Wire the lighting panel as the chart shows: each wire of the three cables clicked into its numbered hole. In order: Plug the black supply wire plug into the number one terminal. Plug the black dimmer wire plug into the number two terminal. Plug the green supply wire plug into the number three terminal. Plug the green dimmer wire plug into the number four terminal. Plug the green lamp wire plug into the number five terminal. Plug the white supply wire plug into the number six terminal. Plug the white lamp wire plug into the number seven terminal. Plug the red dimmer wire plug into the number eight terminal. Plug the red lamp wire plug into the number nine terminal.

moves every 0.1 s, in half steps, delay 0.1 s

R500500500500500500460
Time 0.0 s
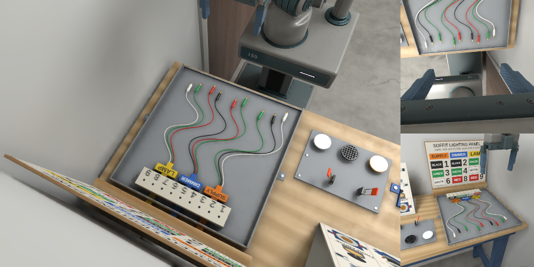C564 R509622375500600500411500545110e563567445

R508502493505500498460
R521508484514498494460
R539526470523496489460
R553546461529494487460
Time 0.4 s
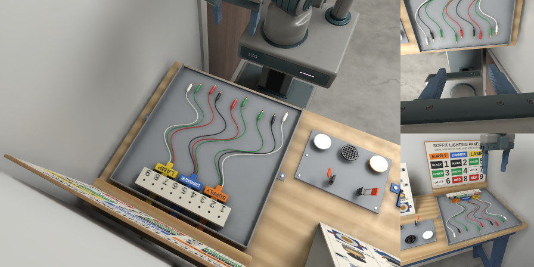C564 R514625372504599510410499543070e560567440

R558562459531494486460
R556572463529496487460
R553580466526496488466
R551582469523496489500
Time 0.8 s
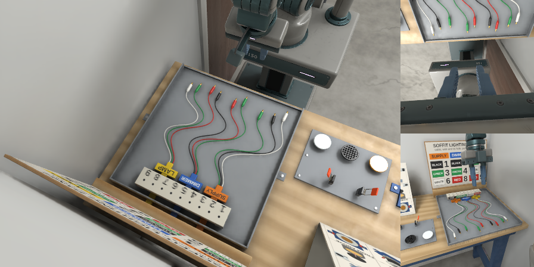C564 R526640364512594531408498540018e551570427

R546584469523496489500
R543586472522496491500
R539590475521496490500
R537592478521498488500
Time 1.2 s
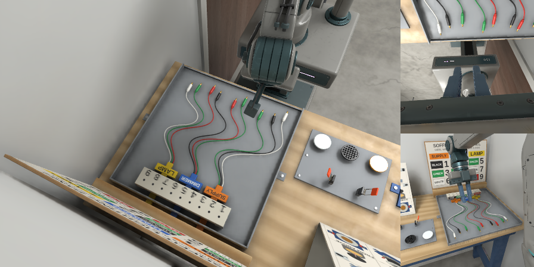C564 R535659358517587547407498537019e543576411

R531592482523498489500
R526594484523496489500
R520586487521496490500
R511574492520496492500
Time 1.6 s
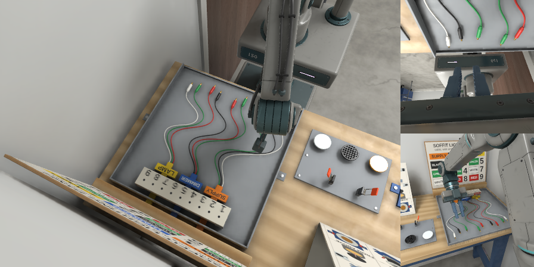C564 R541679354522575562406499534019e537588393

R504548497514498494500
R503520499
hold
hold
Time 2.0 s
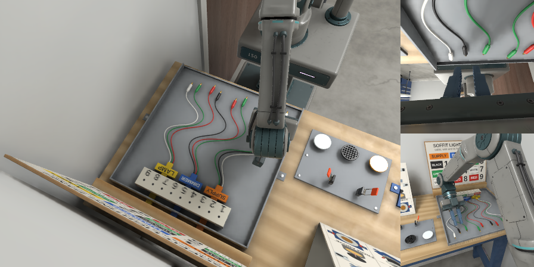C564 R542685354523571567406500533019e534593387

R498502499
R500516500500504500500
R502530501500506500500
R500536500
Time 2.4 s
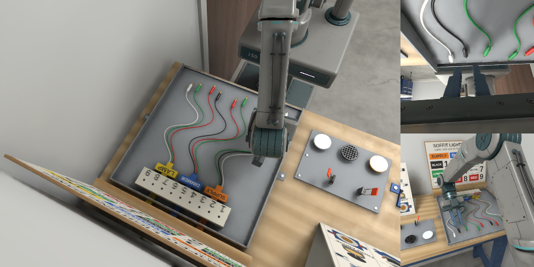C564 R542688354525571566407500535019e534595386

R500532500
R500526500
R500518500
R500510500
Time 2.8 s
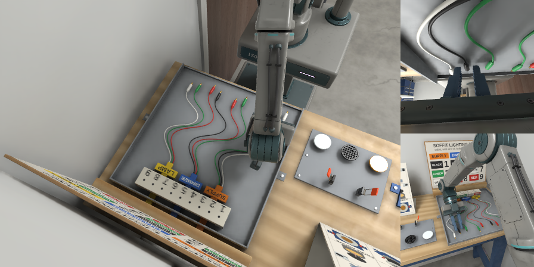C564 R542694354525571566407500536019e533597383

hold
hold
R500500500500500500492
hold
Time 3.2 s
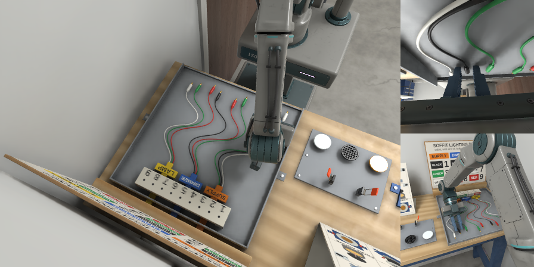C564 R542695354525571566407500536010e533597383

R500500500500500500496
hold
R500498500497502501500
R498484499489502504500
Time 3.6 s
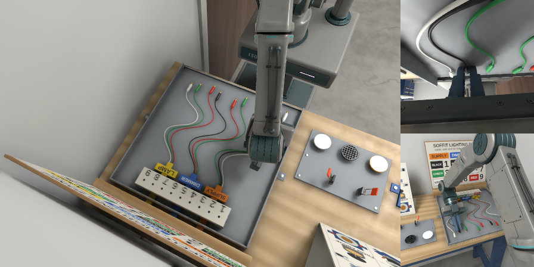C564 R542695353525571566407500536008e533597384

R495466496483500507497
R491452487474500512500
R486446478468502515500
R480446468466502515500
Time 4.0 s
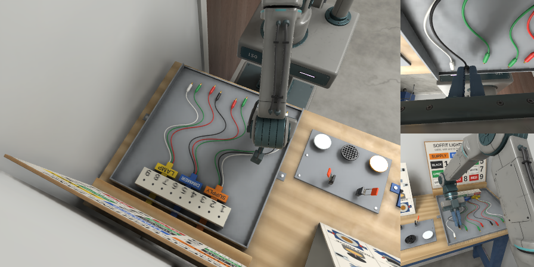C564 R540685351520584551407499537008e537587394

R474450458466502515500
R468458447466502515500
R464462442465502516500
R460466436465502516500
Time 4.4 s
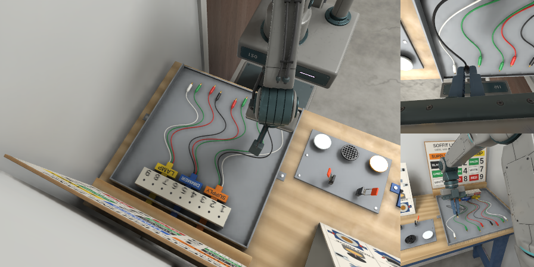C564 R534676340510595528408499539008e541581402

R456470431465502516500
R454476426466502515500
R453482423466502515500
R454488422465502516500
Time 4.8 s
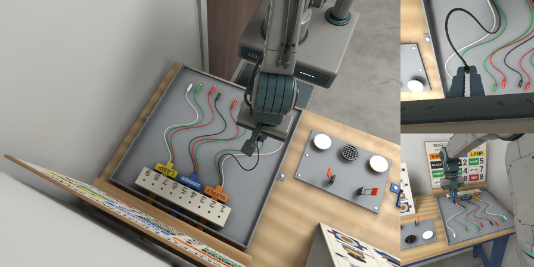C564 R524670324500600503409499540008e541580404

R452492421465502516500
R452496421465502516500
R451502423465502516500e487510489
R457506425465500516500
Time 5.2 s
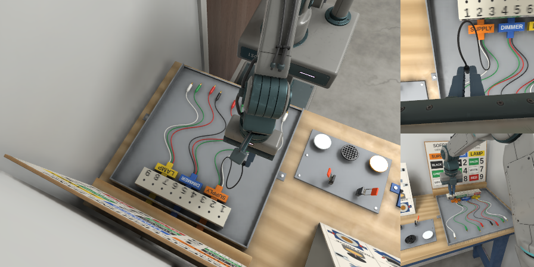C564 R514669307488597478409498542008e540582401

R457512428465500516500
R462518432463502515500
R466522439463502515500
R468528447465502516500
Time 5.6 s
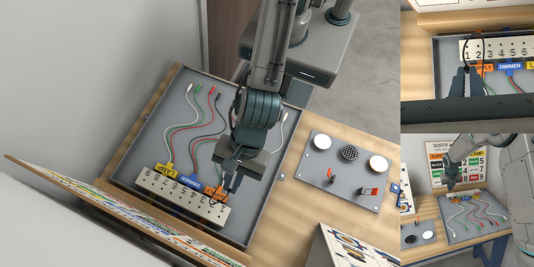C564 R506672293477586454410499543008e539584397

R472532453466502515500
R481532466470502512500
R488528479475502510500
R495516491486500506500
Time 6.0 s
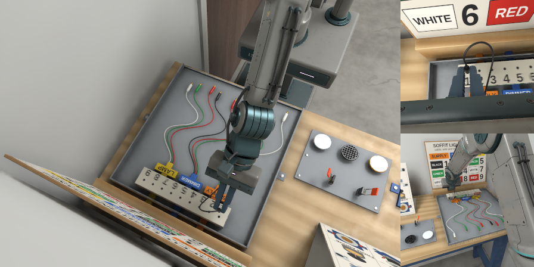C564 R501678285469572437410500544008e545587390

R499506497
hold
hold
hold
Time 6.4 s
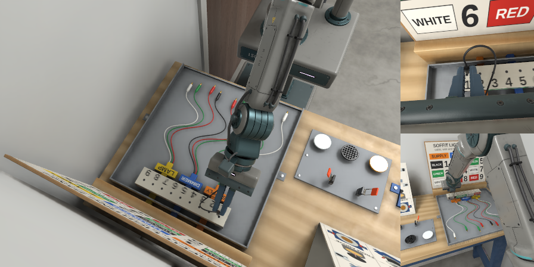C564 R501679284469570436410500544008e547588390

R501508498
R503516495
R503518495
R501514498
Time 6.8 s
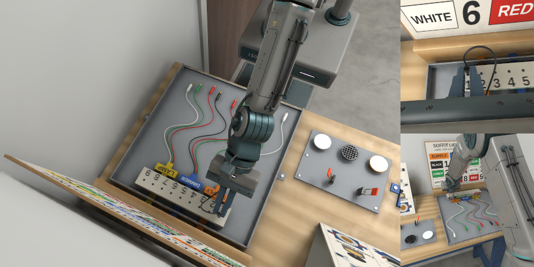C564 R501682283469570436410500544008e547589388

R499514502
R499516502
R500520500
R500526500
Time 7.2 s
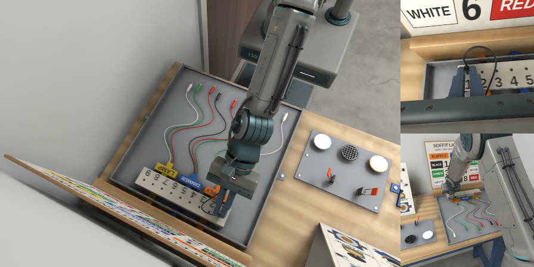C564 R501684284469570435410500544008e548590386

R500532500
R500534500
R500516500
R500502500
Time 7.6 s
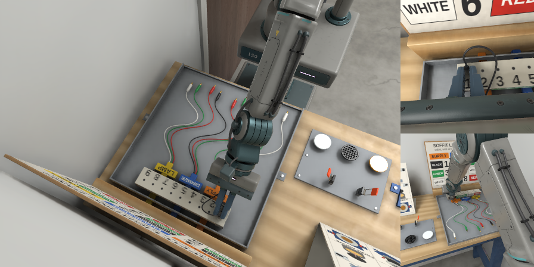C564 R501686283468569435410500544008e549591385

R500498500504500500497
hold
hold
R500498500501500498500
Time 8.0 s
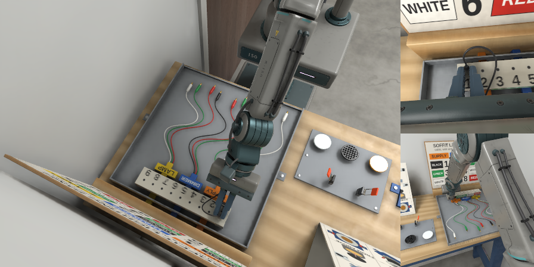C564 R501686283468570436410500544008e549591385

hold
hold
R502498501500500500511
hold
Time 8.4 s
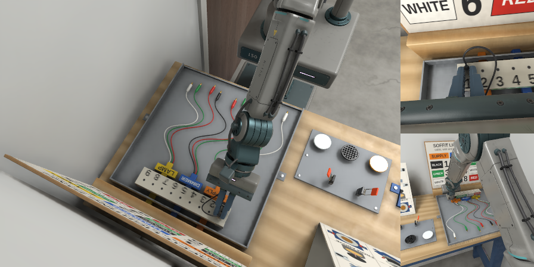C564 R501685283469570436410500544019e548590386

R501498503
R503488513509500495500
R509474527518500491500
R509462545526500488500
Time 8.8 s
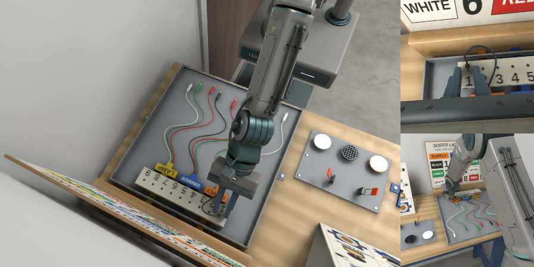C564 R502683286471575441410500544019e544588390

R514460558532500485500
R512464571533498483500
R509470580533498483500
R509478587536500482500
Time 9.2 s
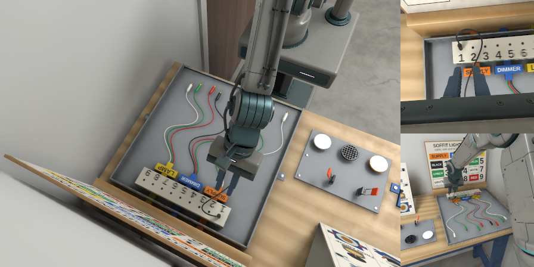C564 R504675301480589460410500544019e536583401

R509484591536500482500
R503488597536500482500
R501494603536500482500
R501500603535500484500
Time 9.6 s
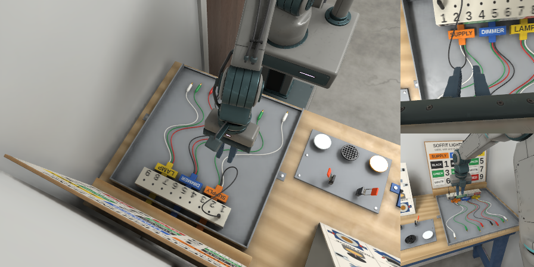C564 R505672322492598484410500544019e535580408

R500506605535500484500
R498510604536500482500
R496514603534500481500e480500514
R496518598536500482500
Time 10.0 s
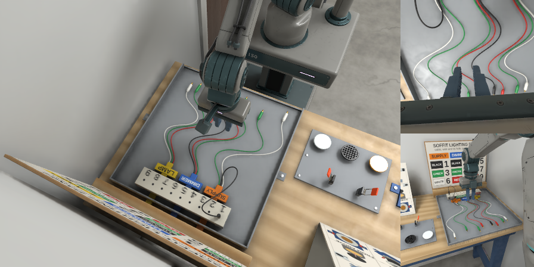C564 R505674343504600509410500544019e533578413

R495520596536500482500
R497524588536500482500
R496526581535500484500
R494528571535500484500
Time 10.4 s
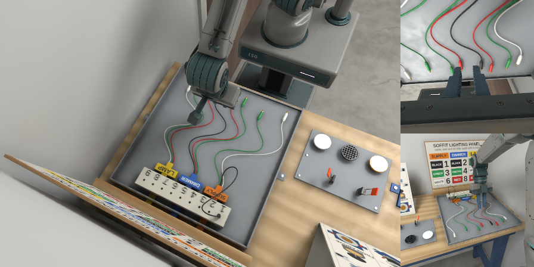C564 R504678362516593533410500544019e528580412

R497530561535500484500
R497532547535498484500
R498532537533498483500
R498528521529500485500
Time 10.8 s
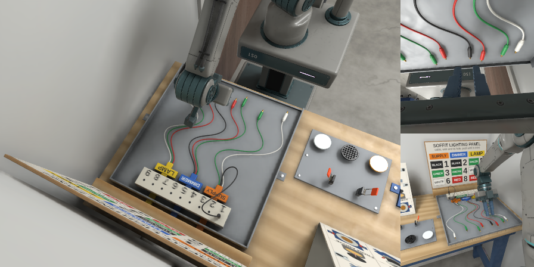C564 R503685373527579555410500543019e520588405

R498522513523500489500
R500512504514500494500
R499504502
hold
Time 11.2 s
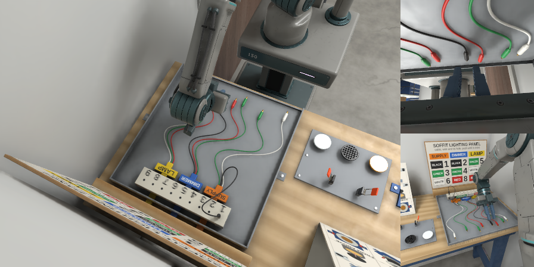C564 R503688375531570564410500544019e517593400

hold
R500520500498502499500
R500536500500504500500
R500534500
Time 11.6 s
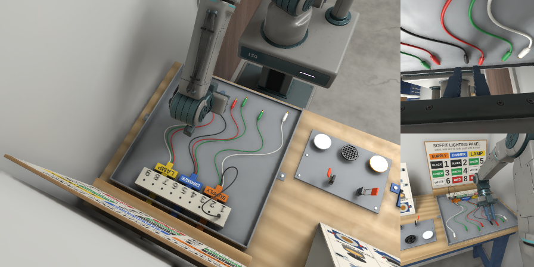C564 R502692375532570563411500545019e515595399

R501522498
R500510500
hold
hold
R500504500498500499492
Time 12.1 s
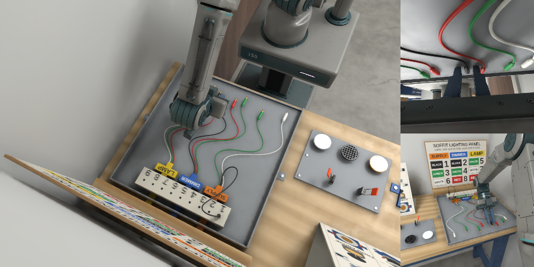C564 R503695375532570564411500545018e514596397

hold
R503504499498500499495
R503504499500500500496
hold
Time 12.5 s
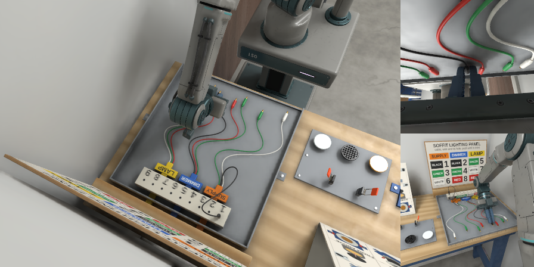C564 R502695375532570564411500545008e514596398

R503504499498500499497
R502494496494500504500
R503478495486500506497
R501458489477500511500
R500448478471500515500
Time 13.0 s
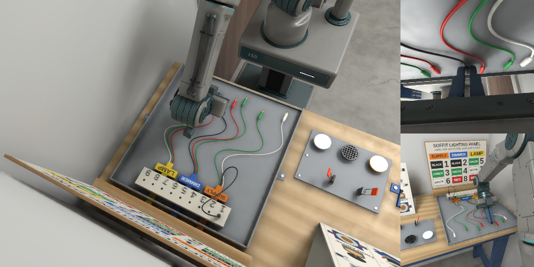C564 R503692374529576558411500545008e518590402

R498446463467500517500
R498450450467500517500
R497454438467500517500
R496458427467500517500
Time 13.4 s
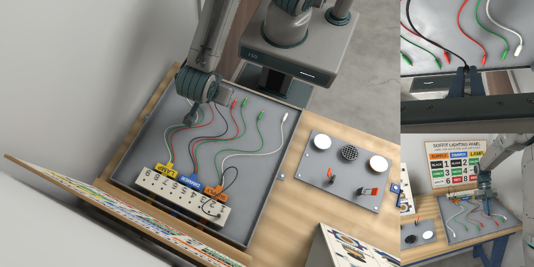C564 R502680365519590538411500545008e527581410

R496464418465500516500
R496470413465500516500
R494476408467500517500
R495480402467500517500
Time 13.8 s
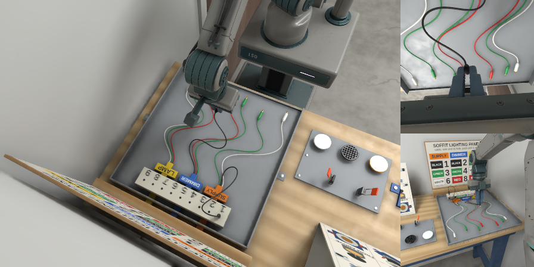C564 R501673347507599514411500545008e532579412

R494484399467500517500
R492488398465500516500
R491494400465500516500e496508485
R491500400467500517500
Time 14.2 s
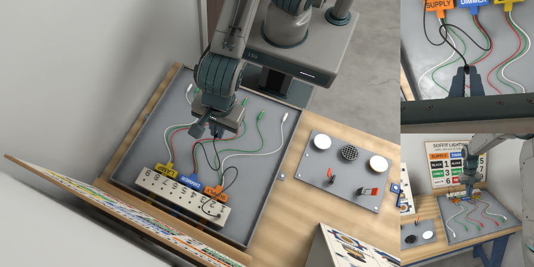C564 R500670325495599490411500545008e533580408

R490506403466500519500
R490510406464500518500
R490514412465500516500
R488520420465500516500
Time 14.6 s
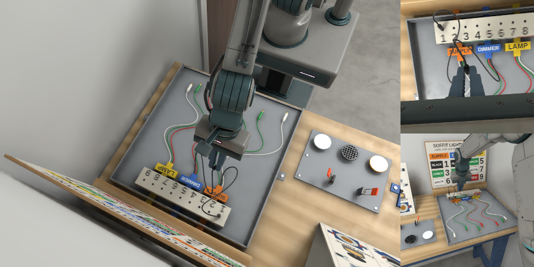C564 R499671305483592466411500545008e533583402

R488526429466500519500
R487530440466500519500
R490532453468500515500
R489532468473500514500
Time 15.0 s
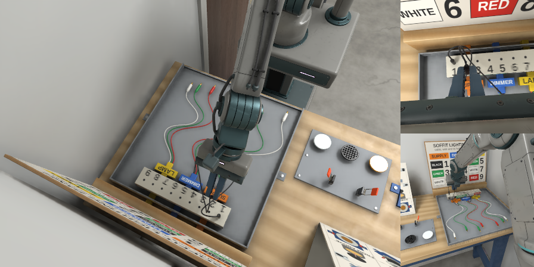C564 R496676290472579445410500544008e537586395

R493522483481500511500
R498512495491500505500
R497502501
hold
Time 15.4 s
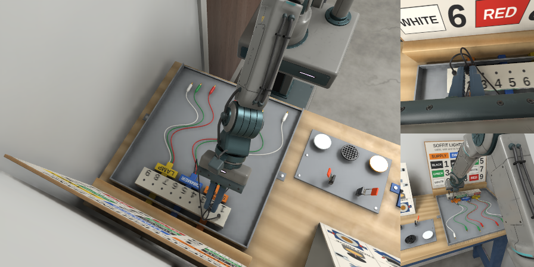C564 R496680286469570436410500544008e542588391

hold
hold
R499510502
R499518502
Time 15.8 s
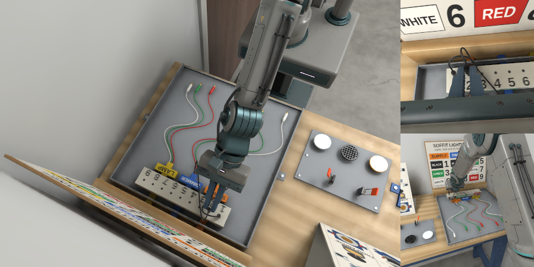C564 R495680287468570436410500544008e542588390

R500522500
R500520500
R499520502
R499528502
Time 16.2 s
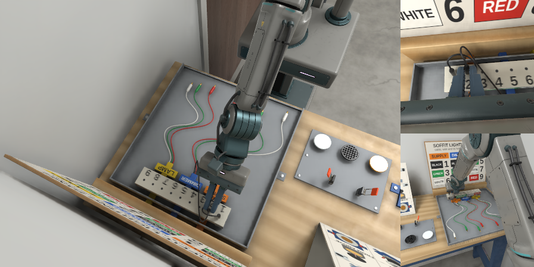C564 R495683287468569435410500544008e543589388

R499538502
R501542503
R501522503
R503500504
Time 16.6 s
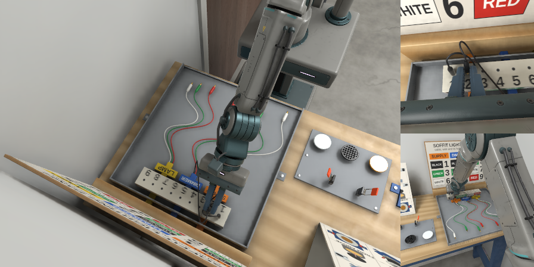C564 R495686286468568434410500544008e544590386

R503496504
R501496503
hold
hold
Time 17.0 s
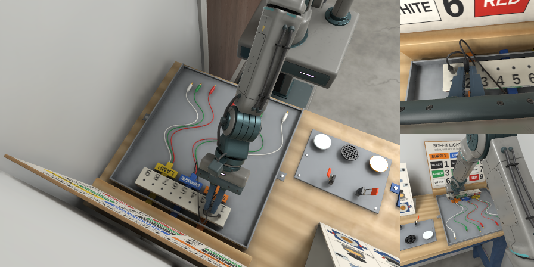C564 R495686287468570436410500544008e543590388

R503484508509500495500
R507466517518500491500
R506452532527500486500
R511452546532500485500
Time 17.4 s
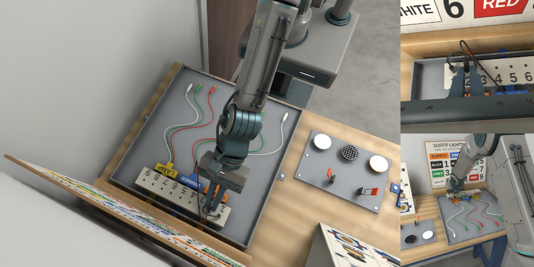C564 R496681289471577443411500545008e536587394

R511456559533500483500
R514464571534498481500
R514474580534498481500
R515482588536500482500
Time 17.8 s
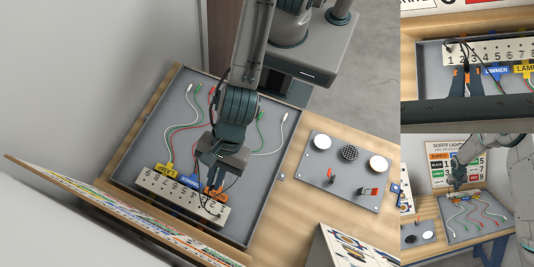C564 R498672303482591463410500544008e531583404

R514488594535500484500
R512494597535500484500
R511500604536500482500e493490528
R512506606536500482500
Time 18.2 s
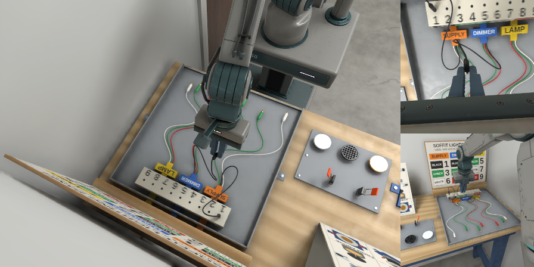C564 R501670323493599487410500544008e531580410

R512512606534500481500
R511518604536500482500
R511524601536502482500
R510528597536500482500
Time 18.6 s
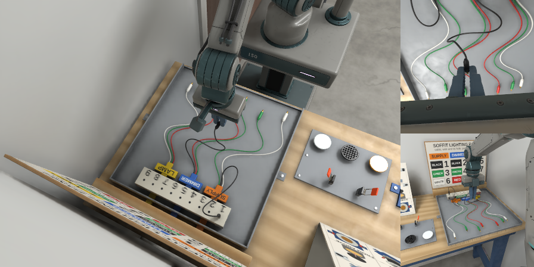C564 R503672345506599512410500544008e530579414

R509532591535500484500
R508536584535500484500
R508540575536500482500
R506542565536500482500
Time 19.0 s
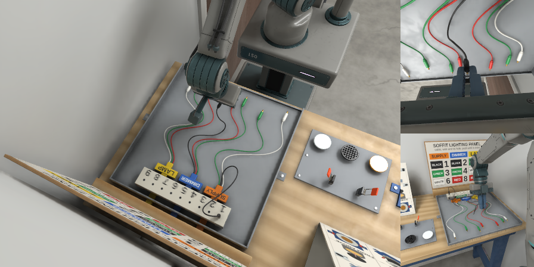C564 R505679364518591536410500544008e526582411

R506544552535500484500
R503544539532500485500
R502542523529500485500
R501536512524500487500
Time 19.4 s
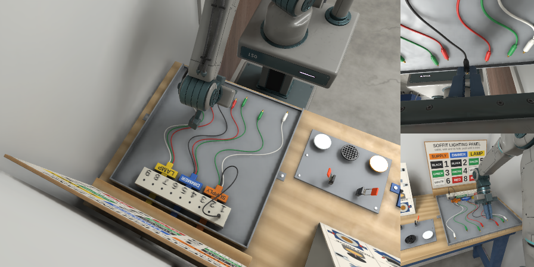C564 R506689374528577557410500544008e517590403

R500526504
R501518503e486516493
R502512501500500500500
R500510500
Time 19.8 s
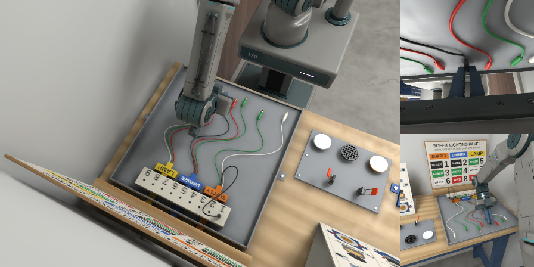C564 R506694375531571563410500544008e514595400

R500504500500500500497
hold
hold
hold
hold
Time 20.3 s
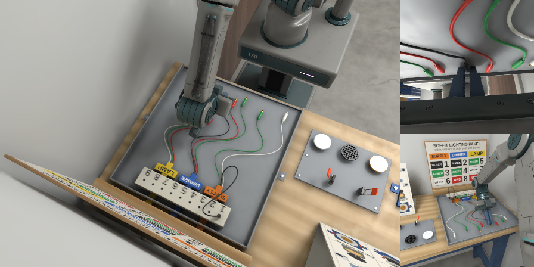C564 R506694375532571563410500544007e514595400

R500500500
hold
hold
hold
R500500500500500500511
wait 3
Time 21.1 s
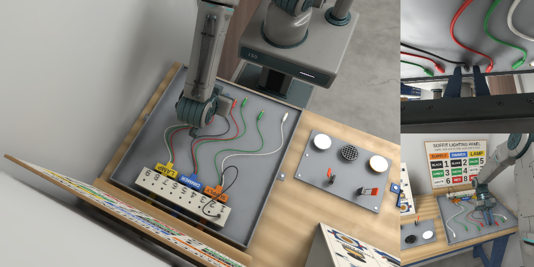C564 R506694375532571563410500544018e514595400

hold
hold
hold
hold
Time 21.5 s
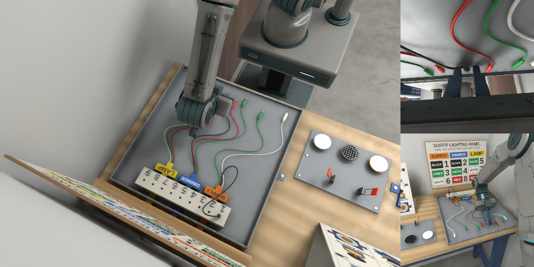C564 R506694375532571563410500544018e514595400

hold
hold
hold
hold
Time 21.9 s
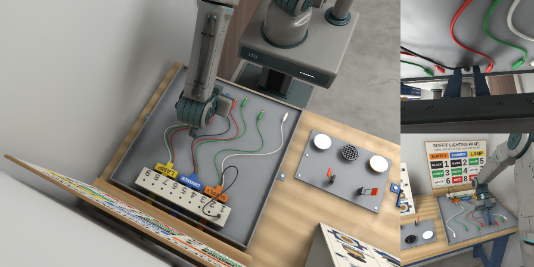C564 R506694375532571563410500544018e514595400

hold
hold
hold
hold
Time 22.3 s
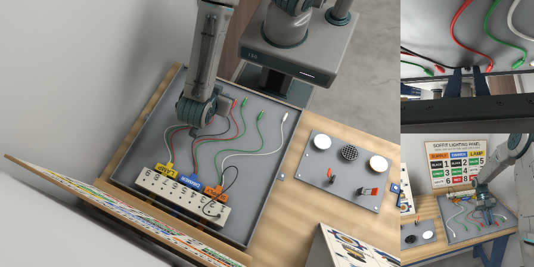C564 R506694375532571563410500544018e514595400

hold
hold
hold
hold
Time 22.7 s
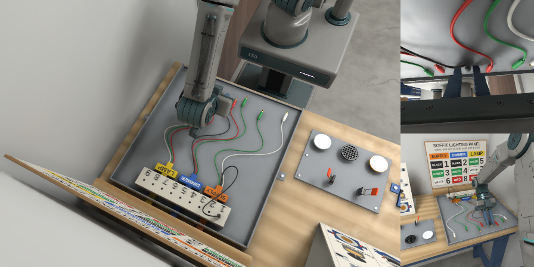C564 R506694375532571563410500544018e514595400

hold
hold
hold
hold
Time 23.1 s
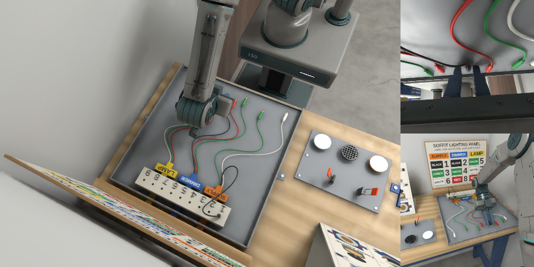C564 R506694375532571563410500544018e514595400

hold
hold
hold
R497500496494500504500
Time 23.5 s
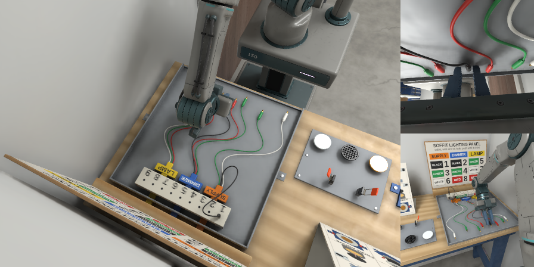C564 R506694375532571563410500544018e514595400

R493500492485500508500
R493502492482500509500
R493504492482500509500
R495504493
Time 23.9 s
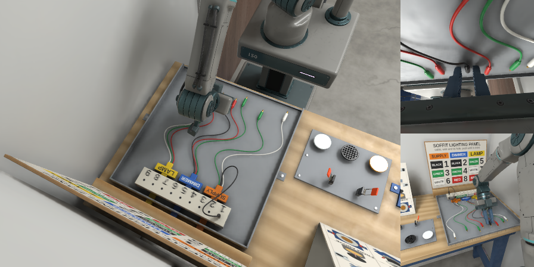C564 R505695374527579555410500544018e516591403

hold
hold
hold
R500502500500498500492
hold
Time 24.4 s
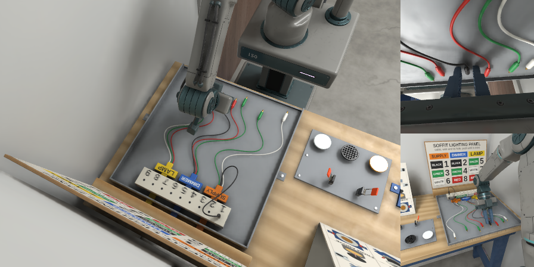C564 R504695373527580554410500544018e516591404

R501502498498500499495
hold
R503502499500500500497
hold
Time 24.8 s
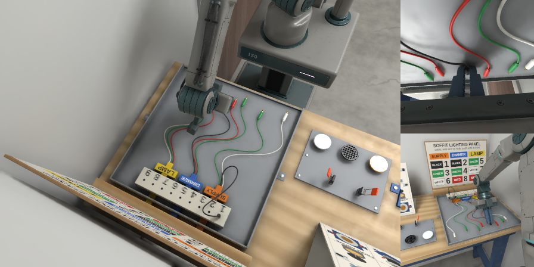C564 R504695373526580553410500544008e516591404

R501498498497500501500
R502482496491500505500
R501464494482500509500
R499448479473500514500
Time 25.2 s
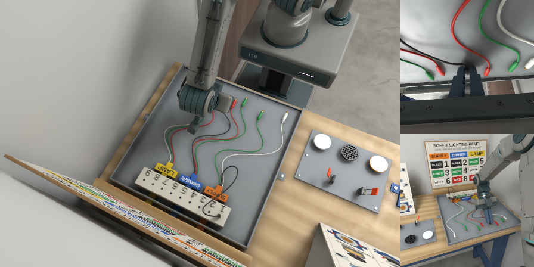C564 R504692373524583550410500544007e520587407

R498442463468500515500
R497444447468500515500
R494450435468500515500
R492456420467500517500
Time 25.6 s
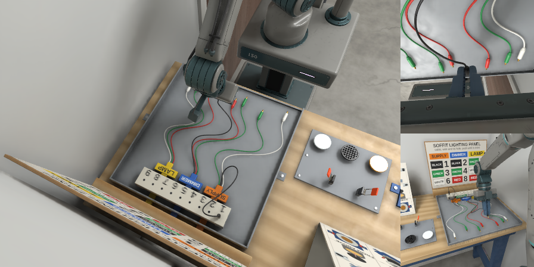C564 R504680364514595529410500544007e529579415

R492462412467502517500
R493468405465500516500
R490474397465500516500
R490480393465500516500
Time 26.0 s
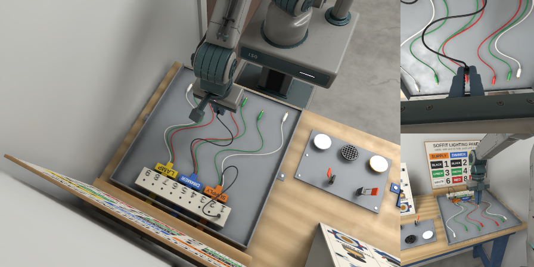C564 R502673345502600505410500544007e533577415

R489486390467500517500
R489492390467500517500
R489498390465500516500
R488504394465500516500e491518469
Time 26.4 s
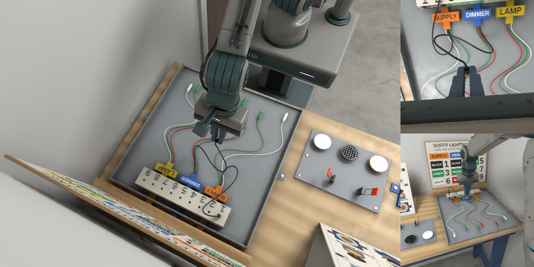C564 R501670321490598481410500544007e533580409

R485510399465500516500
R486516406464500518500
R485522412464500518500
R486530424467500517500
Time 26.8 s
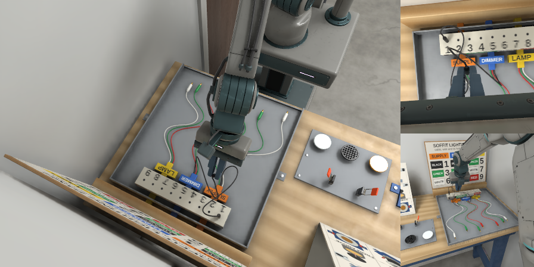C564 R498672300479588457410500544007e532584401

R484534437467502517500
R489534454471502515500
R494528472476500513500
R495518488486500506500
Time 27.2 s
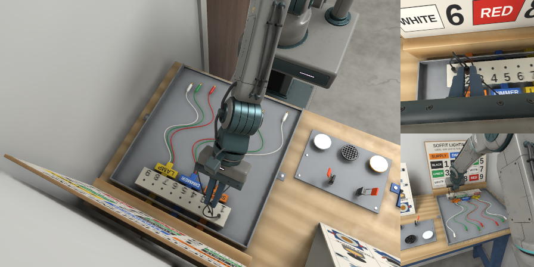C564 R496679287470573439411500545007e540588392

hold
hold
hold
R497508501496500503500
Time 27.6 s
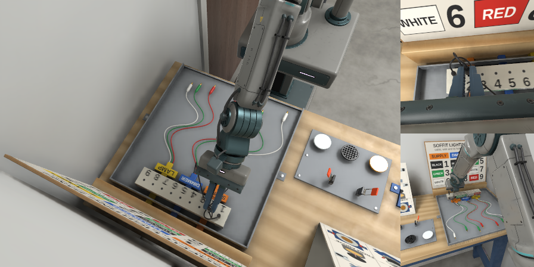C564 R495680286469570436410500544007e542588391

R495510502491500505500
R498512499
R498510499
R497512501
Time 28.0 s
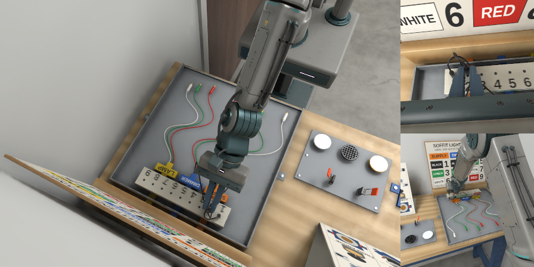C564 R495682286467567433410500544007e545589388

R499512502
hold
hold
R499504502
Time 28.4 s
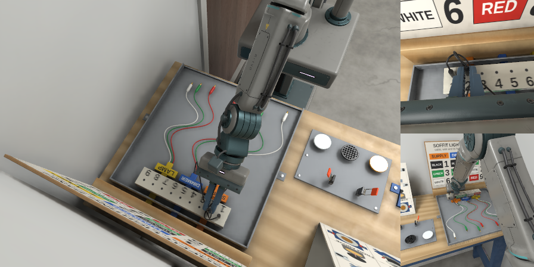C564 R495684286467567433410501544007e546590387

hold
R499506502
R499514502
R499522502
R497530501502500501500
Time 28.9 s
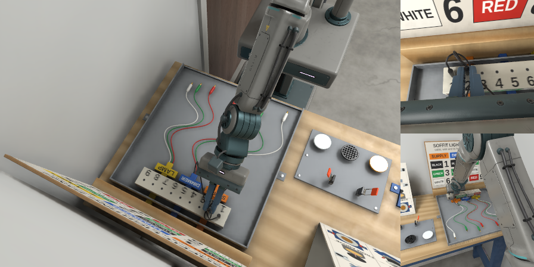C564 R495684286467566432410501544007e547590386

R497532501
R497518501
R499500502
R499498502
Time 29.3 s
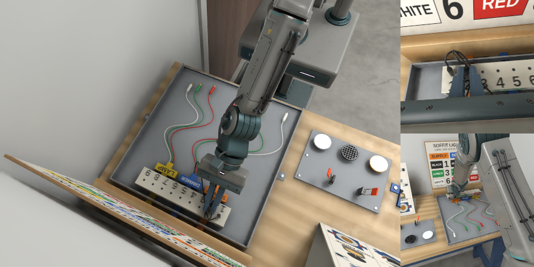C564 R495686286467566432410500544007e547591386

hold
hold
R497498501500500500511
hold
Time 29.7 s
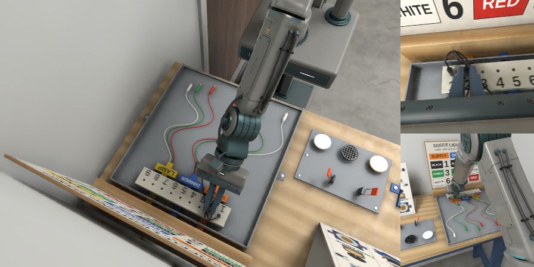C564 R495686286467566433410500544009e547591386

hold
hold
R505494507506500496500
R511482519515500492500
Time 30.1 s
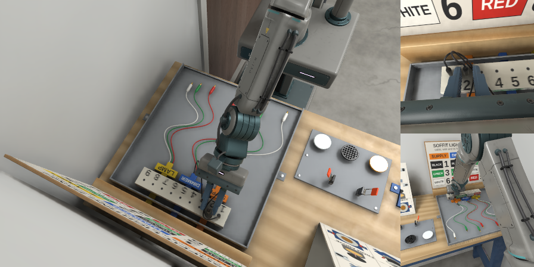C564 R495685287468568434410500544018e545590387

R515468532523502489500
R524460545529500485500
R533460554533500483500
R534466563534500481500
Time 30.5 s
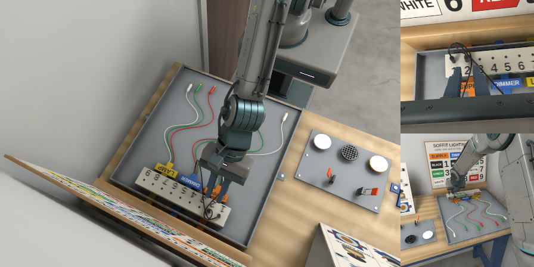C564 R499678296474582449411500545018e534585399

R540474569536500482500
R543480572536500482500e490486533
R543488575535500479500e492488525
R542494578535500479500e499490520
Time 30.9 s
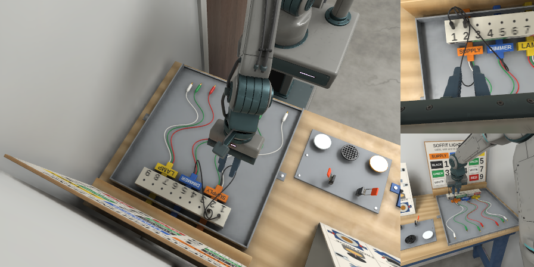C564 R508673311486595472411500546018e533581407

R543498579536500482500e502492514
R546502578536500482500e502496510
R544506578537500480500
R543512577537500480500
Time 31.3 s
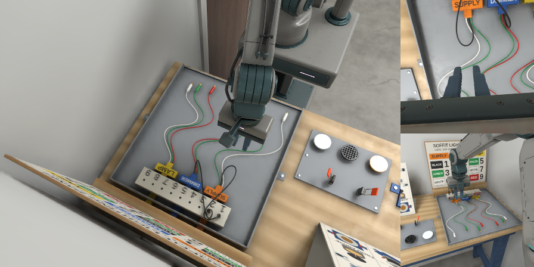C564 R517673328499600497411501545018e533580410

R541516576536502482500
R540520573536502482500
R538522568537500480500
R536526562537500480500
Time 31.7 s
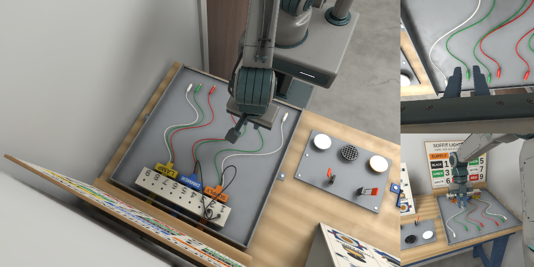C564 R525676344512597523411501546018e532581408

R531528555536502482500
R527528549536502482500
R523530540534500481500
R518530531534500481500
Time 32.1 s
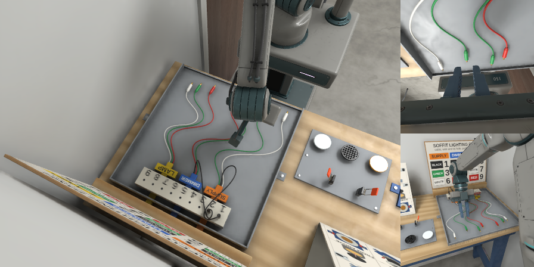C564 R531683354525585546412500547018e527586402

R513530520533500483500
R506526510527500486500
R502518505518500491500
hold
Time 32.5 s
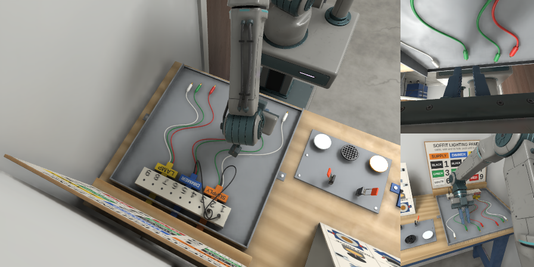C564 R533688357533571562412500547018e522595393

R502502501503500499500
hold
hold
R500518500
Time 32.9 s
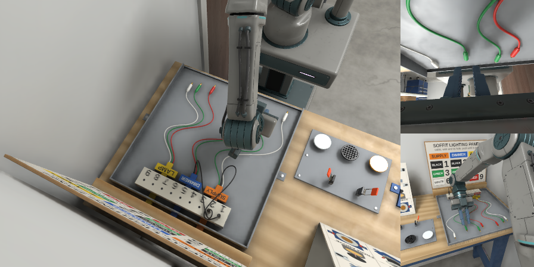C564 R533688357533571563412500547018e521596392

R501536498500502500500
R499536497
R498522499
hold
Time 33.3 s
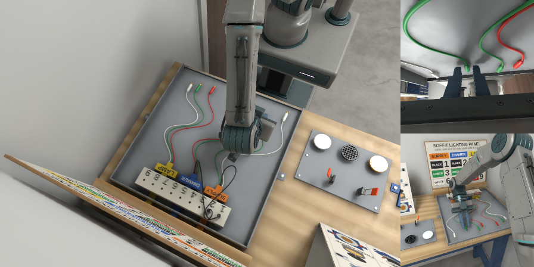C564 R533695357534570562412500548018e520599390

hold
R500504500498500499492
hold
R502504501500500500495
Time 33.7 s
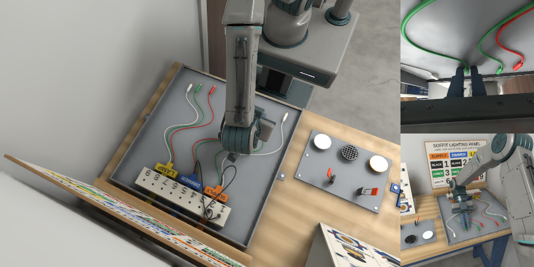C564 R533695357534571562412500548011e520599390

hold
R503500499497500501500
R501486498489500504500e503480521
R497468496482500509497
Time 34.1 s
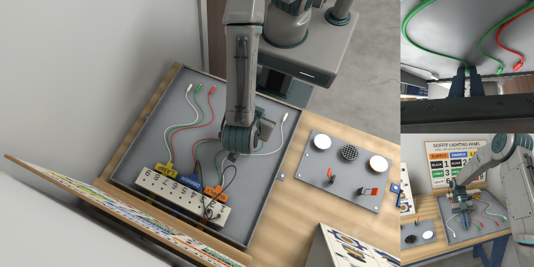C564 R533694357533573561412500547008e520597391

R492450489473500514500
R486444478470500516500
R478446467467500517500
R471452459467498517500
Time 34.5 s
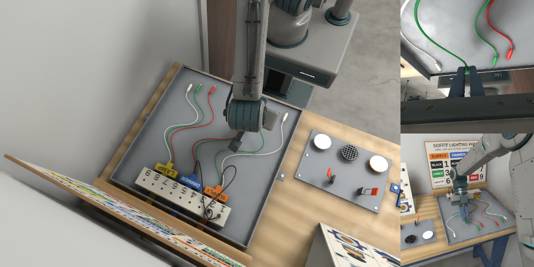C564 R530683352524587543412501547008e527586402

R464458451467498517500
R461462443467500517500
R458466437467500517500
R455472433467500517500
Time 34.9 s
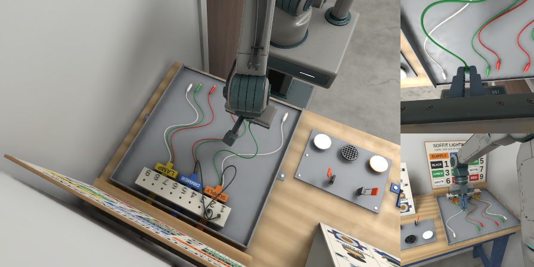C564 R522674340512597520411501547008e531581408

R450478429466500519500
R449482426466500519500
R450486424467498517500
R448492423467498517500
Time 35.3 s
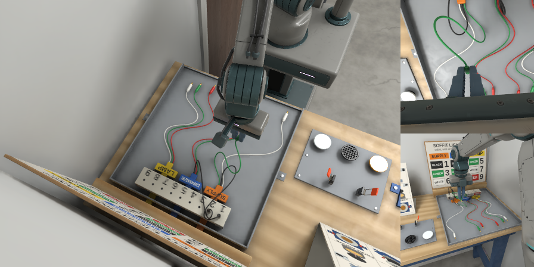C564 R511670325499600496411501546008e532581408

R447498423466500519500e487508494
R450502424464500518500
R451506427465500516500
R454512431467500517500
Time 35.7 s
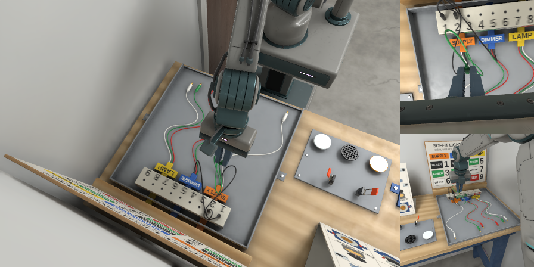C564 R500670308486595471411501545008e529583405

R458518435466500519500
R460522440466498519500
R466528447464498518500
R471534455467500517500
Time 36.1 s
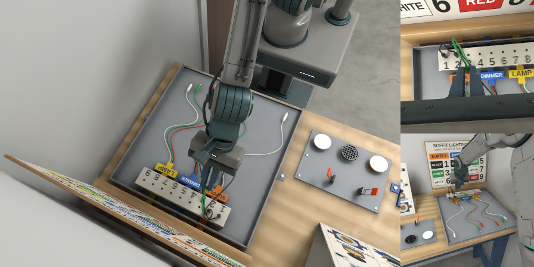C564 R492674295475582449410500544008e529586401

R481532466471500515500
R488528479477500511500
R494518490486500506500
hold
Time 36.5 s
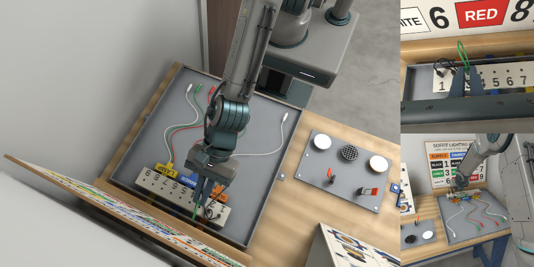C564 R489680290469570436410500544008e535588394

R499500502
hold
hold
hold
R500508500499500502500
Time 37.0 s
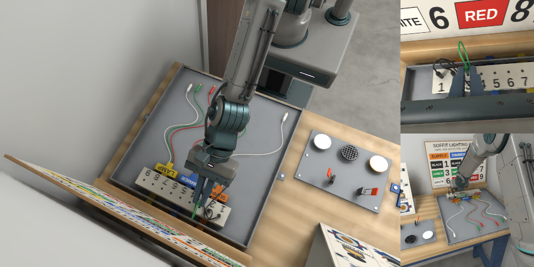C564 R489680290469570436410500544008e536587394

R500518500
R503520499497500501500
R500518500
R500520500
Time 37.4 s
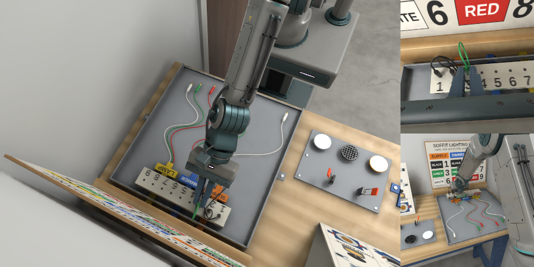C564 R489683290468569435410500544008e539589391

R500526500
R498530499
R498532499
R498516499
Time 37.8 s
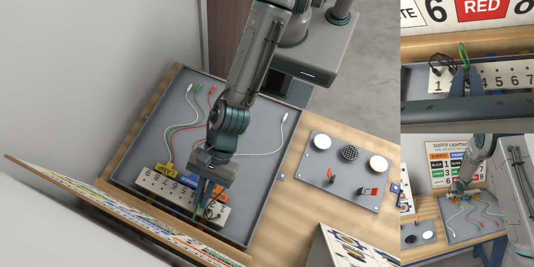C564 R489685289468568434410500544008e540590389

R499500502
R499498502
hold
hold
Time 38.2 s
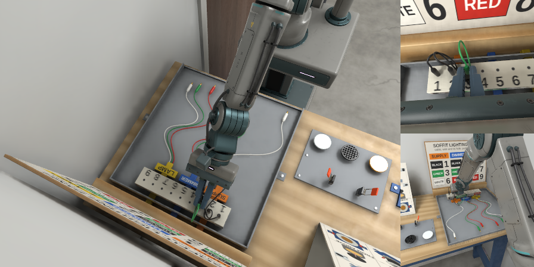C564 R489685289468569435410500544008e539590389

R500498500502500501510
hold
hold
hold
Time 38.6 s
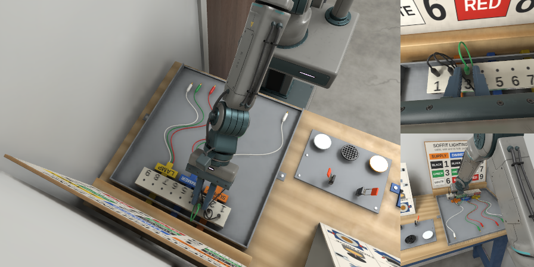C564 R489685290468569435410499544018e539590389

R504494506504500495500
R511480519513500491500
R514466536523500489500
R521460548529500485500
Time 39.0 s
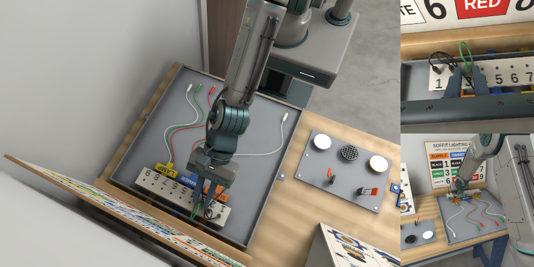C564 R490682292470574440410500544018e532587397

R529462559532500485500
R534468568533500483500
R535474573534500481500
R535480578536498482500e492486534
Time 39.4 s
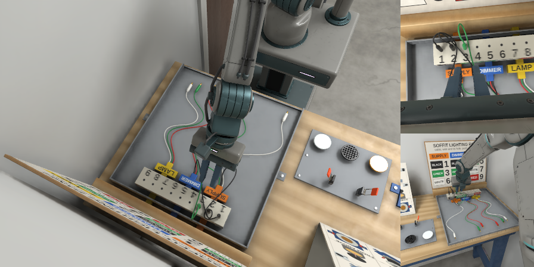C564 R496675306479589459411500545018e529583407

R537488583536498482500
R539494588536500482500
R538500590536502482500
R538504590536500482500
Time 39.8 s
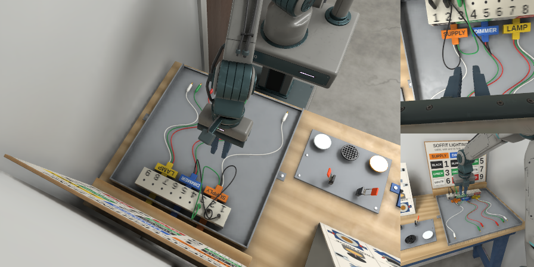C564 R504672324491598483410500544018e529579413

R538508590536500482500
R537512587536500482500
R536516585536502482500
R534518581536502482500
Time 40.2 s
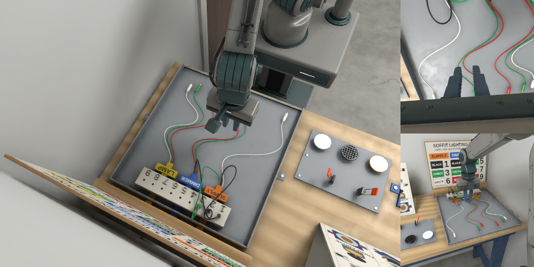C564 R512674342504600508410500544018e530578415

R531522578536500482500
R529526572536500482500e476516490
R526528564536500482500
R521528557534502481500
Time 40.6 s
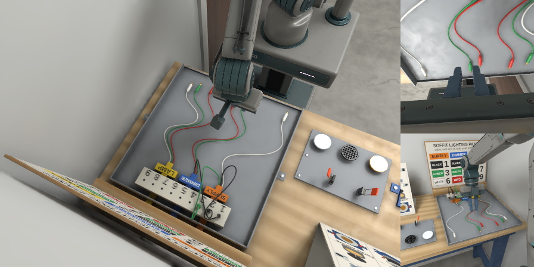C564 R518679358516593533411500545018e526581413

R520530545534500481500
R515532537536500482500
R510530525532500485500
R505526513527500486500
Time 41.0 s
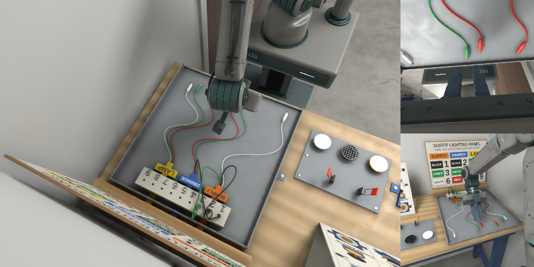C564 R522685368528579555411500545018e519589405

R504518506518500491500
hold
R502502501503500499500
hold
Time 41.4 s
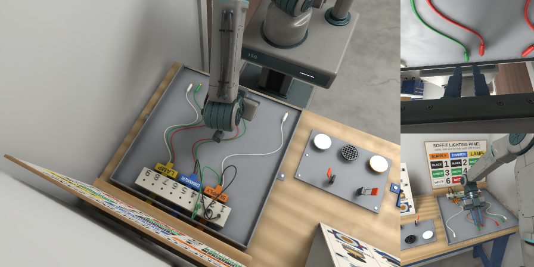C564 R522688369532571563411500545018e516593401

R498500499
R498502499500500500495
R499508502
R499516502
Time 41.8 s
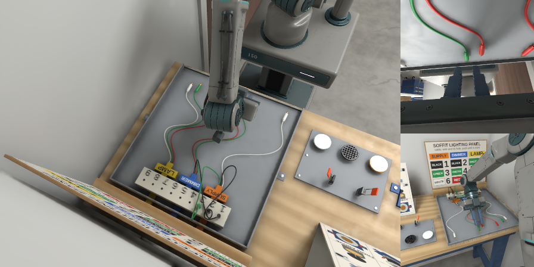C564 R522689369532570563411500545013e515593401

R500524500
R500528500
R500524500
R500514500
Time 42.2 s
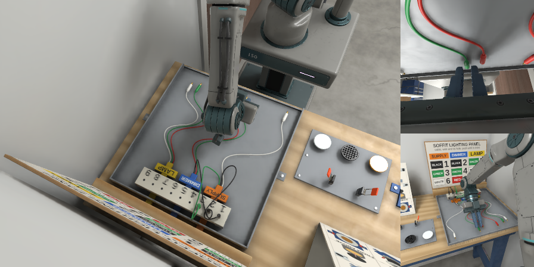C564 R522694369532570564411500545013e514596399

R500506500
hold
hold
R500504500498500499495
hold
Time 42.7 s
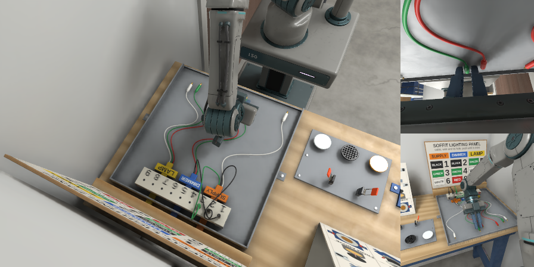C564 R522695369532570564411500545013e514596398

R500504500498500499497
hold
R501494498494500504497
R500478496485500508500
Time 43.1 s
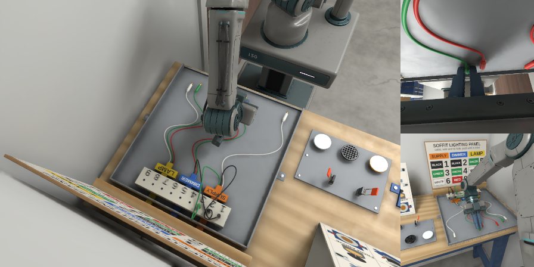C564 R522695369532571563411500545008e514595399

R496458489477500511500
R489448481471500515500
R482446469467500517500
R476448457467500517500
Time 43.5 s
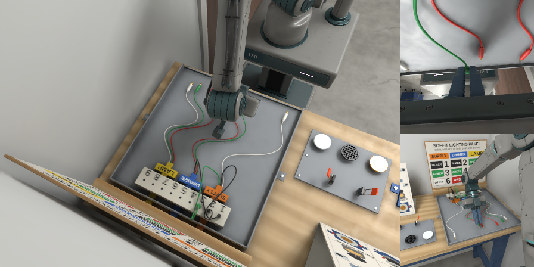C564 R520686366525584549411500545008e523585409

R473454447467500517500
R468460438467500517500
R465464431467500517500e511488519
R461470425467500517500
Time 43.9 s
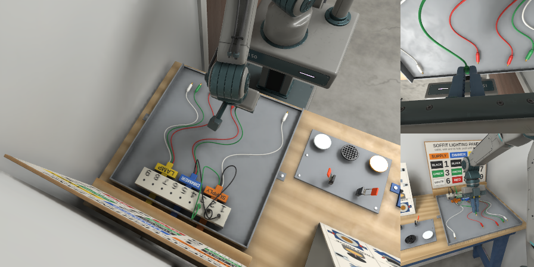C564 R514676354513595527411500545008e528580415

R457476421467500517500
R456480416465500516500
R456484414465500516500
R454490413467500517500
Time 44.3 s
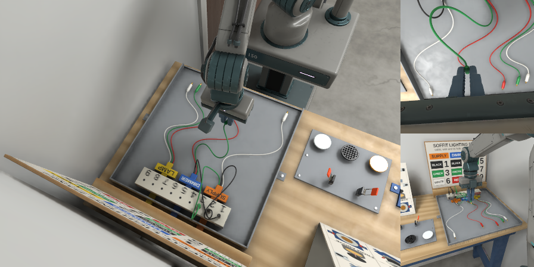C564 R505671336501600502411500545008e528580414

R454496413467500517500
R456500414465500516500
R456504416464500518500
R457510419464500518500
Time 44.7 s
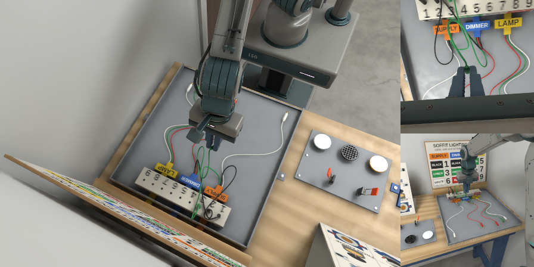C564 R495670318489597478411501545008e526583410

R462516423465500516500
R464520429467500517500
R466526437466500519500
R471530446464500518500
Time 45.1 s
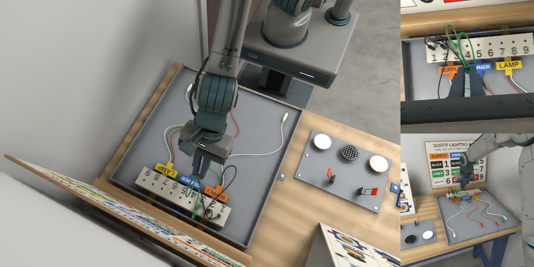C564 R487673301478586455411500545008e525586404

R476532457468500515500
R484532470473500514500
R493524483481500511500
R498510495491500505500
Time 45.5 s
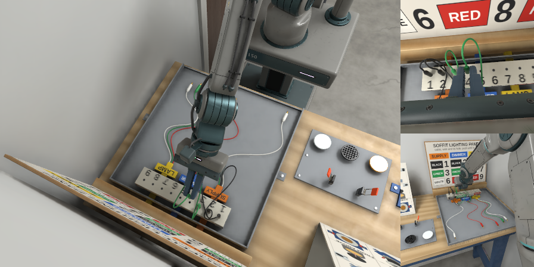C564 R483679293469572438410500544008e530588397

hold
hold
hold
hold
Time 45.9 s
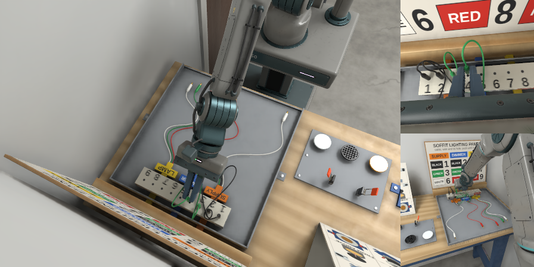C564 R483680292468570436410500544008e531588396

hold
R499510502
R499518502
R499522502
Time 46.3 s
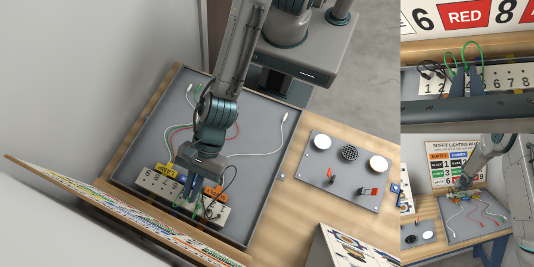C564 R483681293469570436410500544008e531588395

R499520502
R500520500
R499526502
R499530502
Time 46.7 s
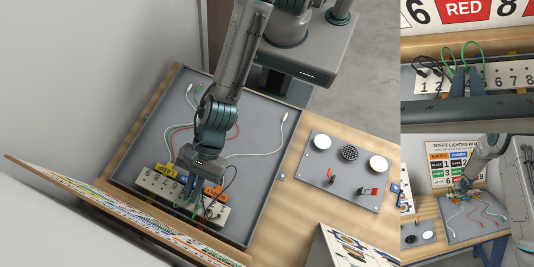C564 R483684293468569435410500544008e532589393

R499532502
R499514502
R499500502
R499498502
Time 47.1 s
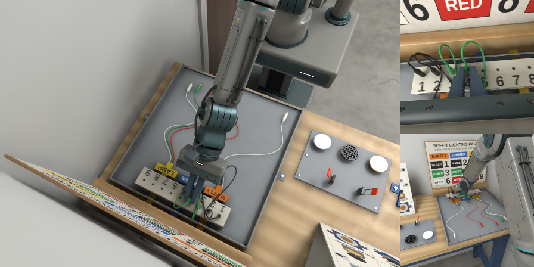C564 R483686293468569435410500544008e533590392

hold
hold
R499496502500500500510
hold
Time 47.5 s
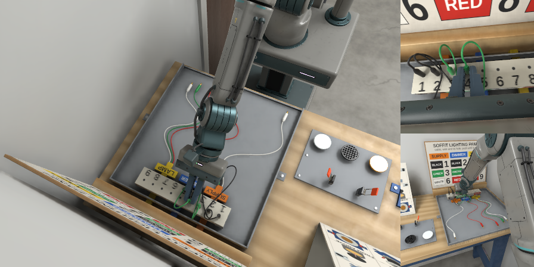C564 R483686293469570436410500544008e532590393

R501498503
hold
R504494506505500498500
R507480517514502494500
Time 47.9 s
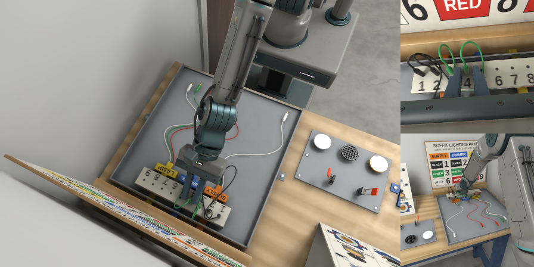C564 R483686293469570436410500544018e531589394

R510466534521502488500e447486559
R513460551528500485500e442486567
R510460565533500483500
R515466574534500481500
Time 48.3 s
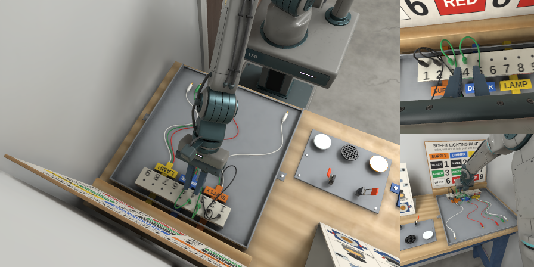C564 R485678302474582450411500545018e522586406

R513476582534500481500
R510482589534500481500
R508486593534500481500
R506492597534502481500
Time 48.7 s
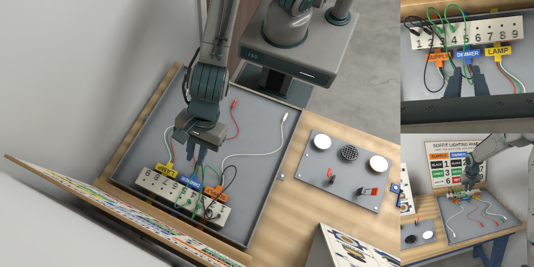C564 R487673320486595472411501546018e521583415

R506498601534502481500
R502504604535502479500
R501508603535502479500
R501512603534500481500
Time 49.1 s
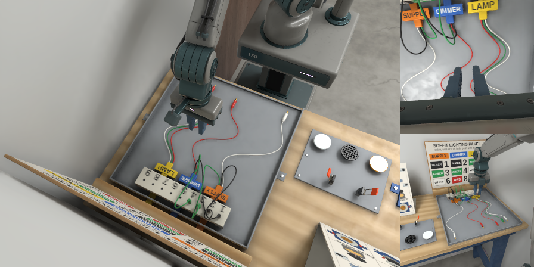C564 R488672341499600496412502547018e520581420

R501516598536500482500e483506512
R500518596536502482500e477510506
R499522589534502481500
R499524584534502481500
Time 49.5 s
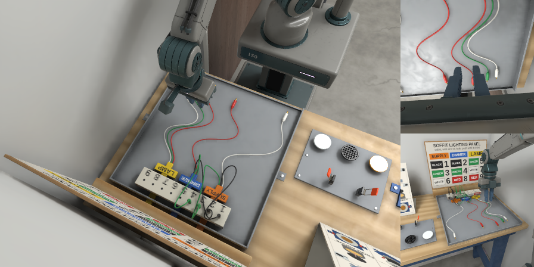C564 R487676362512597520412501548018e517583422

R500528573534500481500
R500530564536500482500
R499532553536502482500
R497532543533502483500
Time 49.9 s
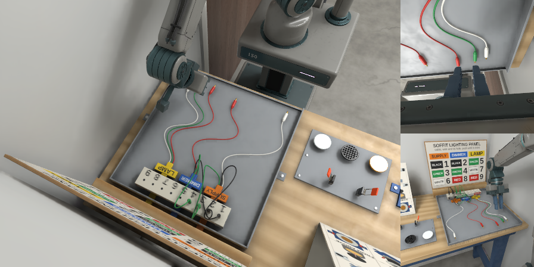C564 R487682377525586544413501549018e509589418

R497530530530500484500
R501526516527500486500
R501518507518500491500
R501508503
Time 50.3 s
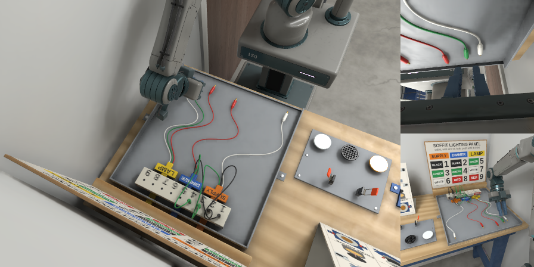C564 R487688383534572560413500550018e502597412

R499500502503500499500
R500500500
hold
R500504500500500500495
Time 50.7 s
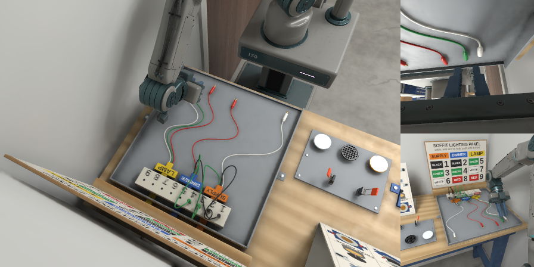C564 R487688383535570562413500550018e502598411

R500508500
R500518500
R500526500
R500526500e487514500
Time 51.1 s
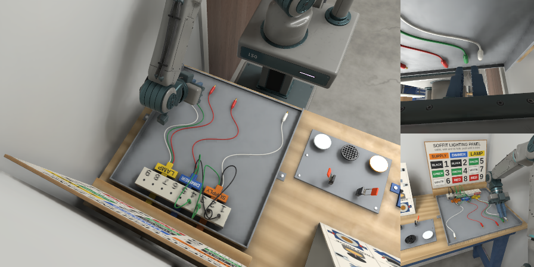C564 R487691383535570562413500550013e501600410

R500522500
R500516500
hold
hold
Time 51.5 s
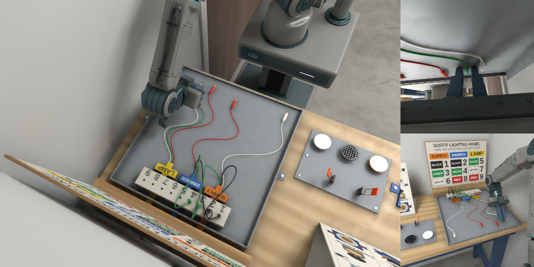C564 R487695383535570562413500550013e499601410

R500504500498500499495
hold
R503504499498500499497
hold
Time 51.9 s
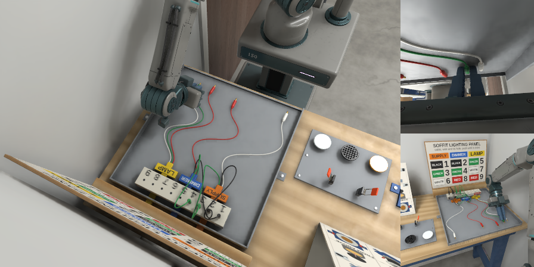C564 R486695383535570562413500550008e499601410

R504496497494498504497
R503478495485498508500
R502458487477500511500
R498446477471500515500
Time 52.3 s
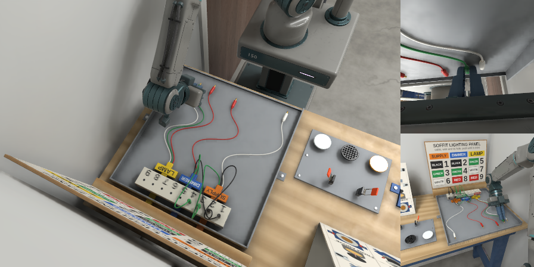C564 R487692382532576557413500549008e503595414

R496446462469500518500
R498450450467500517500
R494456439467500517500
R492460429467498517500
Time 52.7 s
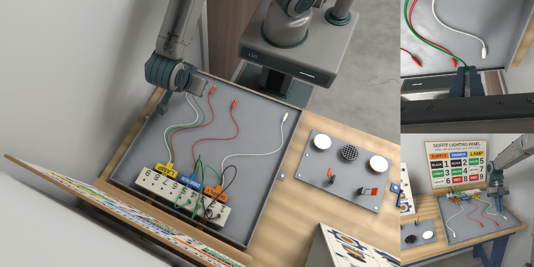C564 R486681373522590537413501549008e513586420

R492464420467498517500
R493468414467500517500
R491474409466500519500e512492499
R491480404466498519500
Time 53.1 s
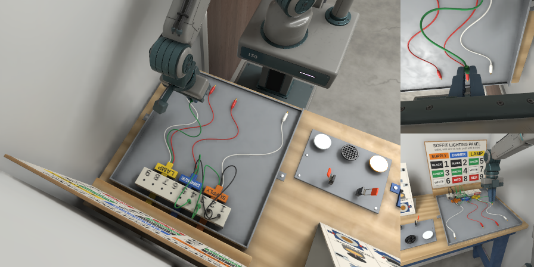C564 R485673356509599514412501548008e518582421

R490486402466498519500
R490490397467500517500
R489494399467500517500
R487500400466498519500
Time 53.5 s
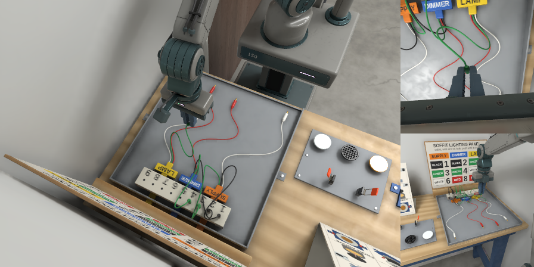C564 R483670334496599490412501547008e518583417

R487504404464498518500
R488510407465500516500
R489516414467500517500
R488522420466500519500
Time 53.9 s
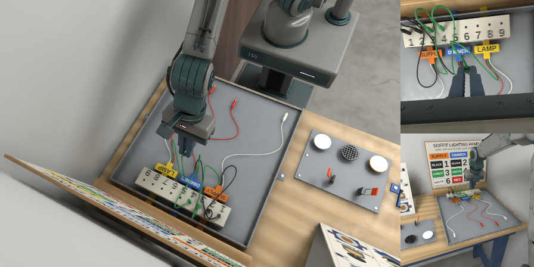C564 R480671314484592466411501546008e518586411

R487526431466498519500
R485530439466498519500
R487532454469500518500
R491532469473500514500
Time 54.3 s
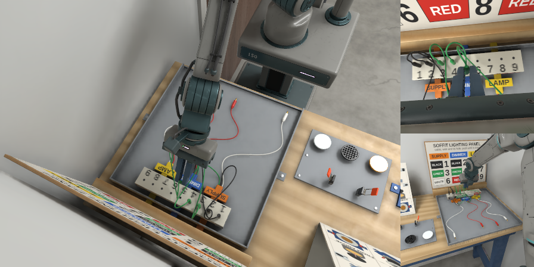C564 R478676299472578444411500545008e522588403

R495522484482500509500
R495512496491500505500
hold
hold
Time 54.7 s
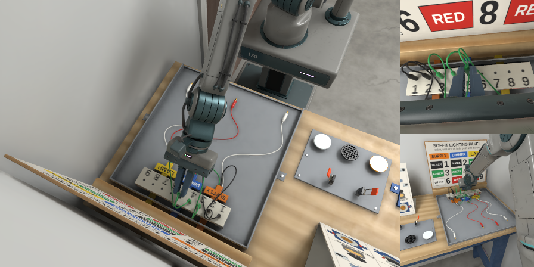C564 R477680296468570436410500544008e526588399

hold
hold
R503504495
R503508488
R501512489
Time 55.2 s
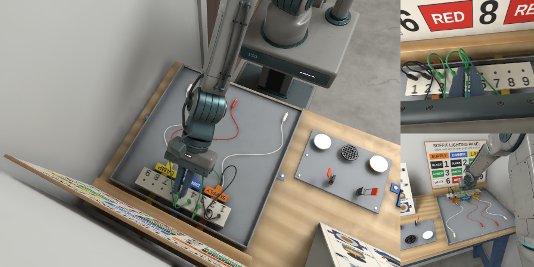C564 R477681295468570436410500545008e526589398

R495512496
R487506505
R479502510
R476500513
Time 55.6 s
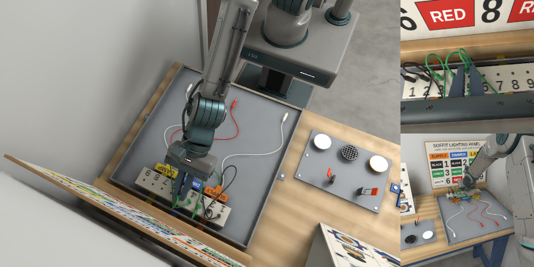C564 R475683295468570436410500545008e524590398

R480498513
R496492507
R515488501
R525488494
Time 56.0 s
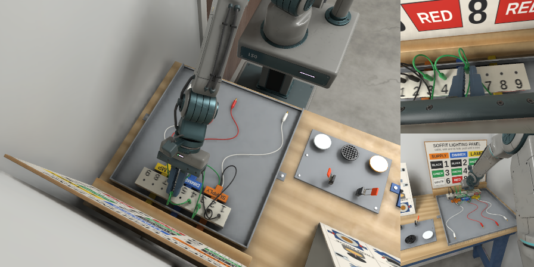C564 R473682297468570436410500545008e523589400

R522490495
hold
R504498500
R500500500
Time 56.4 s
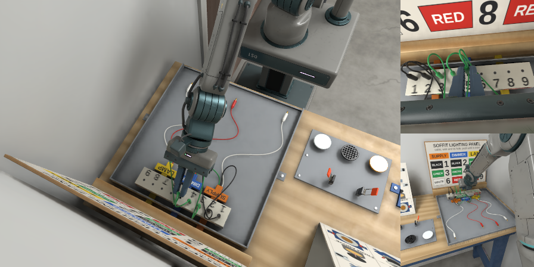C564 R477680296468570436410500545008e526588399

hold
R500502500
R505508504
R510514507
R507512508
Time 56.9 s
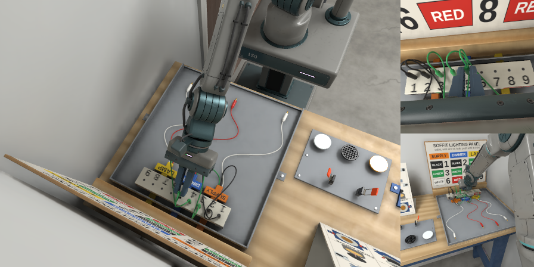C564 R478682297468570436410500545008e527588398

R498508508
R486504511
R475502514
R471500515
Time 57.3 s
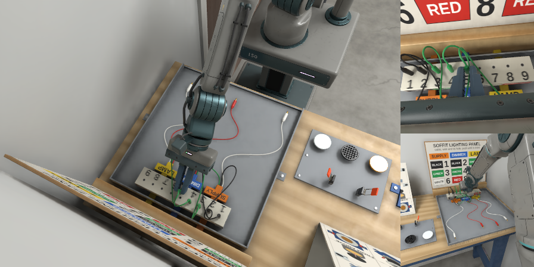C564 R475683299468570436410500545008e525588400

R471500515
R477500511
R485498508
R505492494
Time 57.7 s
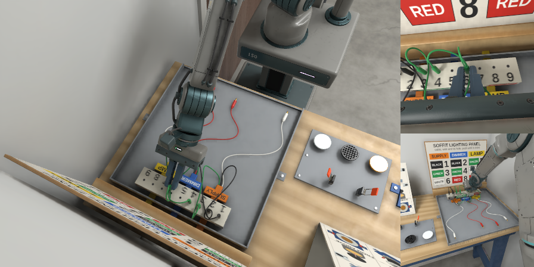C564 R470683301468570436410500545008e521589403

R523488480
R532488471
R530490475
R519494485
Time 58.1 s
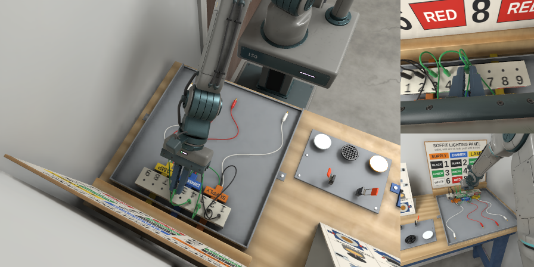C564 R476680296468570436410500545008e525588400

hold
hold
hold
R500508500
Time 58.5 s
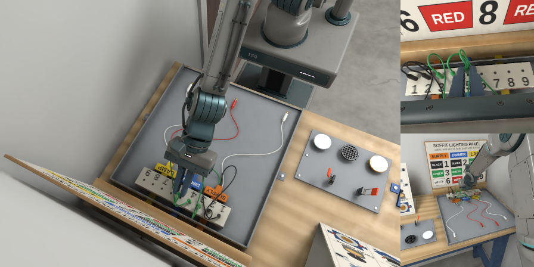C564 R477680296468570436410500545008e526588399

R499516502
R499520502
R500518500
R500520500
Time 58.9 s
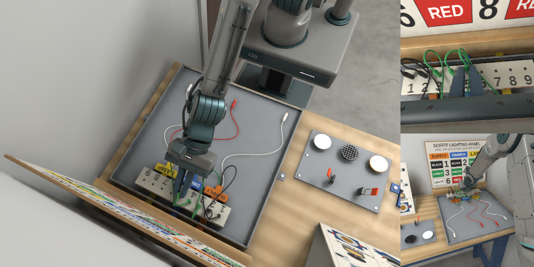C564 R477683296468570436410500544008e526589397

R499526502
R499530502
R500532500
R500514500
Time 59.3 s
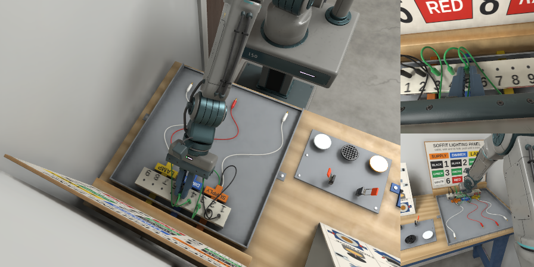C564 R477686296468569435410500544008e528590395

R499500502
R499496502503500499497
hold
hold
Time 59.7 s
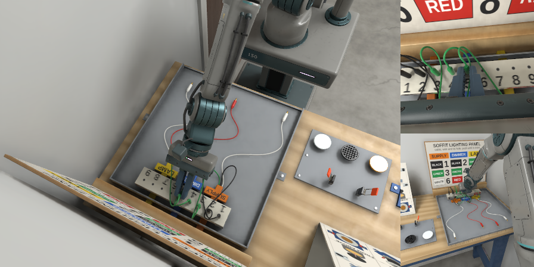C564 R477686296468570436410500544008e527590396

hold
hold
R499496502500500500511
hold
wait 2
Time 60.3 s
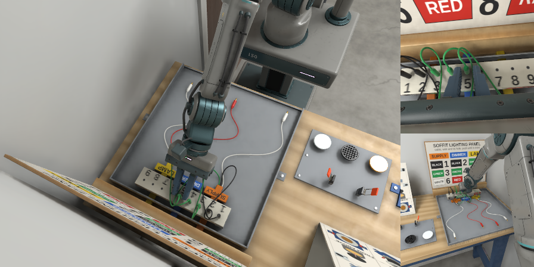C564 R476685296468570436410500544019e527590396

R506496505506500496500
R512482517514500494500e465494539
R521466530523500489500e459490556
R533458541529500485500e468486556
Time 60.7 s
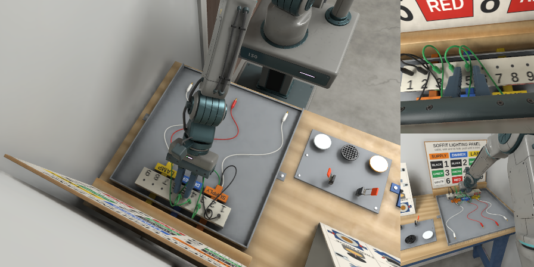C564 R478683298470575441411500545019e521588403

R550462549533500483500e484484546
R559468553533500483500
R567476558534498481500
R575482561536498482500
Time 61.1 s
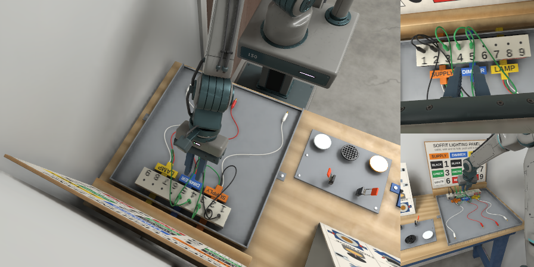C564 R488675309480589460411500545019e521584411

R580488564536500482500
R585494564534500481500
R586498565534500481500
R588502566536500482500
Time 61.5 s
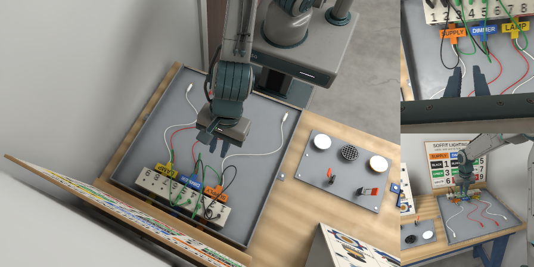C564 R505672323492598484411500545019e526581413

R590508566536500482500
R588512566536500482500e505500494
R585516562536500482500
R583520558536500482500
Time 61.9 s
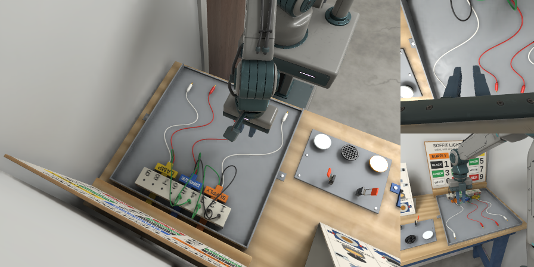C564 R524673337504600509411500545019e528580412

R581522553534500481500
R575524550534500481500
R567528546534500481500
R558530540536500482500
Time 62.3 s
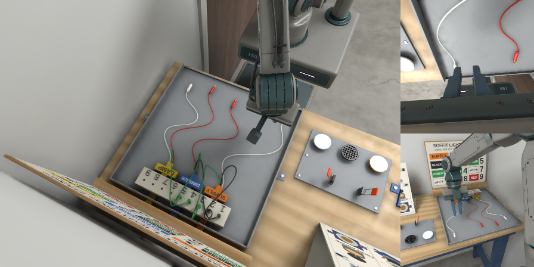C564 R540678348517593533411500545019e527583406

R547530532536500482500
R538530523533500483500
R525530517530500484500e467552450
R515526510527502486500
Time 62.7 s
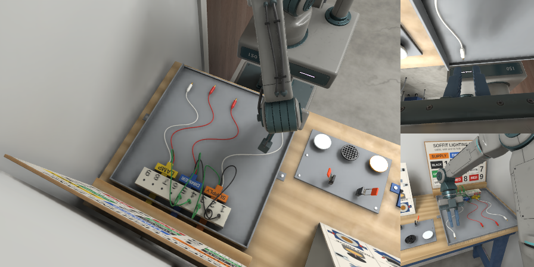C564 R549685355528579555411500545019e522593395

R506518505518502491500
R502508501507500495500
hold
R500500500500500500500
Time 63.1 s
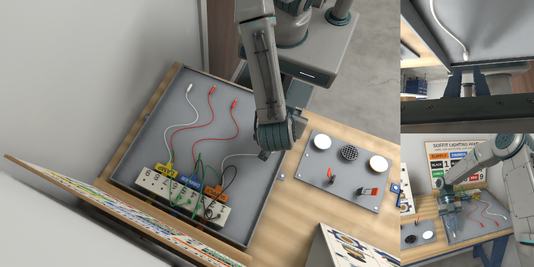C564 R551688356532571563411500546019e519598391

hold
R500510500
R501528498500502500500
R501534498
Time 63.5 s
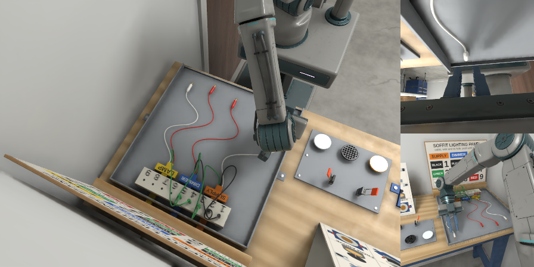C564 R551690355532571563411500546019e519599390

R500528500
R499516502
hold
hold
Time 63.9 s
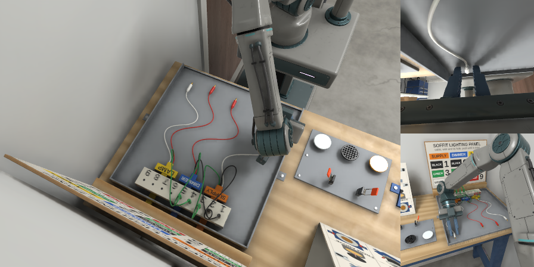C564 R551695355533570563411500546019e518601388

R501502498500502500492
hold
hold
R500502500498500499495
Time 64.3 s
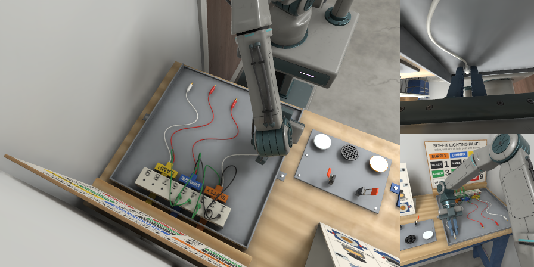C564 R551695355533570563412500547011e518601388

hold
hold
R498494499496500505500
R496476498487498509497
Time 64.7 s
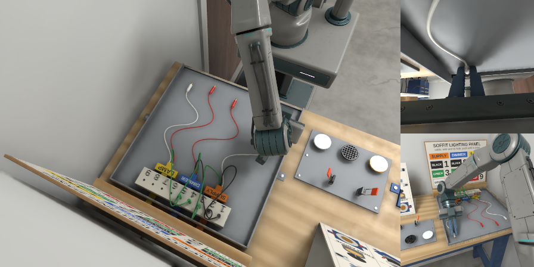C564 R551694355533571562412500547008e518600389

R487458494477498511500
R476448486471500515500
R462446477467500517500
R452448470467500517500
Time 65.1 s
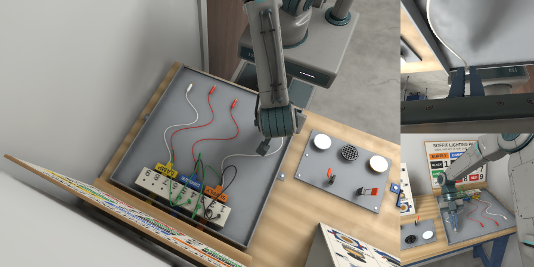C564 R546684352524586546411500546008e524588401

R442454465467500517500
R430460457467500517500e510474543
R424466451467500517500
R416470448467498517500
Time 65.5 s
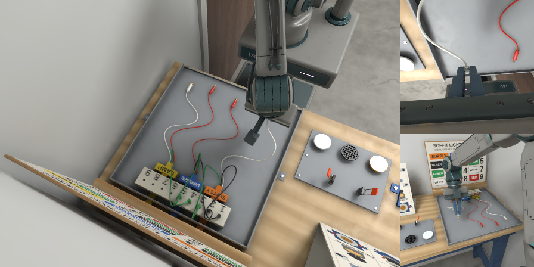C564 R532675343513596523411501546008e527582410

R412474443467498517500
R409478440467500517500
R406486438466500519500
R404490437466500519500
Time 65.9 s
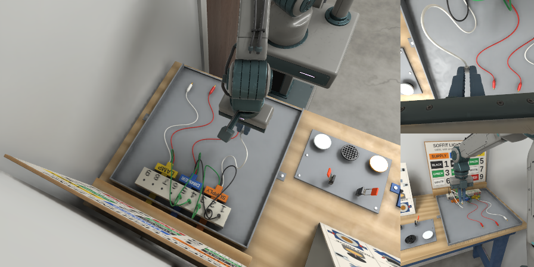C564 R512670330500600499411501545008e526581413

R404494437467500517500
R407500436467500517500e471514499
R411506436464500518500e470516498
R416510439464500518500
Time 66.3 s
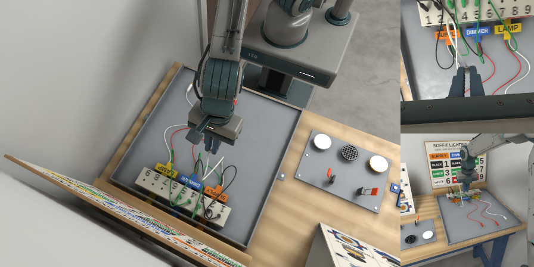C564 R492670317488596475411500545008e521584412

R424514442467500517500
R431520446467500517500
R438526449464500518500
R448530457464500518500
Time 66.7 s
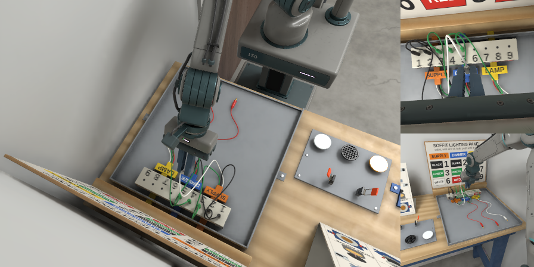C564 R476674305476584452411500545008e516588410

R464532464468500515500
R477532473473500514500
R490524484481500511500
R498510495491500505500
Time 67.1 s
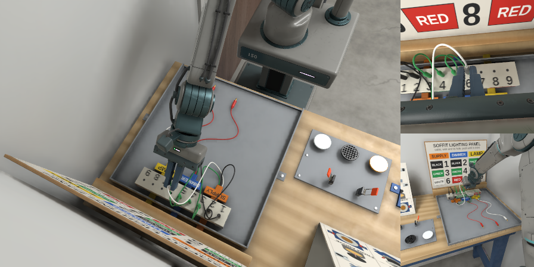C564 R471680299468571437410500545008e520589403

R500502500
hold
hold
hold
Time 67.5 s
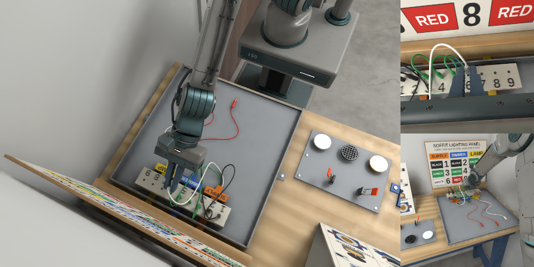C564 R471680299468570436410500545008e520589403

hold
R500508500
R500516500
R500520500
R499520502
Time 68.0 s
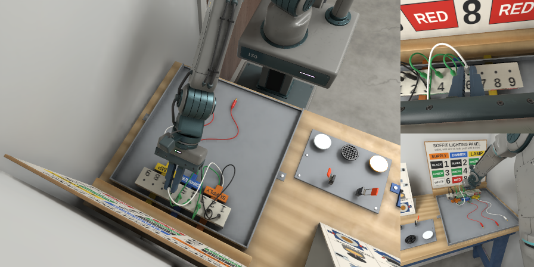C564 R471682299468570436410500545008e521590401

R499522502
R500526500
R500530500
R500532500
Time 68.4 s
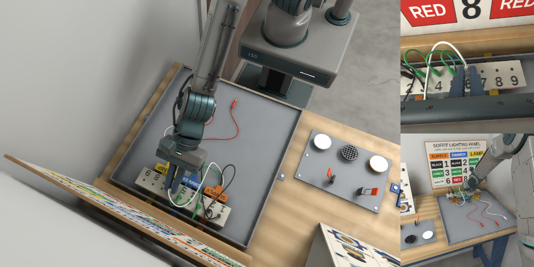C564 R471684299468569435410500545008e522590399

R500518500
R500500500
R500498500
hold
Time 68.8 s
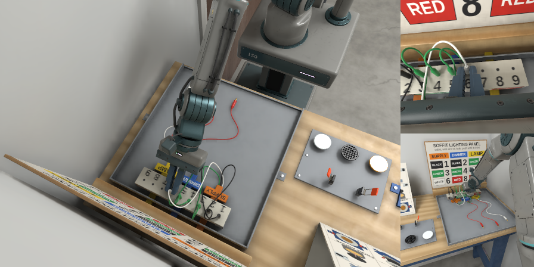C564 R471686299468570436410500545008e521591399

hold
R500498500500500500510
hold
hold
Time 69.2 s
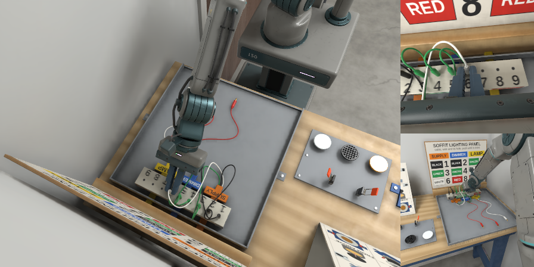C564 R471685299468570436411500545018e521591399

hold
R503494508505500498500
R509480518514500494500
R510466534521500488500
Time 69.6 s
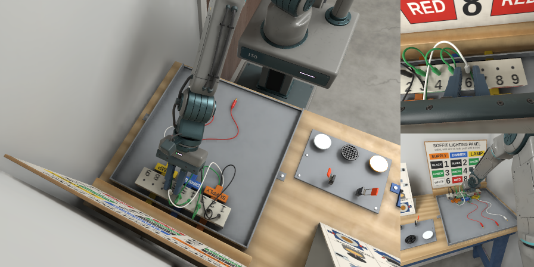C564 R471684300469574440411500545018e519590403

R514460549529498485500
R516462563532498485500e470492557
R517466571533498483500
R515474579534500481500
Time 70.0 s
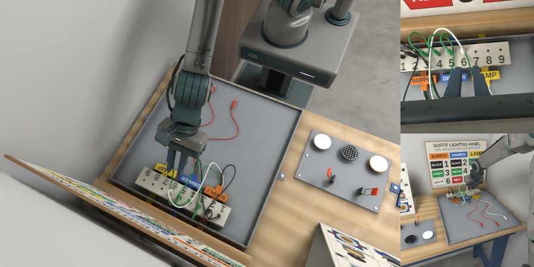C564 R474675313478588457410499544018e513588415

R515482583536500482500
R514486589535498484500
R512490593535500484500
R510498597536500482500
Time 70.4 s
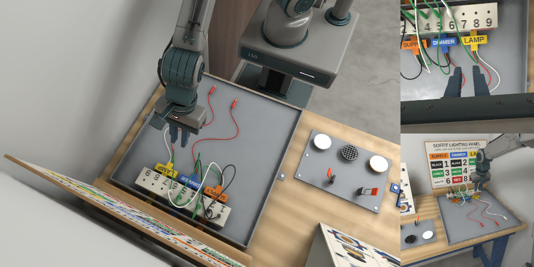C564 R477672332490598481410499544018e514585421

R509504596536500482500
R509508596536500482500e490502515
R507510595536500482500e487504514
R506514592535500484500e488506507
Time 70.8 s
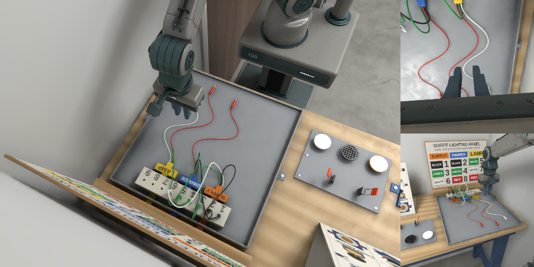C564 R479673352503600506410500543018e512585424

R505518589535500484500
R505522585536500482500
R504526578536500482500
R504528569536500482500
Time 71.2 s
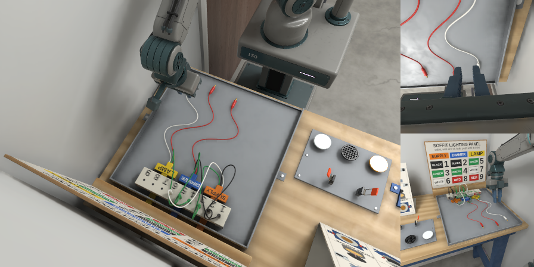C564 R479678370515594531410500543018e509587424

R504528560535500484500
R502530550535498484500
R500532540535498484500
R500532527532500485500
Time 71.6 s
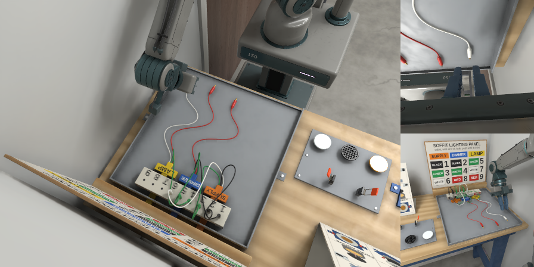C564 R480684381525581553409500542018e502594419

R499528515527500486500
R501518507518500491500
hold
hold
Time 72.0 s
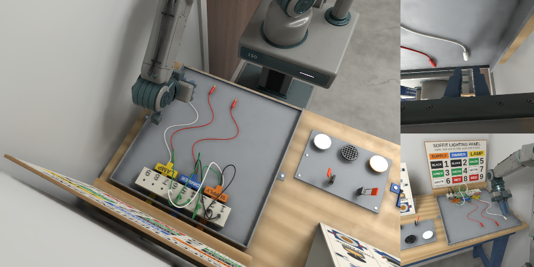C564 R480688383530571564410500543018e497601413

hold
R500520500500498500500e489512499
R500538500500494500500e485520495
R500536500
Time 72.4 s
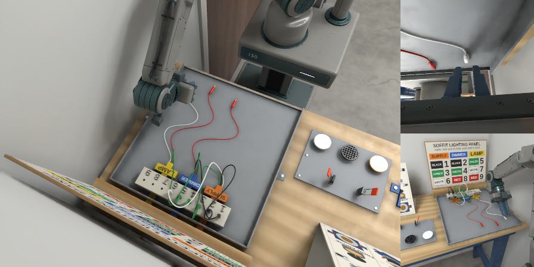C564 R480692384529571564409500541018e496603413

R500520500
R500510500
R500504500
hold
hold
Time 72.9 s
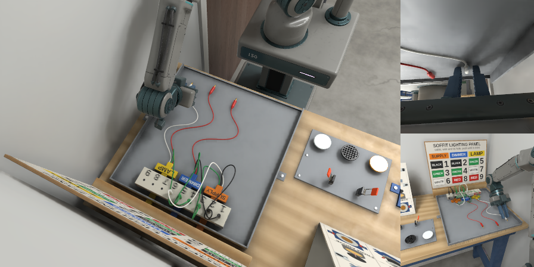C564 R480695384528571565408500540018e495604412

R500504500500500500492
hold
R503502499498500499496
hold
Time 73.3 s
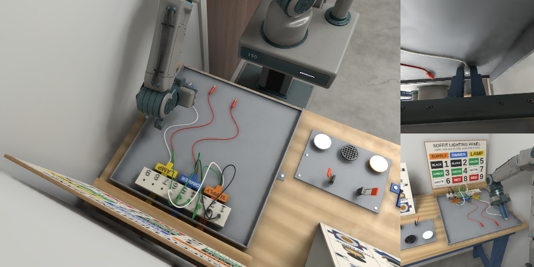C564 R480695384528571565408500540008e495604412

hold
hold
R501494498495500502497
R502476496486502506500
R500458491477502511500
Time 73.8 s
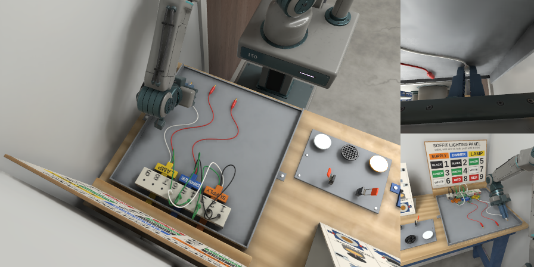C564 R480694383527573563408500540008e497601414

R497448479471500515500
R495446464468500515500
R493448452466502515500
R490454444466502515500
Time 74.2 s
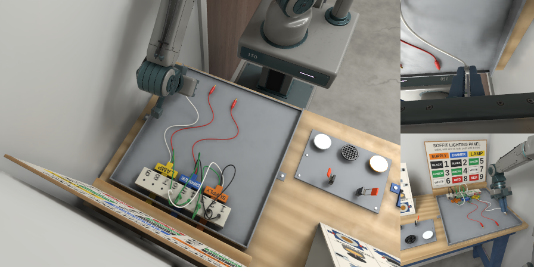C564 R479683378519587545409499541008e506590422

R488460434465500516500e524476519
R488466425467500517500e518482513
R486470420467502517500
R486474415466502515500
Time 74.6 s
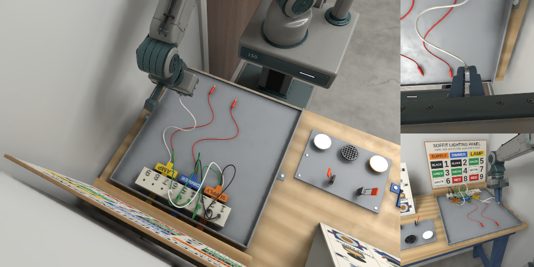C564 R477674363509597522409499542008e510586424

R486478411465500516500
R483484407465500516500
R482490404465502516500
R481496406465502516500
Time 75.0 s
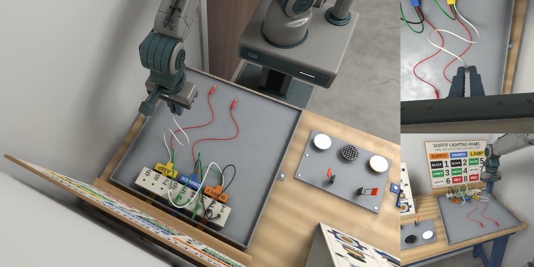C564 R474670343497600496409499543008e511586422

R483500407465500516500e493510488
R482504409465500516500e489512486
R482510413465500516500e493512483
R482514418465502516500e496510480
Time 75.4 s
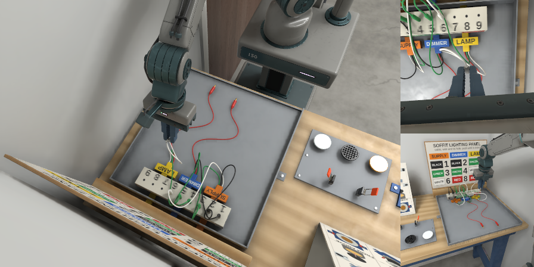C564 R470670324486595472410499543008e510588418

R483520425465502516500
R483526434465500516500
R484532443464500518500
R486532455468502515500
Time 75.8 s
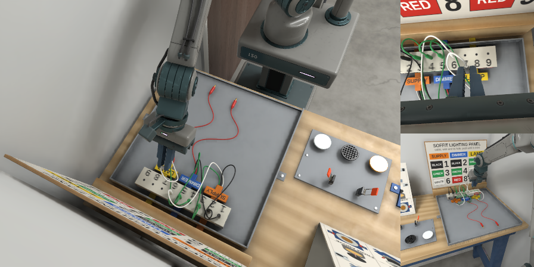C564 R466674308475582449410500544008e510590413

R491530469473502514500
R493522483480500508500
R495510496491500505500
R496504503
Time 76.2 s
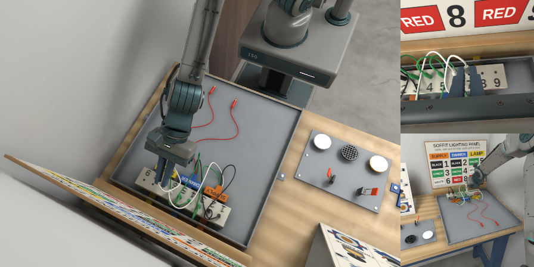C564 R465680302469570436410500544008e514590407

hold
hold
hold
R500510500
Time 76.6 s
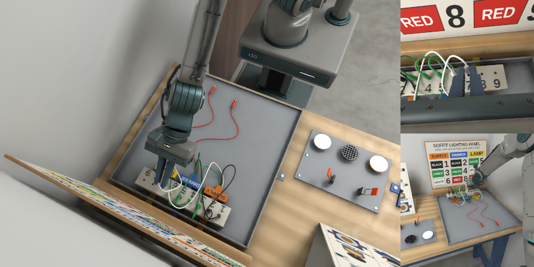C564 R464680302468570436411500545008e515590406

R499518502
R499522502
R499518502
R500520500
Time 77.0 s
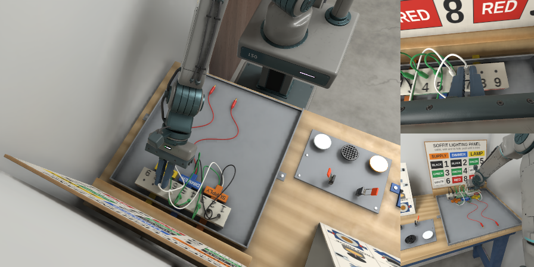C564 R464683302468570436410500544008e515591404

R499526502
R499530502
R499532502
R500514500
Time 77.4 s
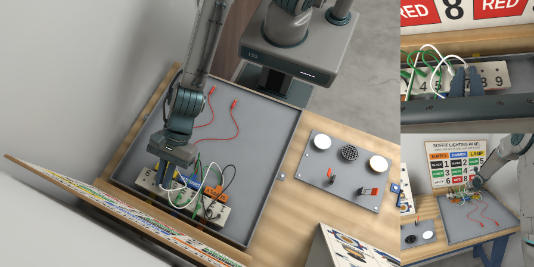C564 R464686302468569435410500544008e517592402

R499500502
R499498502
hold
hold
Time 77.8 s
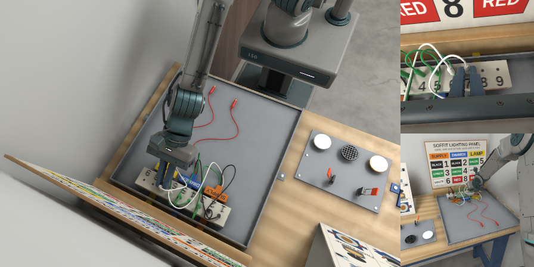C564 R464686302468570436410500544008e516592403

R499498502500500500510
hold
hold
hold
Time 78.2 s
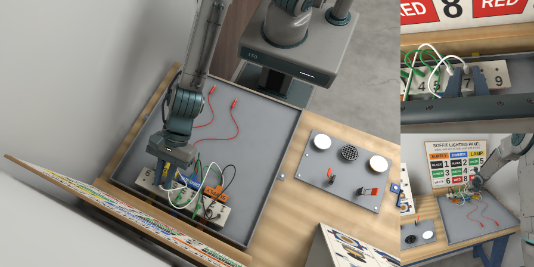C564 R464685302468570436410500544018e515592403

R506494505506500496500
R512480517514500494500
R516466530522500491500
R526460542529500485500
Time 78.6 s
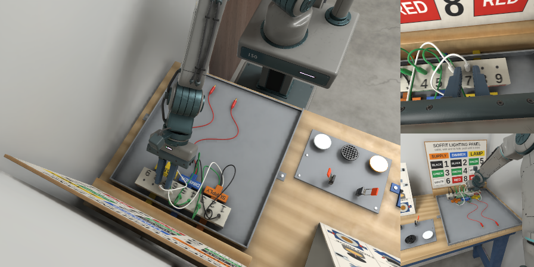C564 R466683305470575441411499545018e512591409

R536462553533498483500e483490548
R542466559533498483500e495486538
R547474563533500483500
R552482566536500482500
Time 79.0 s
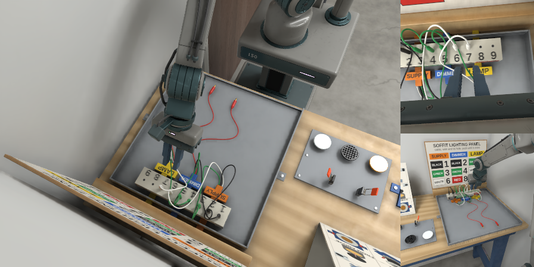C564 R473675316480589460410499544018e511587417

R554488571536498482500
R553492573535498484500
R558498573535500484500
R560504574536500482500
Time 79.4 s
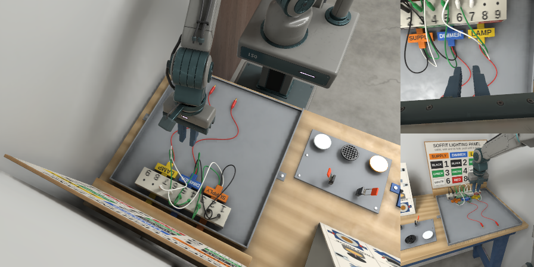C564 R485672331491598484410499543018e516584420

R558508573536500482500e505498503
R557512570536500482500e500502500
R556516568536500482500e498502495
R554518567536500482500e496504489
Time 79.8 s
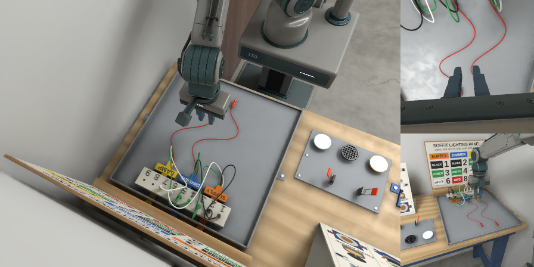C564 R497674347504600509410499543018e517583420

R550522562535500484500e492510485
R548526557535500484500
R544528551536498482500
R536528544536498482500
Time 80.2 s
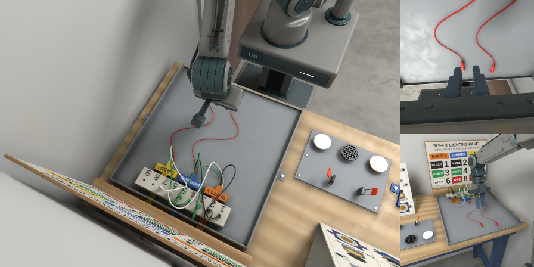C564 R508679360515593534410499543018e514586417

R529530536535500484500
R523532529535500484500
R517530520532500485500
R509526509527500486500
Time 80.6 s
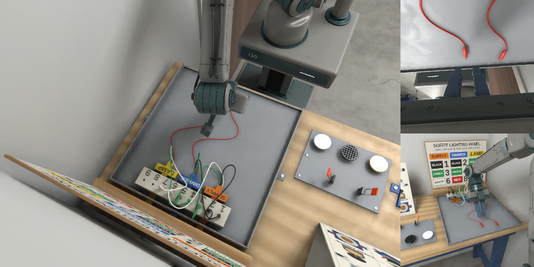C564 R513685367526579556409500542018e508594408

R505518504518500491500
hold
hold
hold
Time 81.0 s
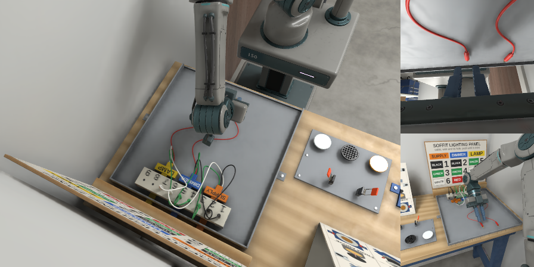C564 R514688368530571564409500542018e506599404

hold
R498518499
R497536501e482522491
R498536499
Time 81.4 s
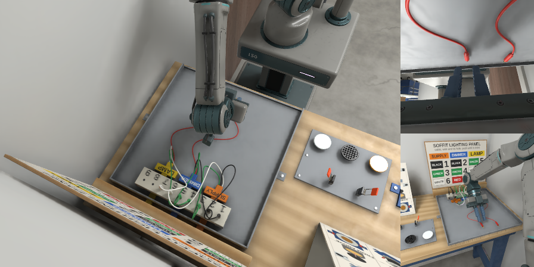C564 R514691368530571564409500542018e504601403

R498522499
R500510500
hold
hold
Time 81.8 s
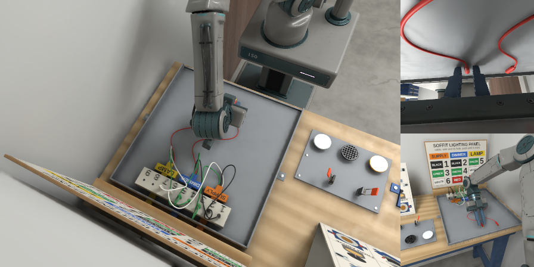C564 R514695368530571564409500542018e503603402

R500502500500502500492
hold
R500502500498500499496
hold
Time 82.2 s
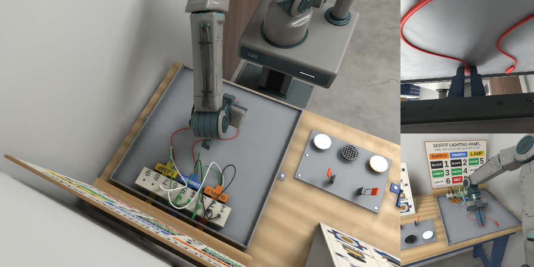C564 R514695368530571564410500543008e503603402

hold
R502502501500500500500
R500494500495500502497
R499476497486500506500
R492458494479500512500
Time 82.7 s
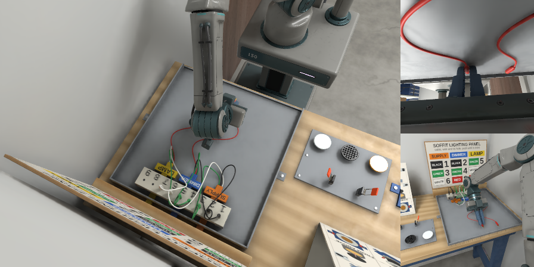C564 R514694367529573562410500543008e504599405

R486448484471500515500
R475446474467500517500
R468448466465500516500
R460454458465500516500
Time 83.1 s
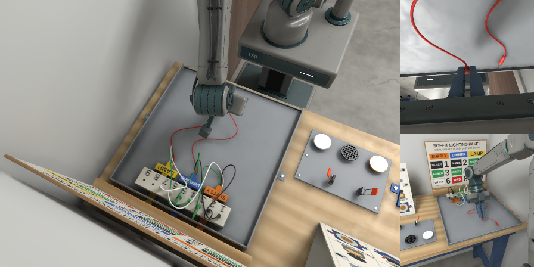C564 R510683363520587544409499542008e513588415

R452460452467502517500e516478530
R447466445467502517500
R442470440468500515500
R441474435466500515500
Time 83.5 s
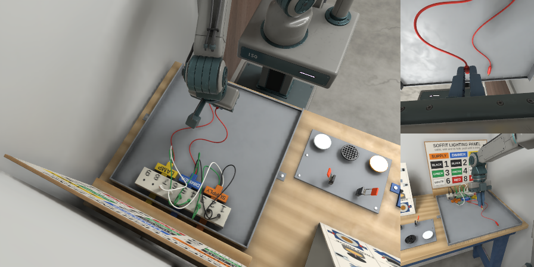C564 R499674352509597521410499543008e515584419

R438478432465500516500
R436484431464500518500
R434490430467500517500
R434496430467502517500e481514497
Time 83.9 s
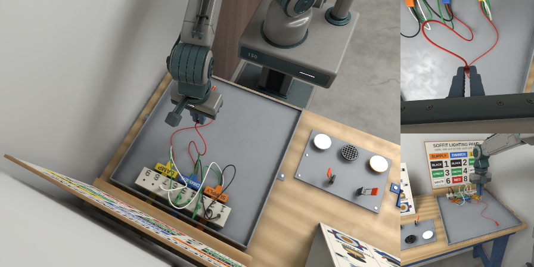C564 R486670338498600496410500543008e514585420

R435500428465502516500e477516497
R438504432465500516500e479516497
R441508433464500518500e481516493
R447516436464500518500
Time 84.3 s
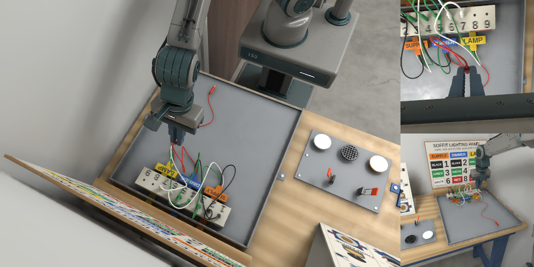C564 R472670323486595472410500544008e509589418

R450520442465500516500
R455526447465502516500
R461532452465502516500
R472534462468500515500
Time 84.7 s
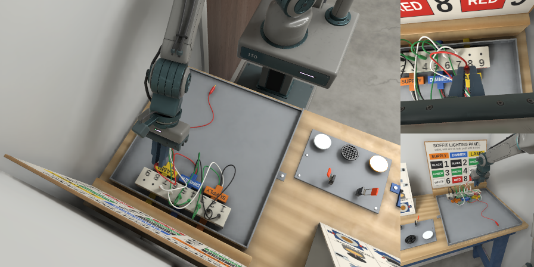C564 R462674310474582449411500545008e507592415

R482532473473500514500
R492522485480500508500
hold
hold
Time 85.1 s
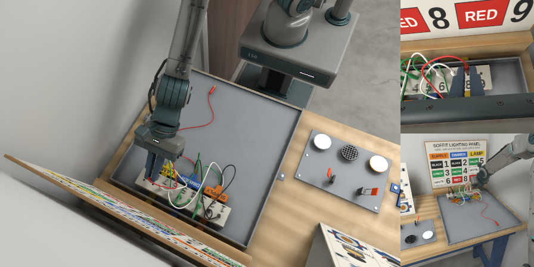C564 R458680305469570436410500544008e508592411

R500500500
R501502498499500502500
hold
hold
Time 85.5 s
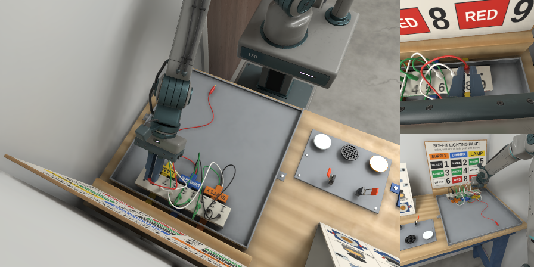C564 R458680305468570436410500544008e509592411

hold
R499508502
R499516502
R500520500
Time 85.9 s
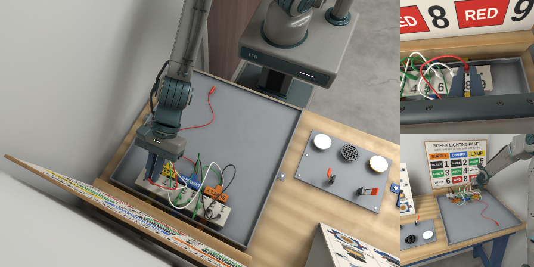C564 R458681305468570436410500544008e509592410

R500520500
R502520501
R499526502
R499530502
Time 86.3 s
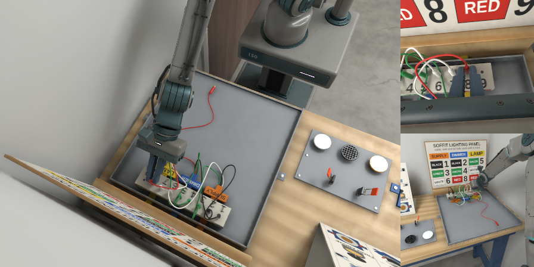C564 R458684305468569435410500544008e510593407

R499532502
R500514500504502497500
R499500502
R499496502
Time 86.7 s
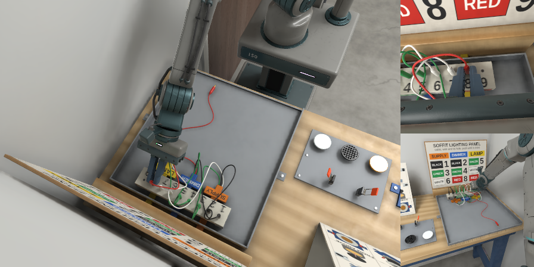C564 R458686305468569435411500545008e510593407

hold
hold
R499496502500500500510
hold
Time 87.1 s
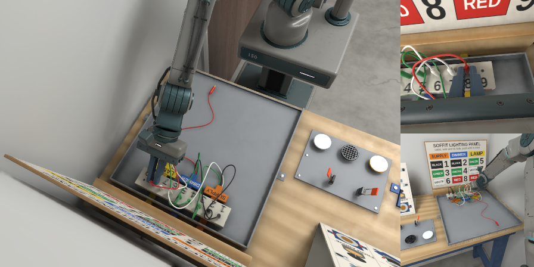C564 R458685305468570436410500545016e510594407

R502498501
hold
R502500501503500499500
R505486512509500495500
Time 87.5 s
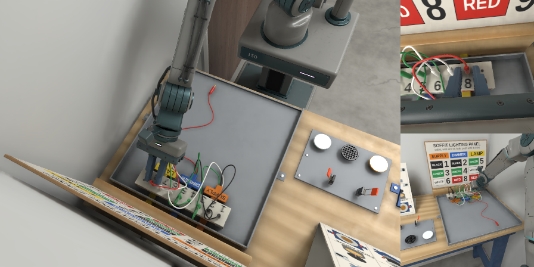C564 R458685305468570436411500545018e510593408

R513472524518500491500
R520462541526500488500
R528460552530500484500e487488549
R534464561534500481500e495486542
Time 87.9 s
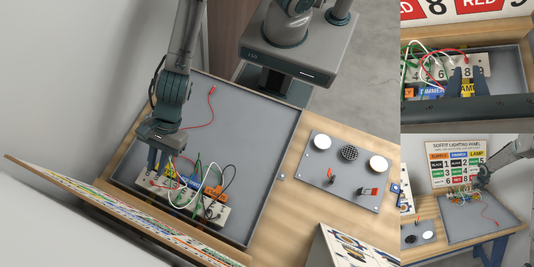C564 R462678313475582449411500545018e506591417

R537472570534502481500e505484531
R540480573534502481500
R542484578534500481500
R543490581534500481500
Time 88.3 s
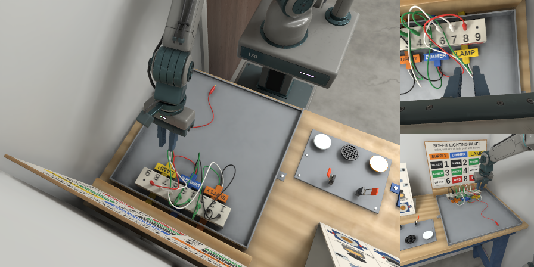C564 R470673329486595471411501546018e509587423

R545496585534502481500
R545502585534502481500
R545504585534500481500e507492512
R545510585536500482500e502496510
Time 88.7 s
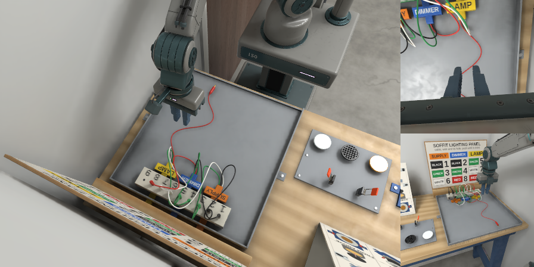C564 R480672347499600495412501547018e512584427

R544514584536502482500
R543518579534502481500
R540520578534502481500
R536524571537502480500
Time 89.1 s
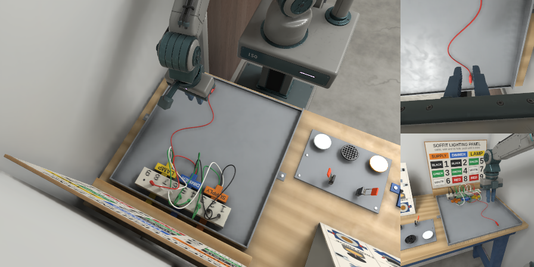C564 R489676364512597520412501548018e513583428

R535526564537502480500
R531528555534500481500
R526530551534500481500
R521532539534502481500e458540473
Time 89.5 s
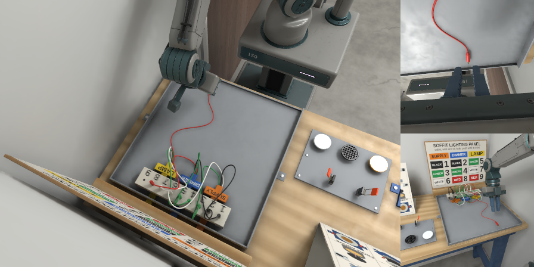C564 R496682376525587543413501549018e508588423

R515532529533502483500e455548469
R509528518528500485500
R505522509521500488500
R501514503512500493500
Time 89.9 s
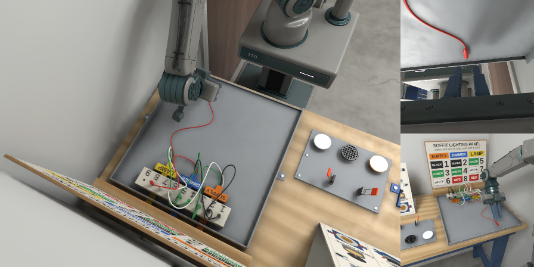C564 R498688381535572560413500550018e500597417

R500504500505500498500
hold
hold
R500520500500502500500
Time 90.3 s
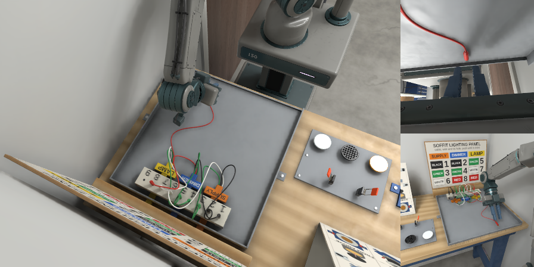C564 R498688381535571561413500550018e499598416

R500538500
R500536500
R499522502
R499510502
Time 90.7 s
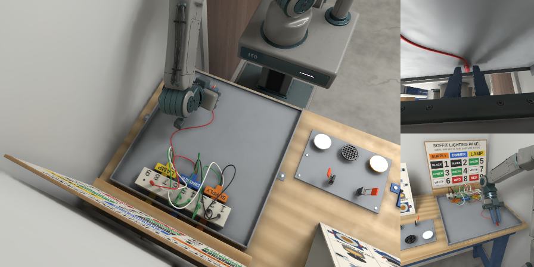C564 R498695381536570561414500551018e497602414

hold
hold
R500504500498500499492
hold
hold
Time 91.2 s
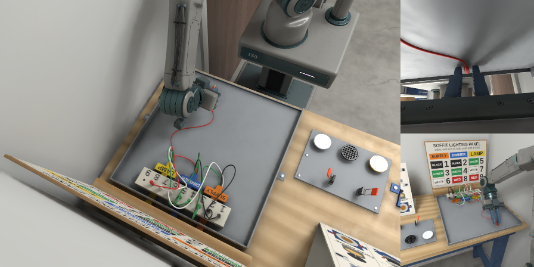C564 R497695381536571561414500551010e497602414

R503504499500500500496
hold
R501504498
R501494498494500504500
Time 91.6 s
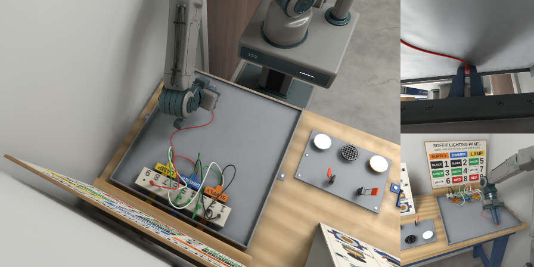C564 R498695381536570561414500551008e497602414

R500478496485500508497
R494458490477500511500
R487448480471500515500
R480446468467498517500e540450542
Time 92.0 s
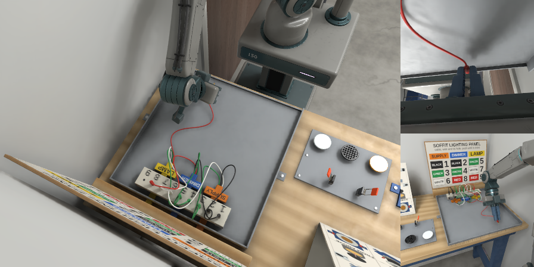C564 R496687378530582550414501551008e503593420

R475450461468498520500e536460536
R467456453469500518500
R462460441467500517500
R457464432467498517500
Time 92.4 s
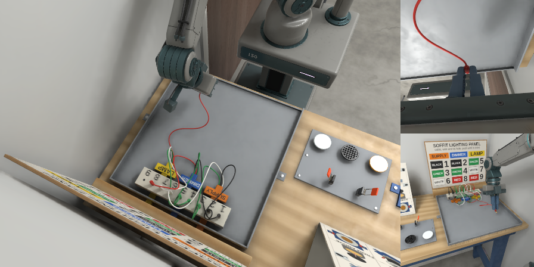C564 R490677368518594528413501550008e510586426

R455468429466498519500
R452476425466498519500
R449480422466498519500e492504498
R447484418467498517500e485510495
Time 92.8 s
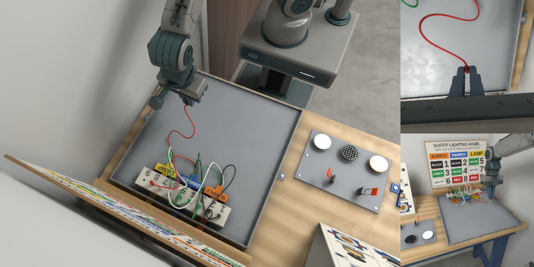C564 R480671352504600504412501548008e511585427

R445490417467500517500e484514492
R448496416466500519500e486514488
R449500417466498519500e484516488
R448504419466498519500e482518487
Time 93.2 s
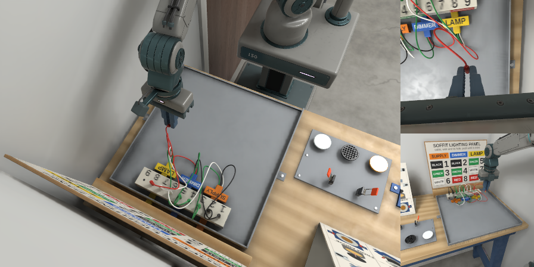C564 R468670334491598480412501547008e507588424

R451510423466500519500e482518487
R456516427466500519500
R459520433466498519500
R463526439466498519500
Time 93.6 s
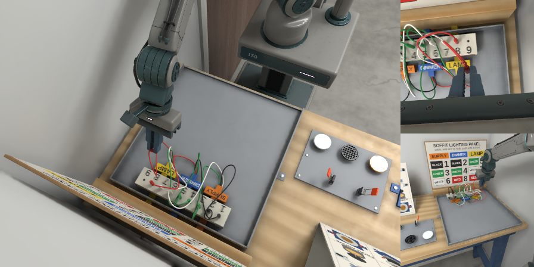C564 R458672319479588457411501546008e503592421

R466530447466500519500
R474532458468500515500
R484532470473498514500
R492524485481498511500
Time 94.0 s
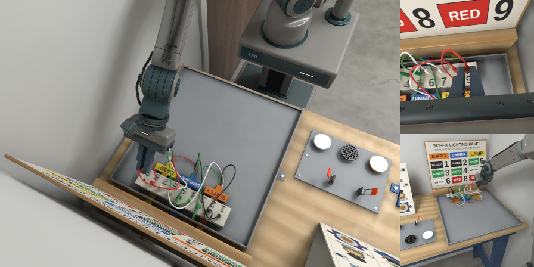C564 R453679309470573439411500545008e503595416

R498512495
R500502500
hold
hold
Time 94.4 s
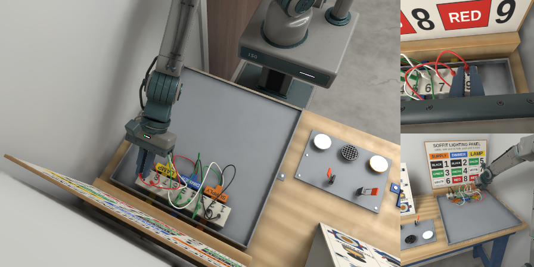C564 R452680308468570436410500544008e504594415

R500510500
R499518502
R499522502
R500520500
R500522500
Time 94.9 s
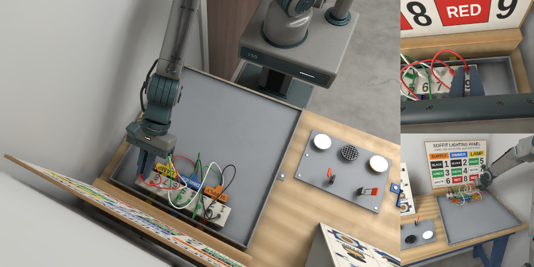C564 R452683308468570436410500544008e504595413

R499526502
R499530502
R499532502
R500514500
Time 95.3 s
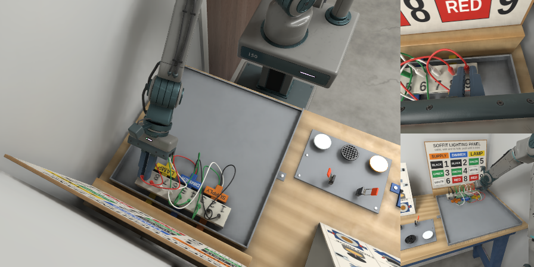C564 R452686308468569435410500544008e505595411

R499500502
R499498502
hold
hold
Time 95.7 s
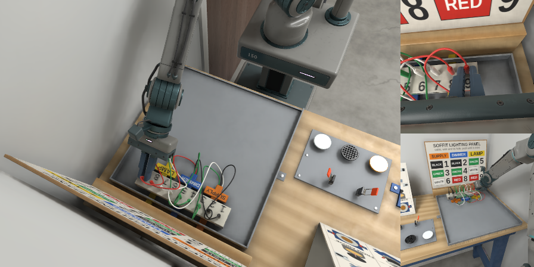C564 R452686308468570436410500544008e504596412

R499496502500502500510
hold
R502498501500500500500
hold
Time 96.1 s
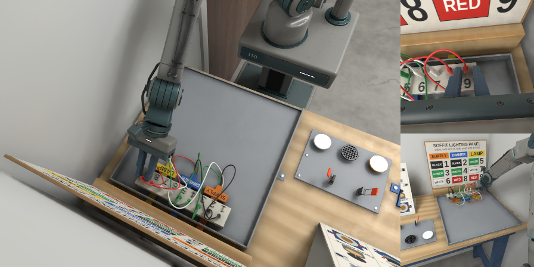C564 R452685308468570436411500545018e505595411

R505492507
R515476519
R527460531
R538452536
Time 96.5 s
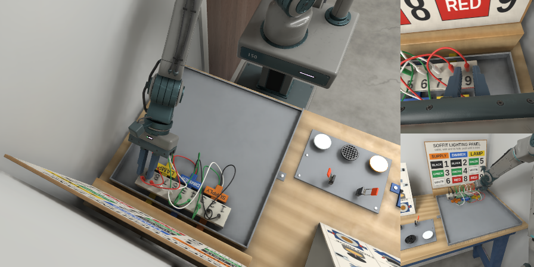C564 R454682311468570436411500545018e508591415

R547448536
R552448535
R557450530
R559452525
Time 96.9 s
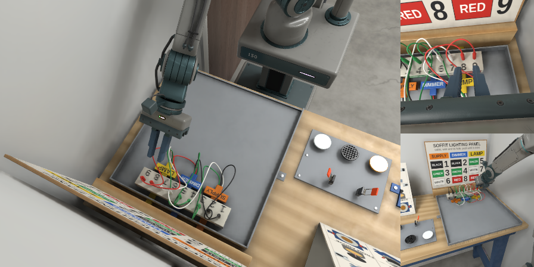C564 R464671319468570436411500545018e518581424

R558458517
R552466512
R538480505
R517492502
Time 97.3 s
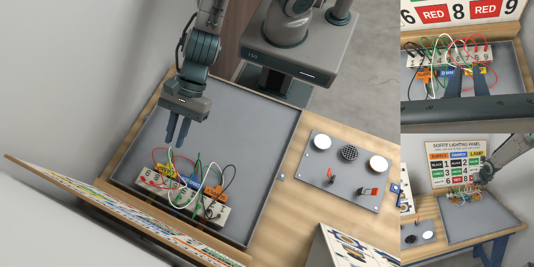C564 R476662322468570436411500545018e528576429

hold
hold
hold
hold
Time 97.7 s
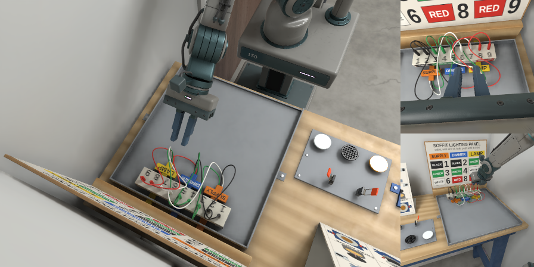C564 R477662322468570436411500545018e528576429

hold
hold
hold
hold
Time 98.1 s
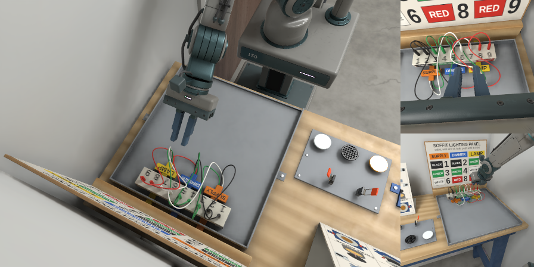C564 R477662322468570436411500545018e528576429

hold
hold
hold
hold
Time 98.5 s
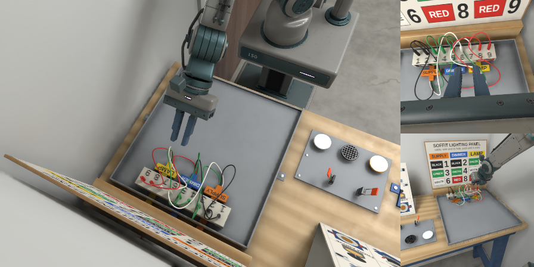C564 R477662322468570436411500545018e528576429

done
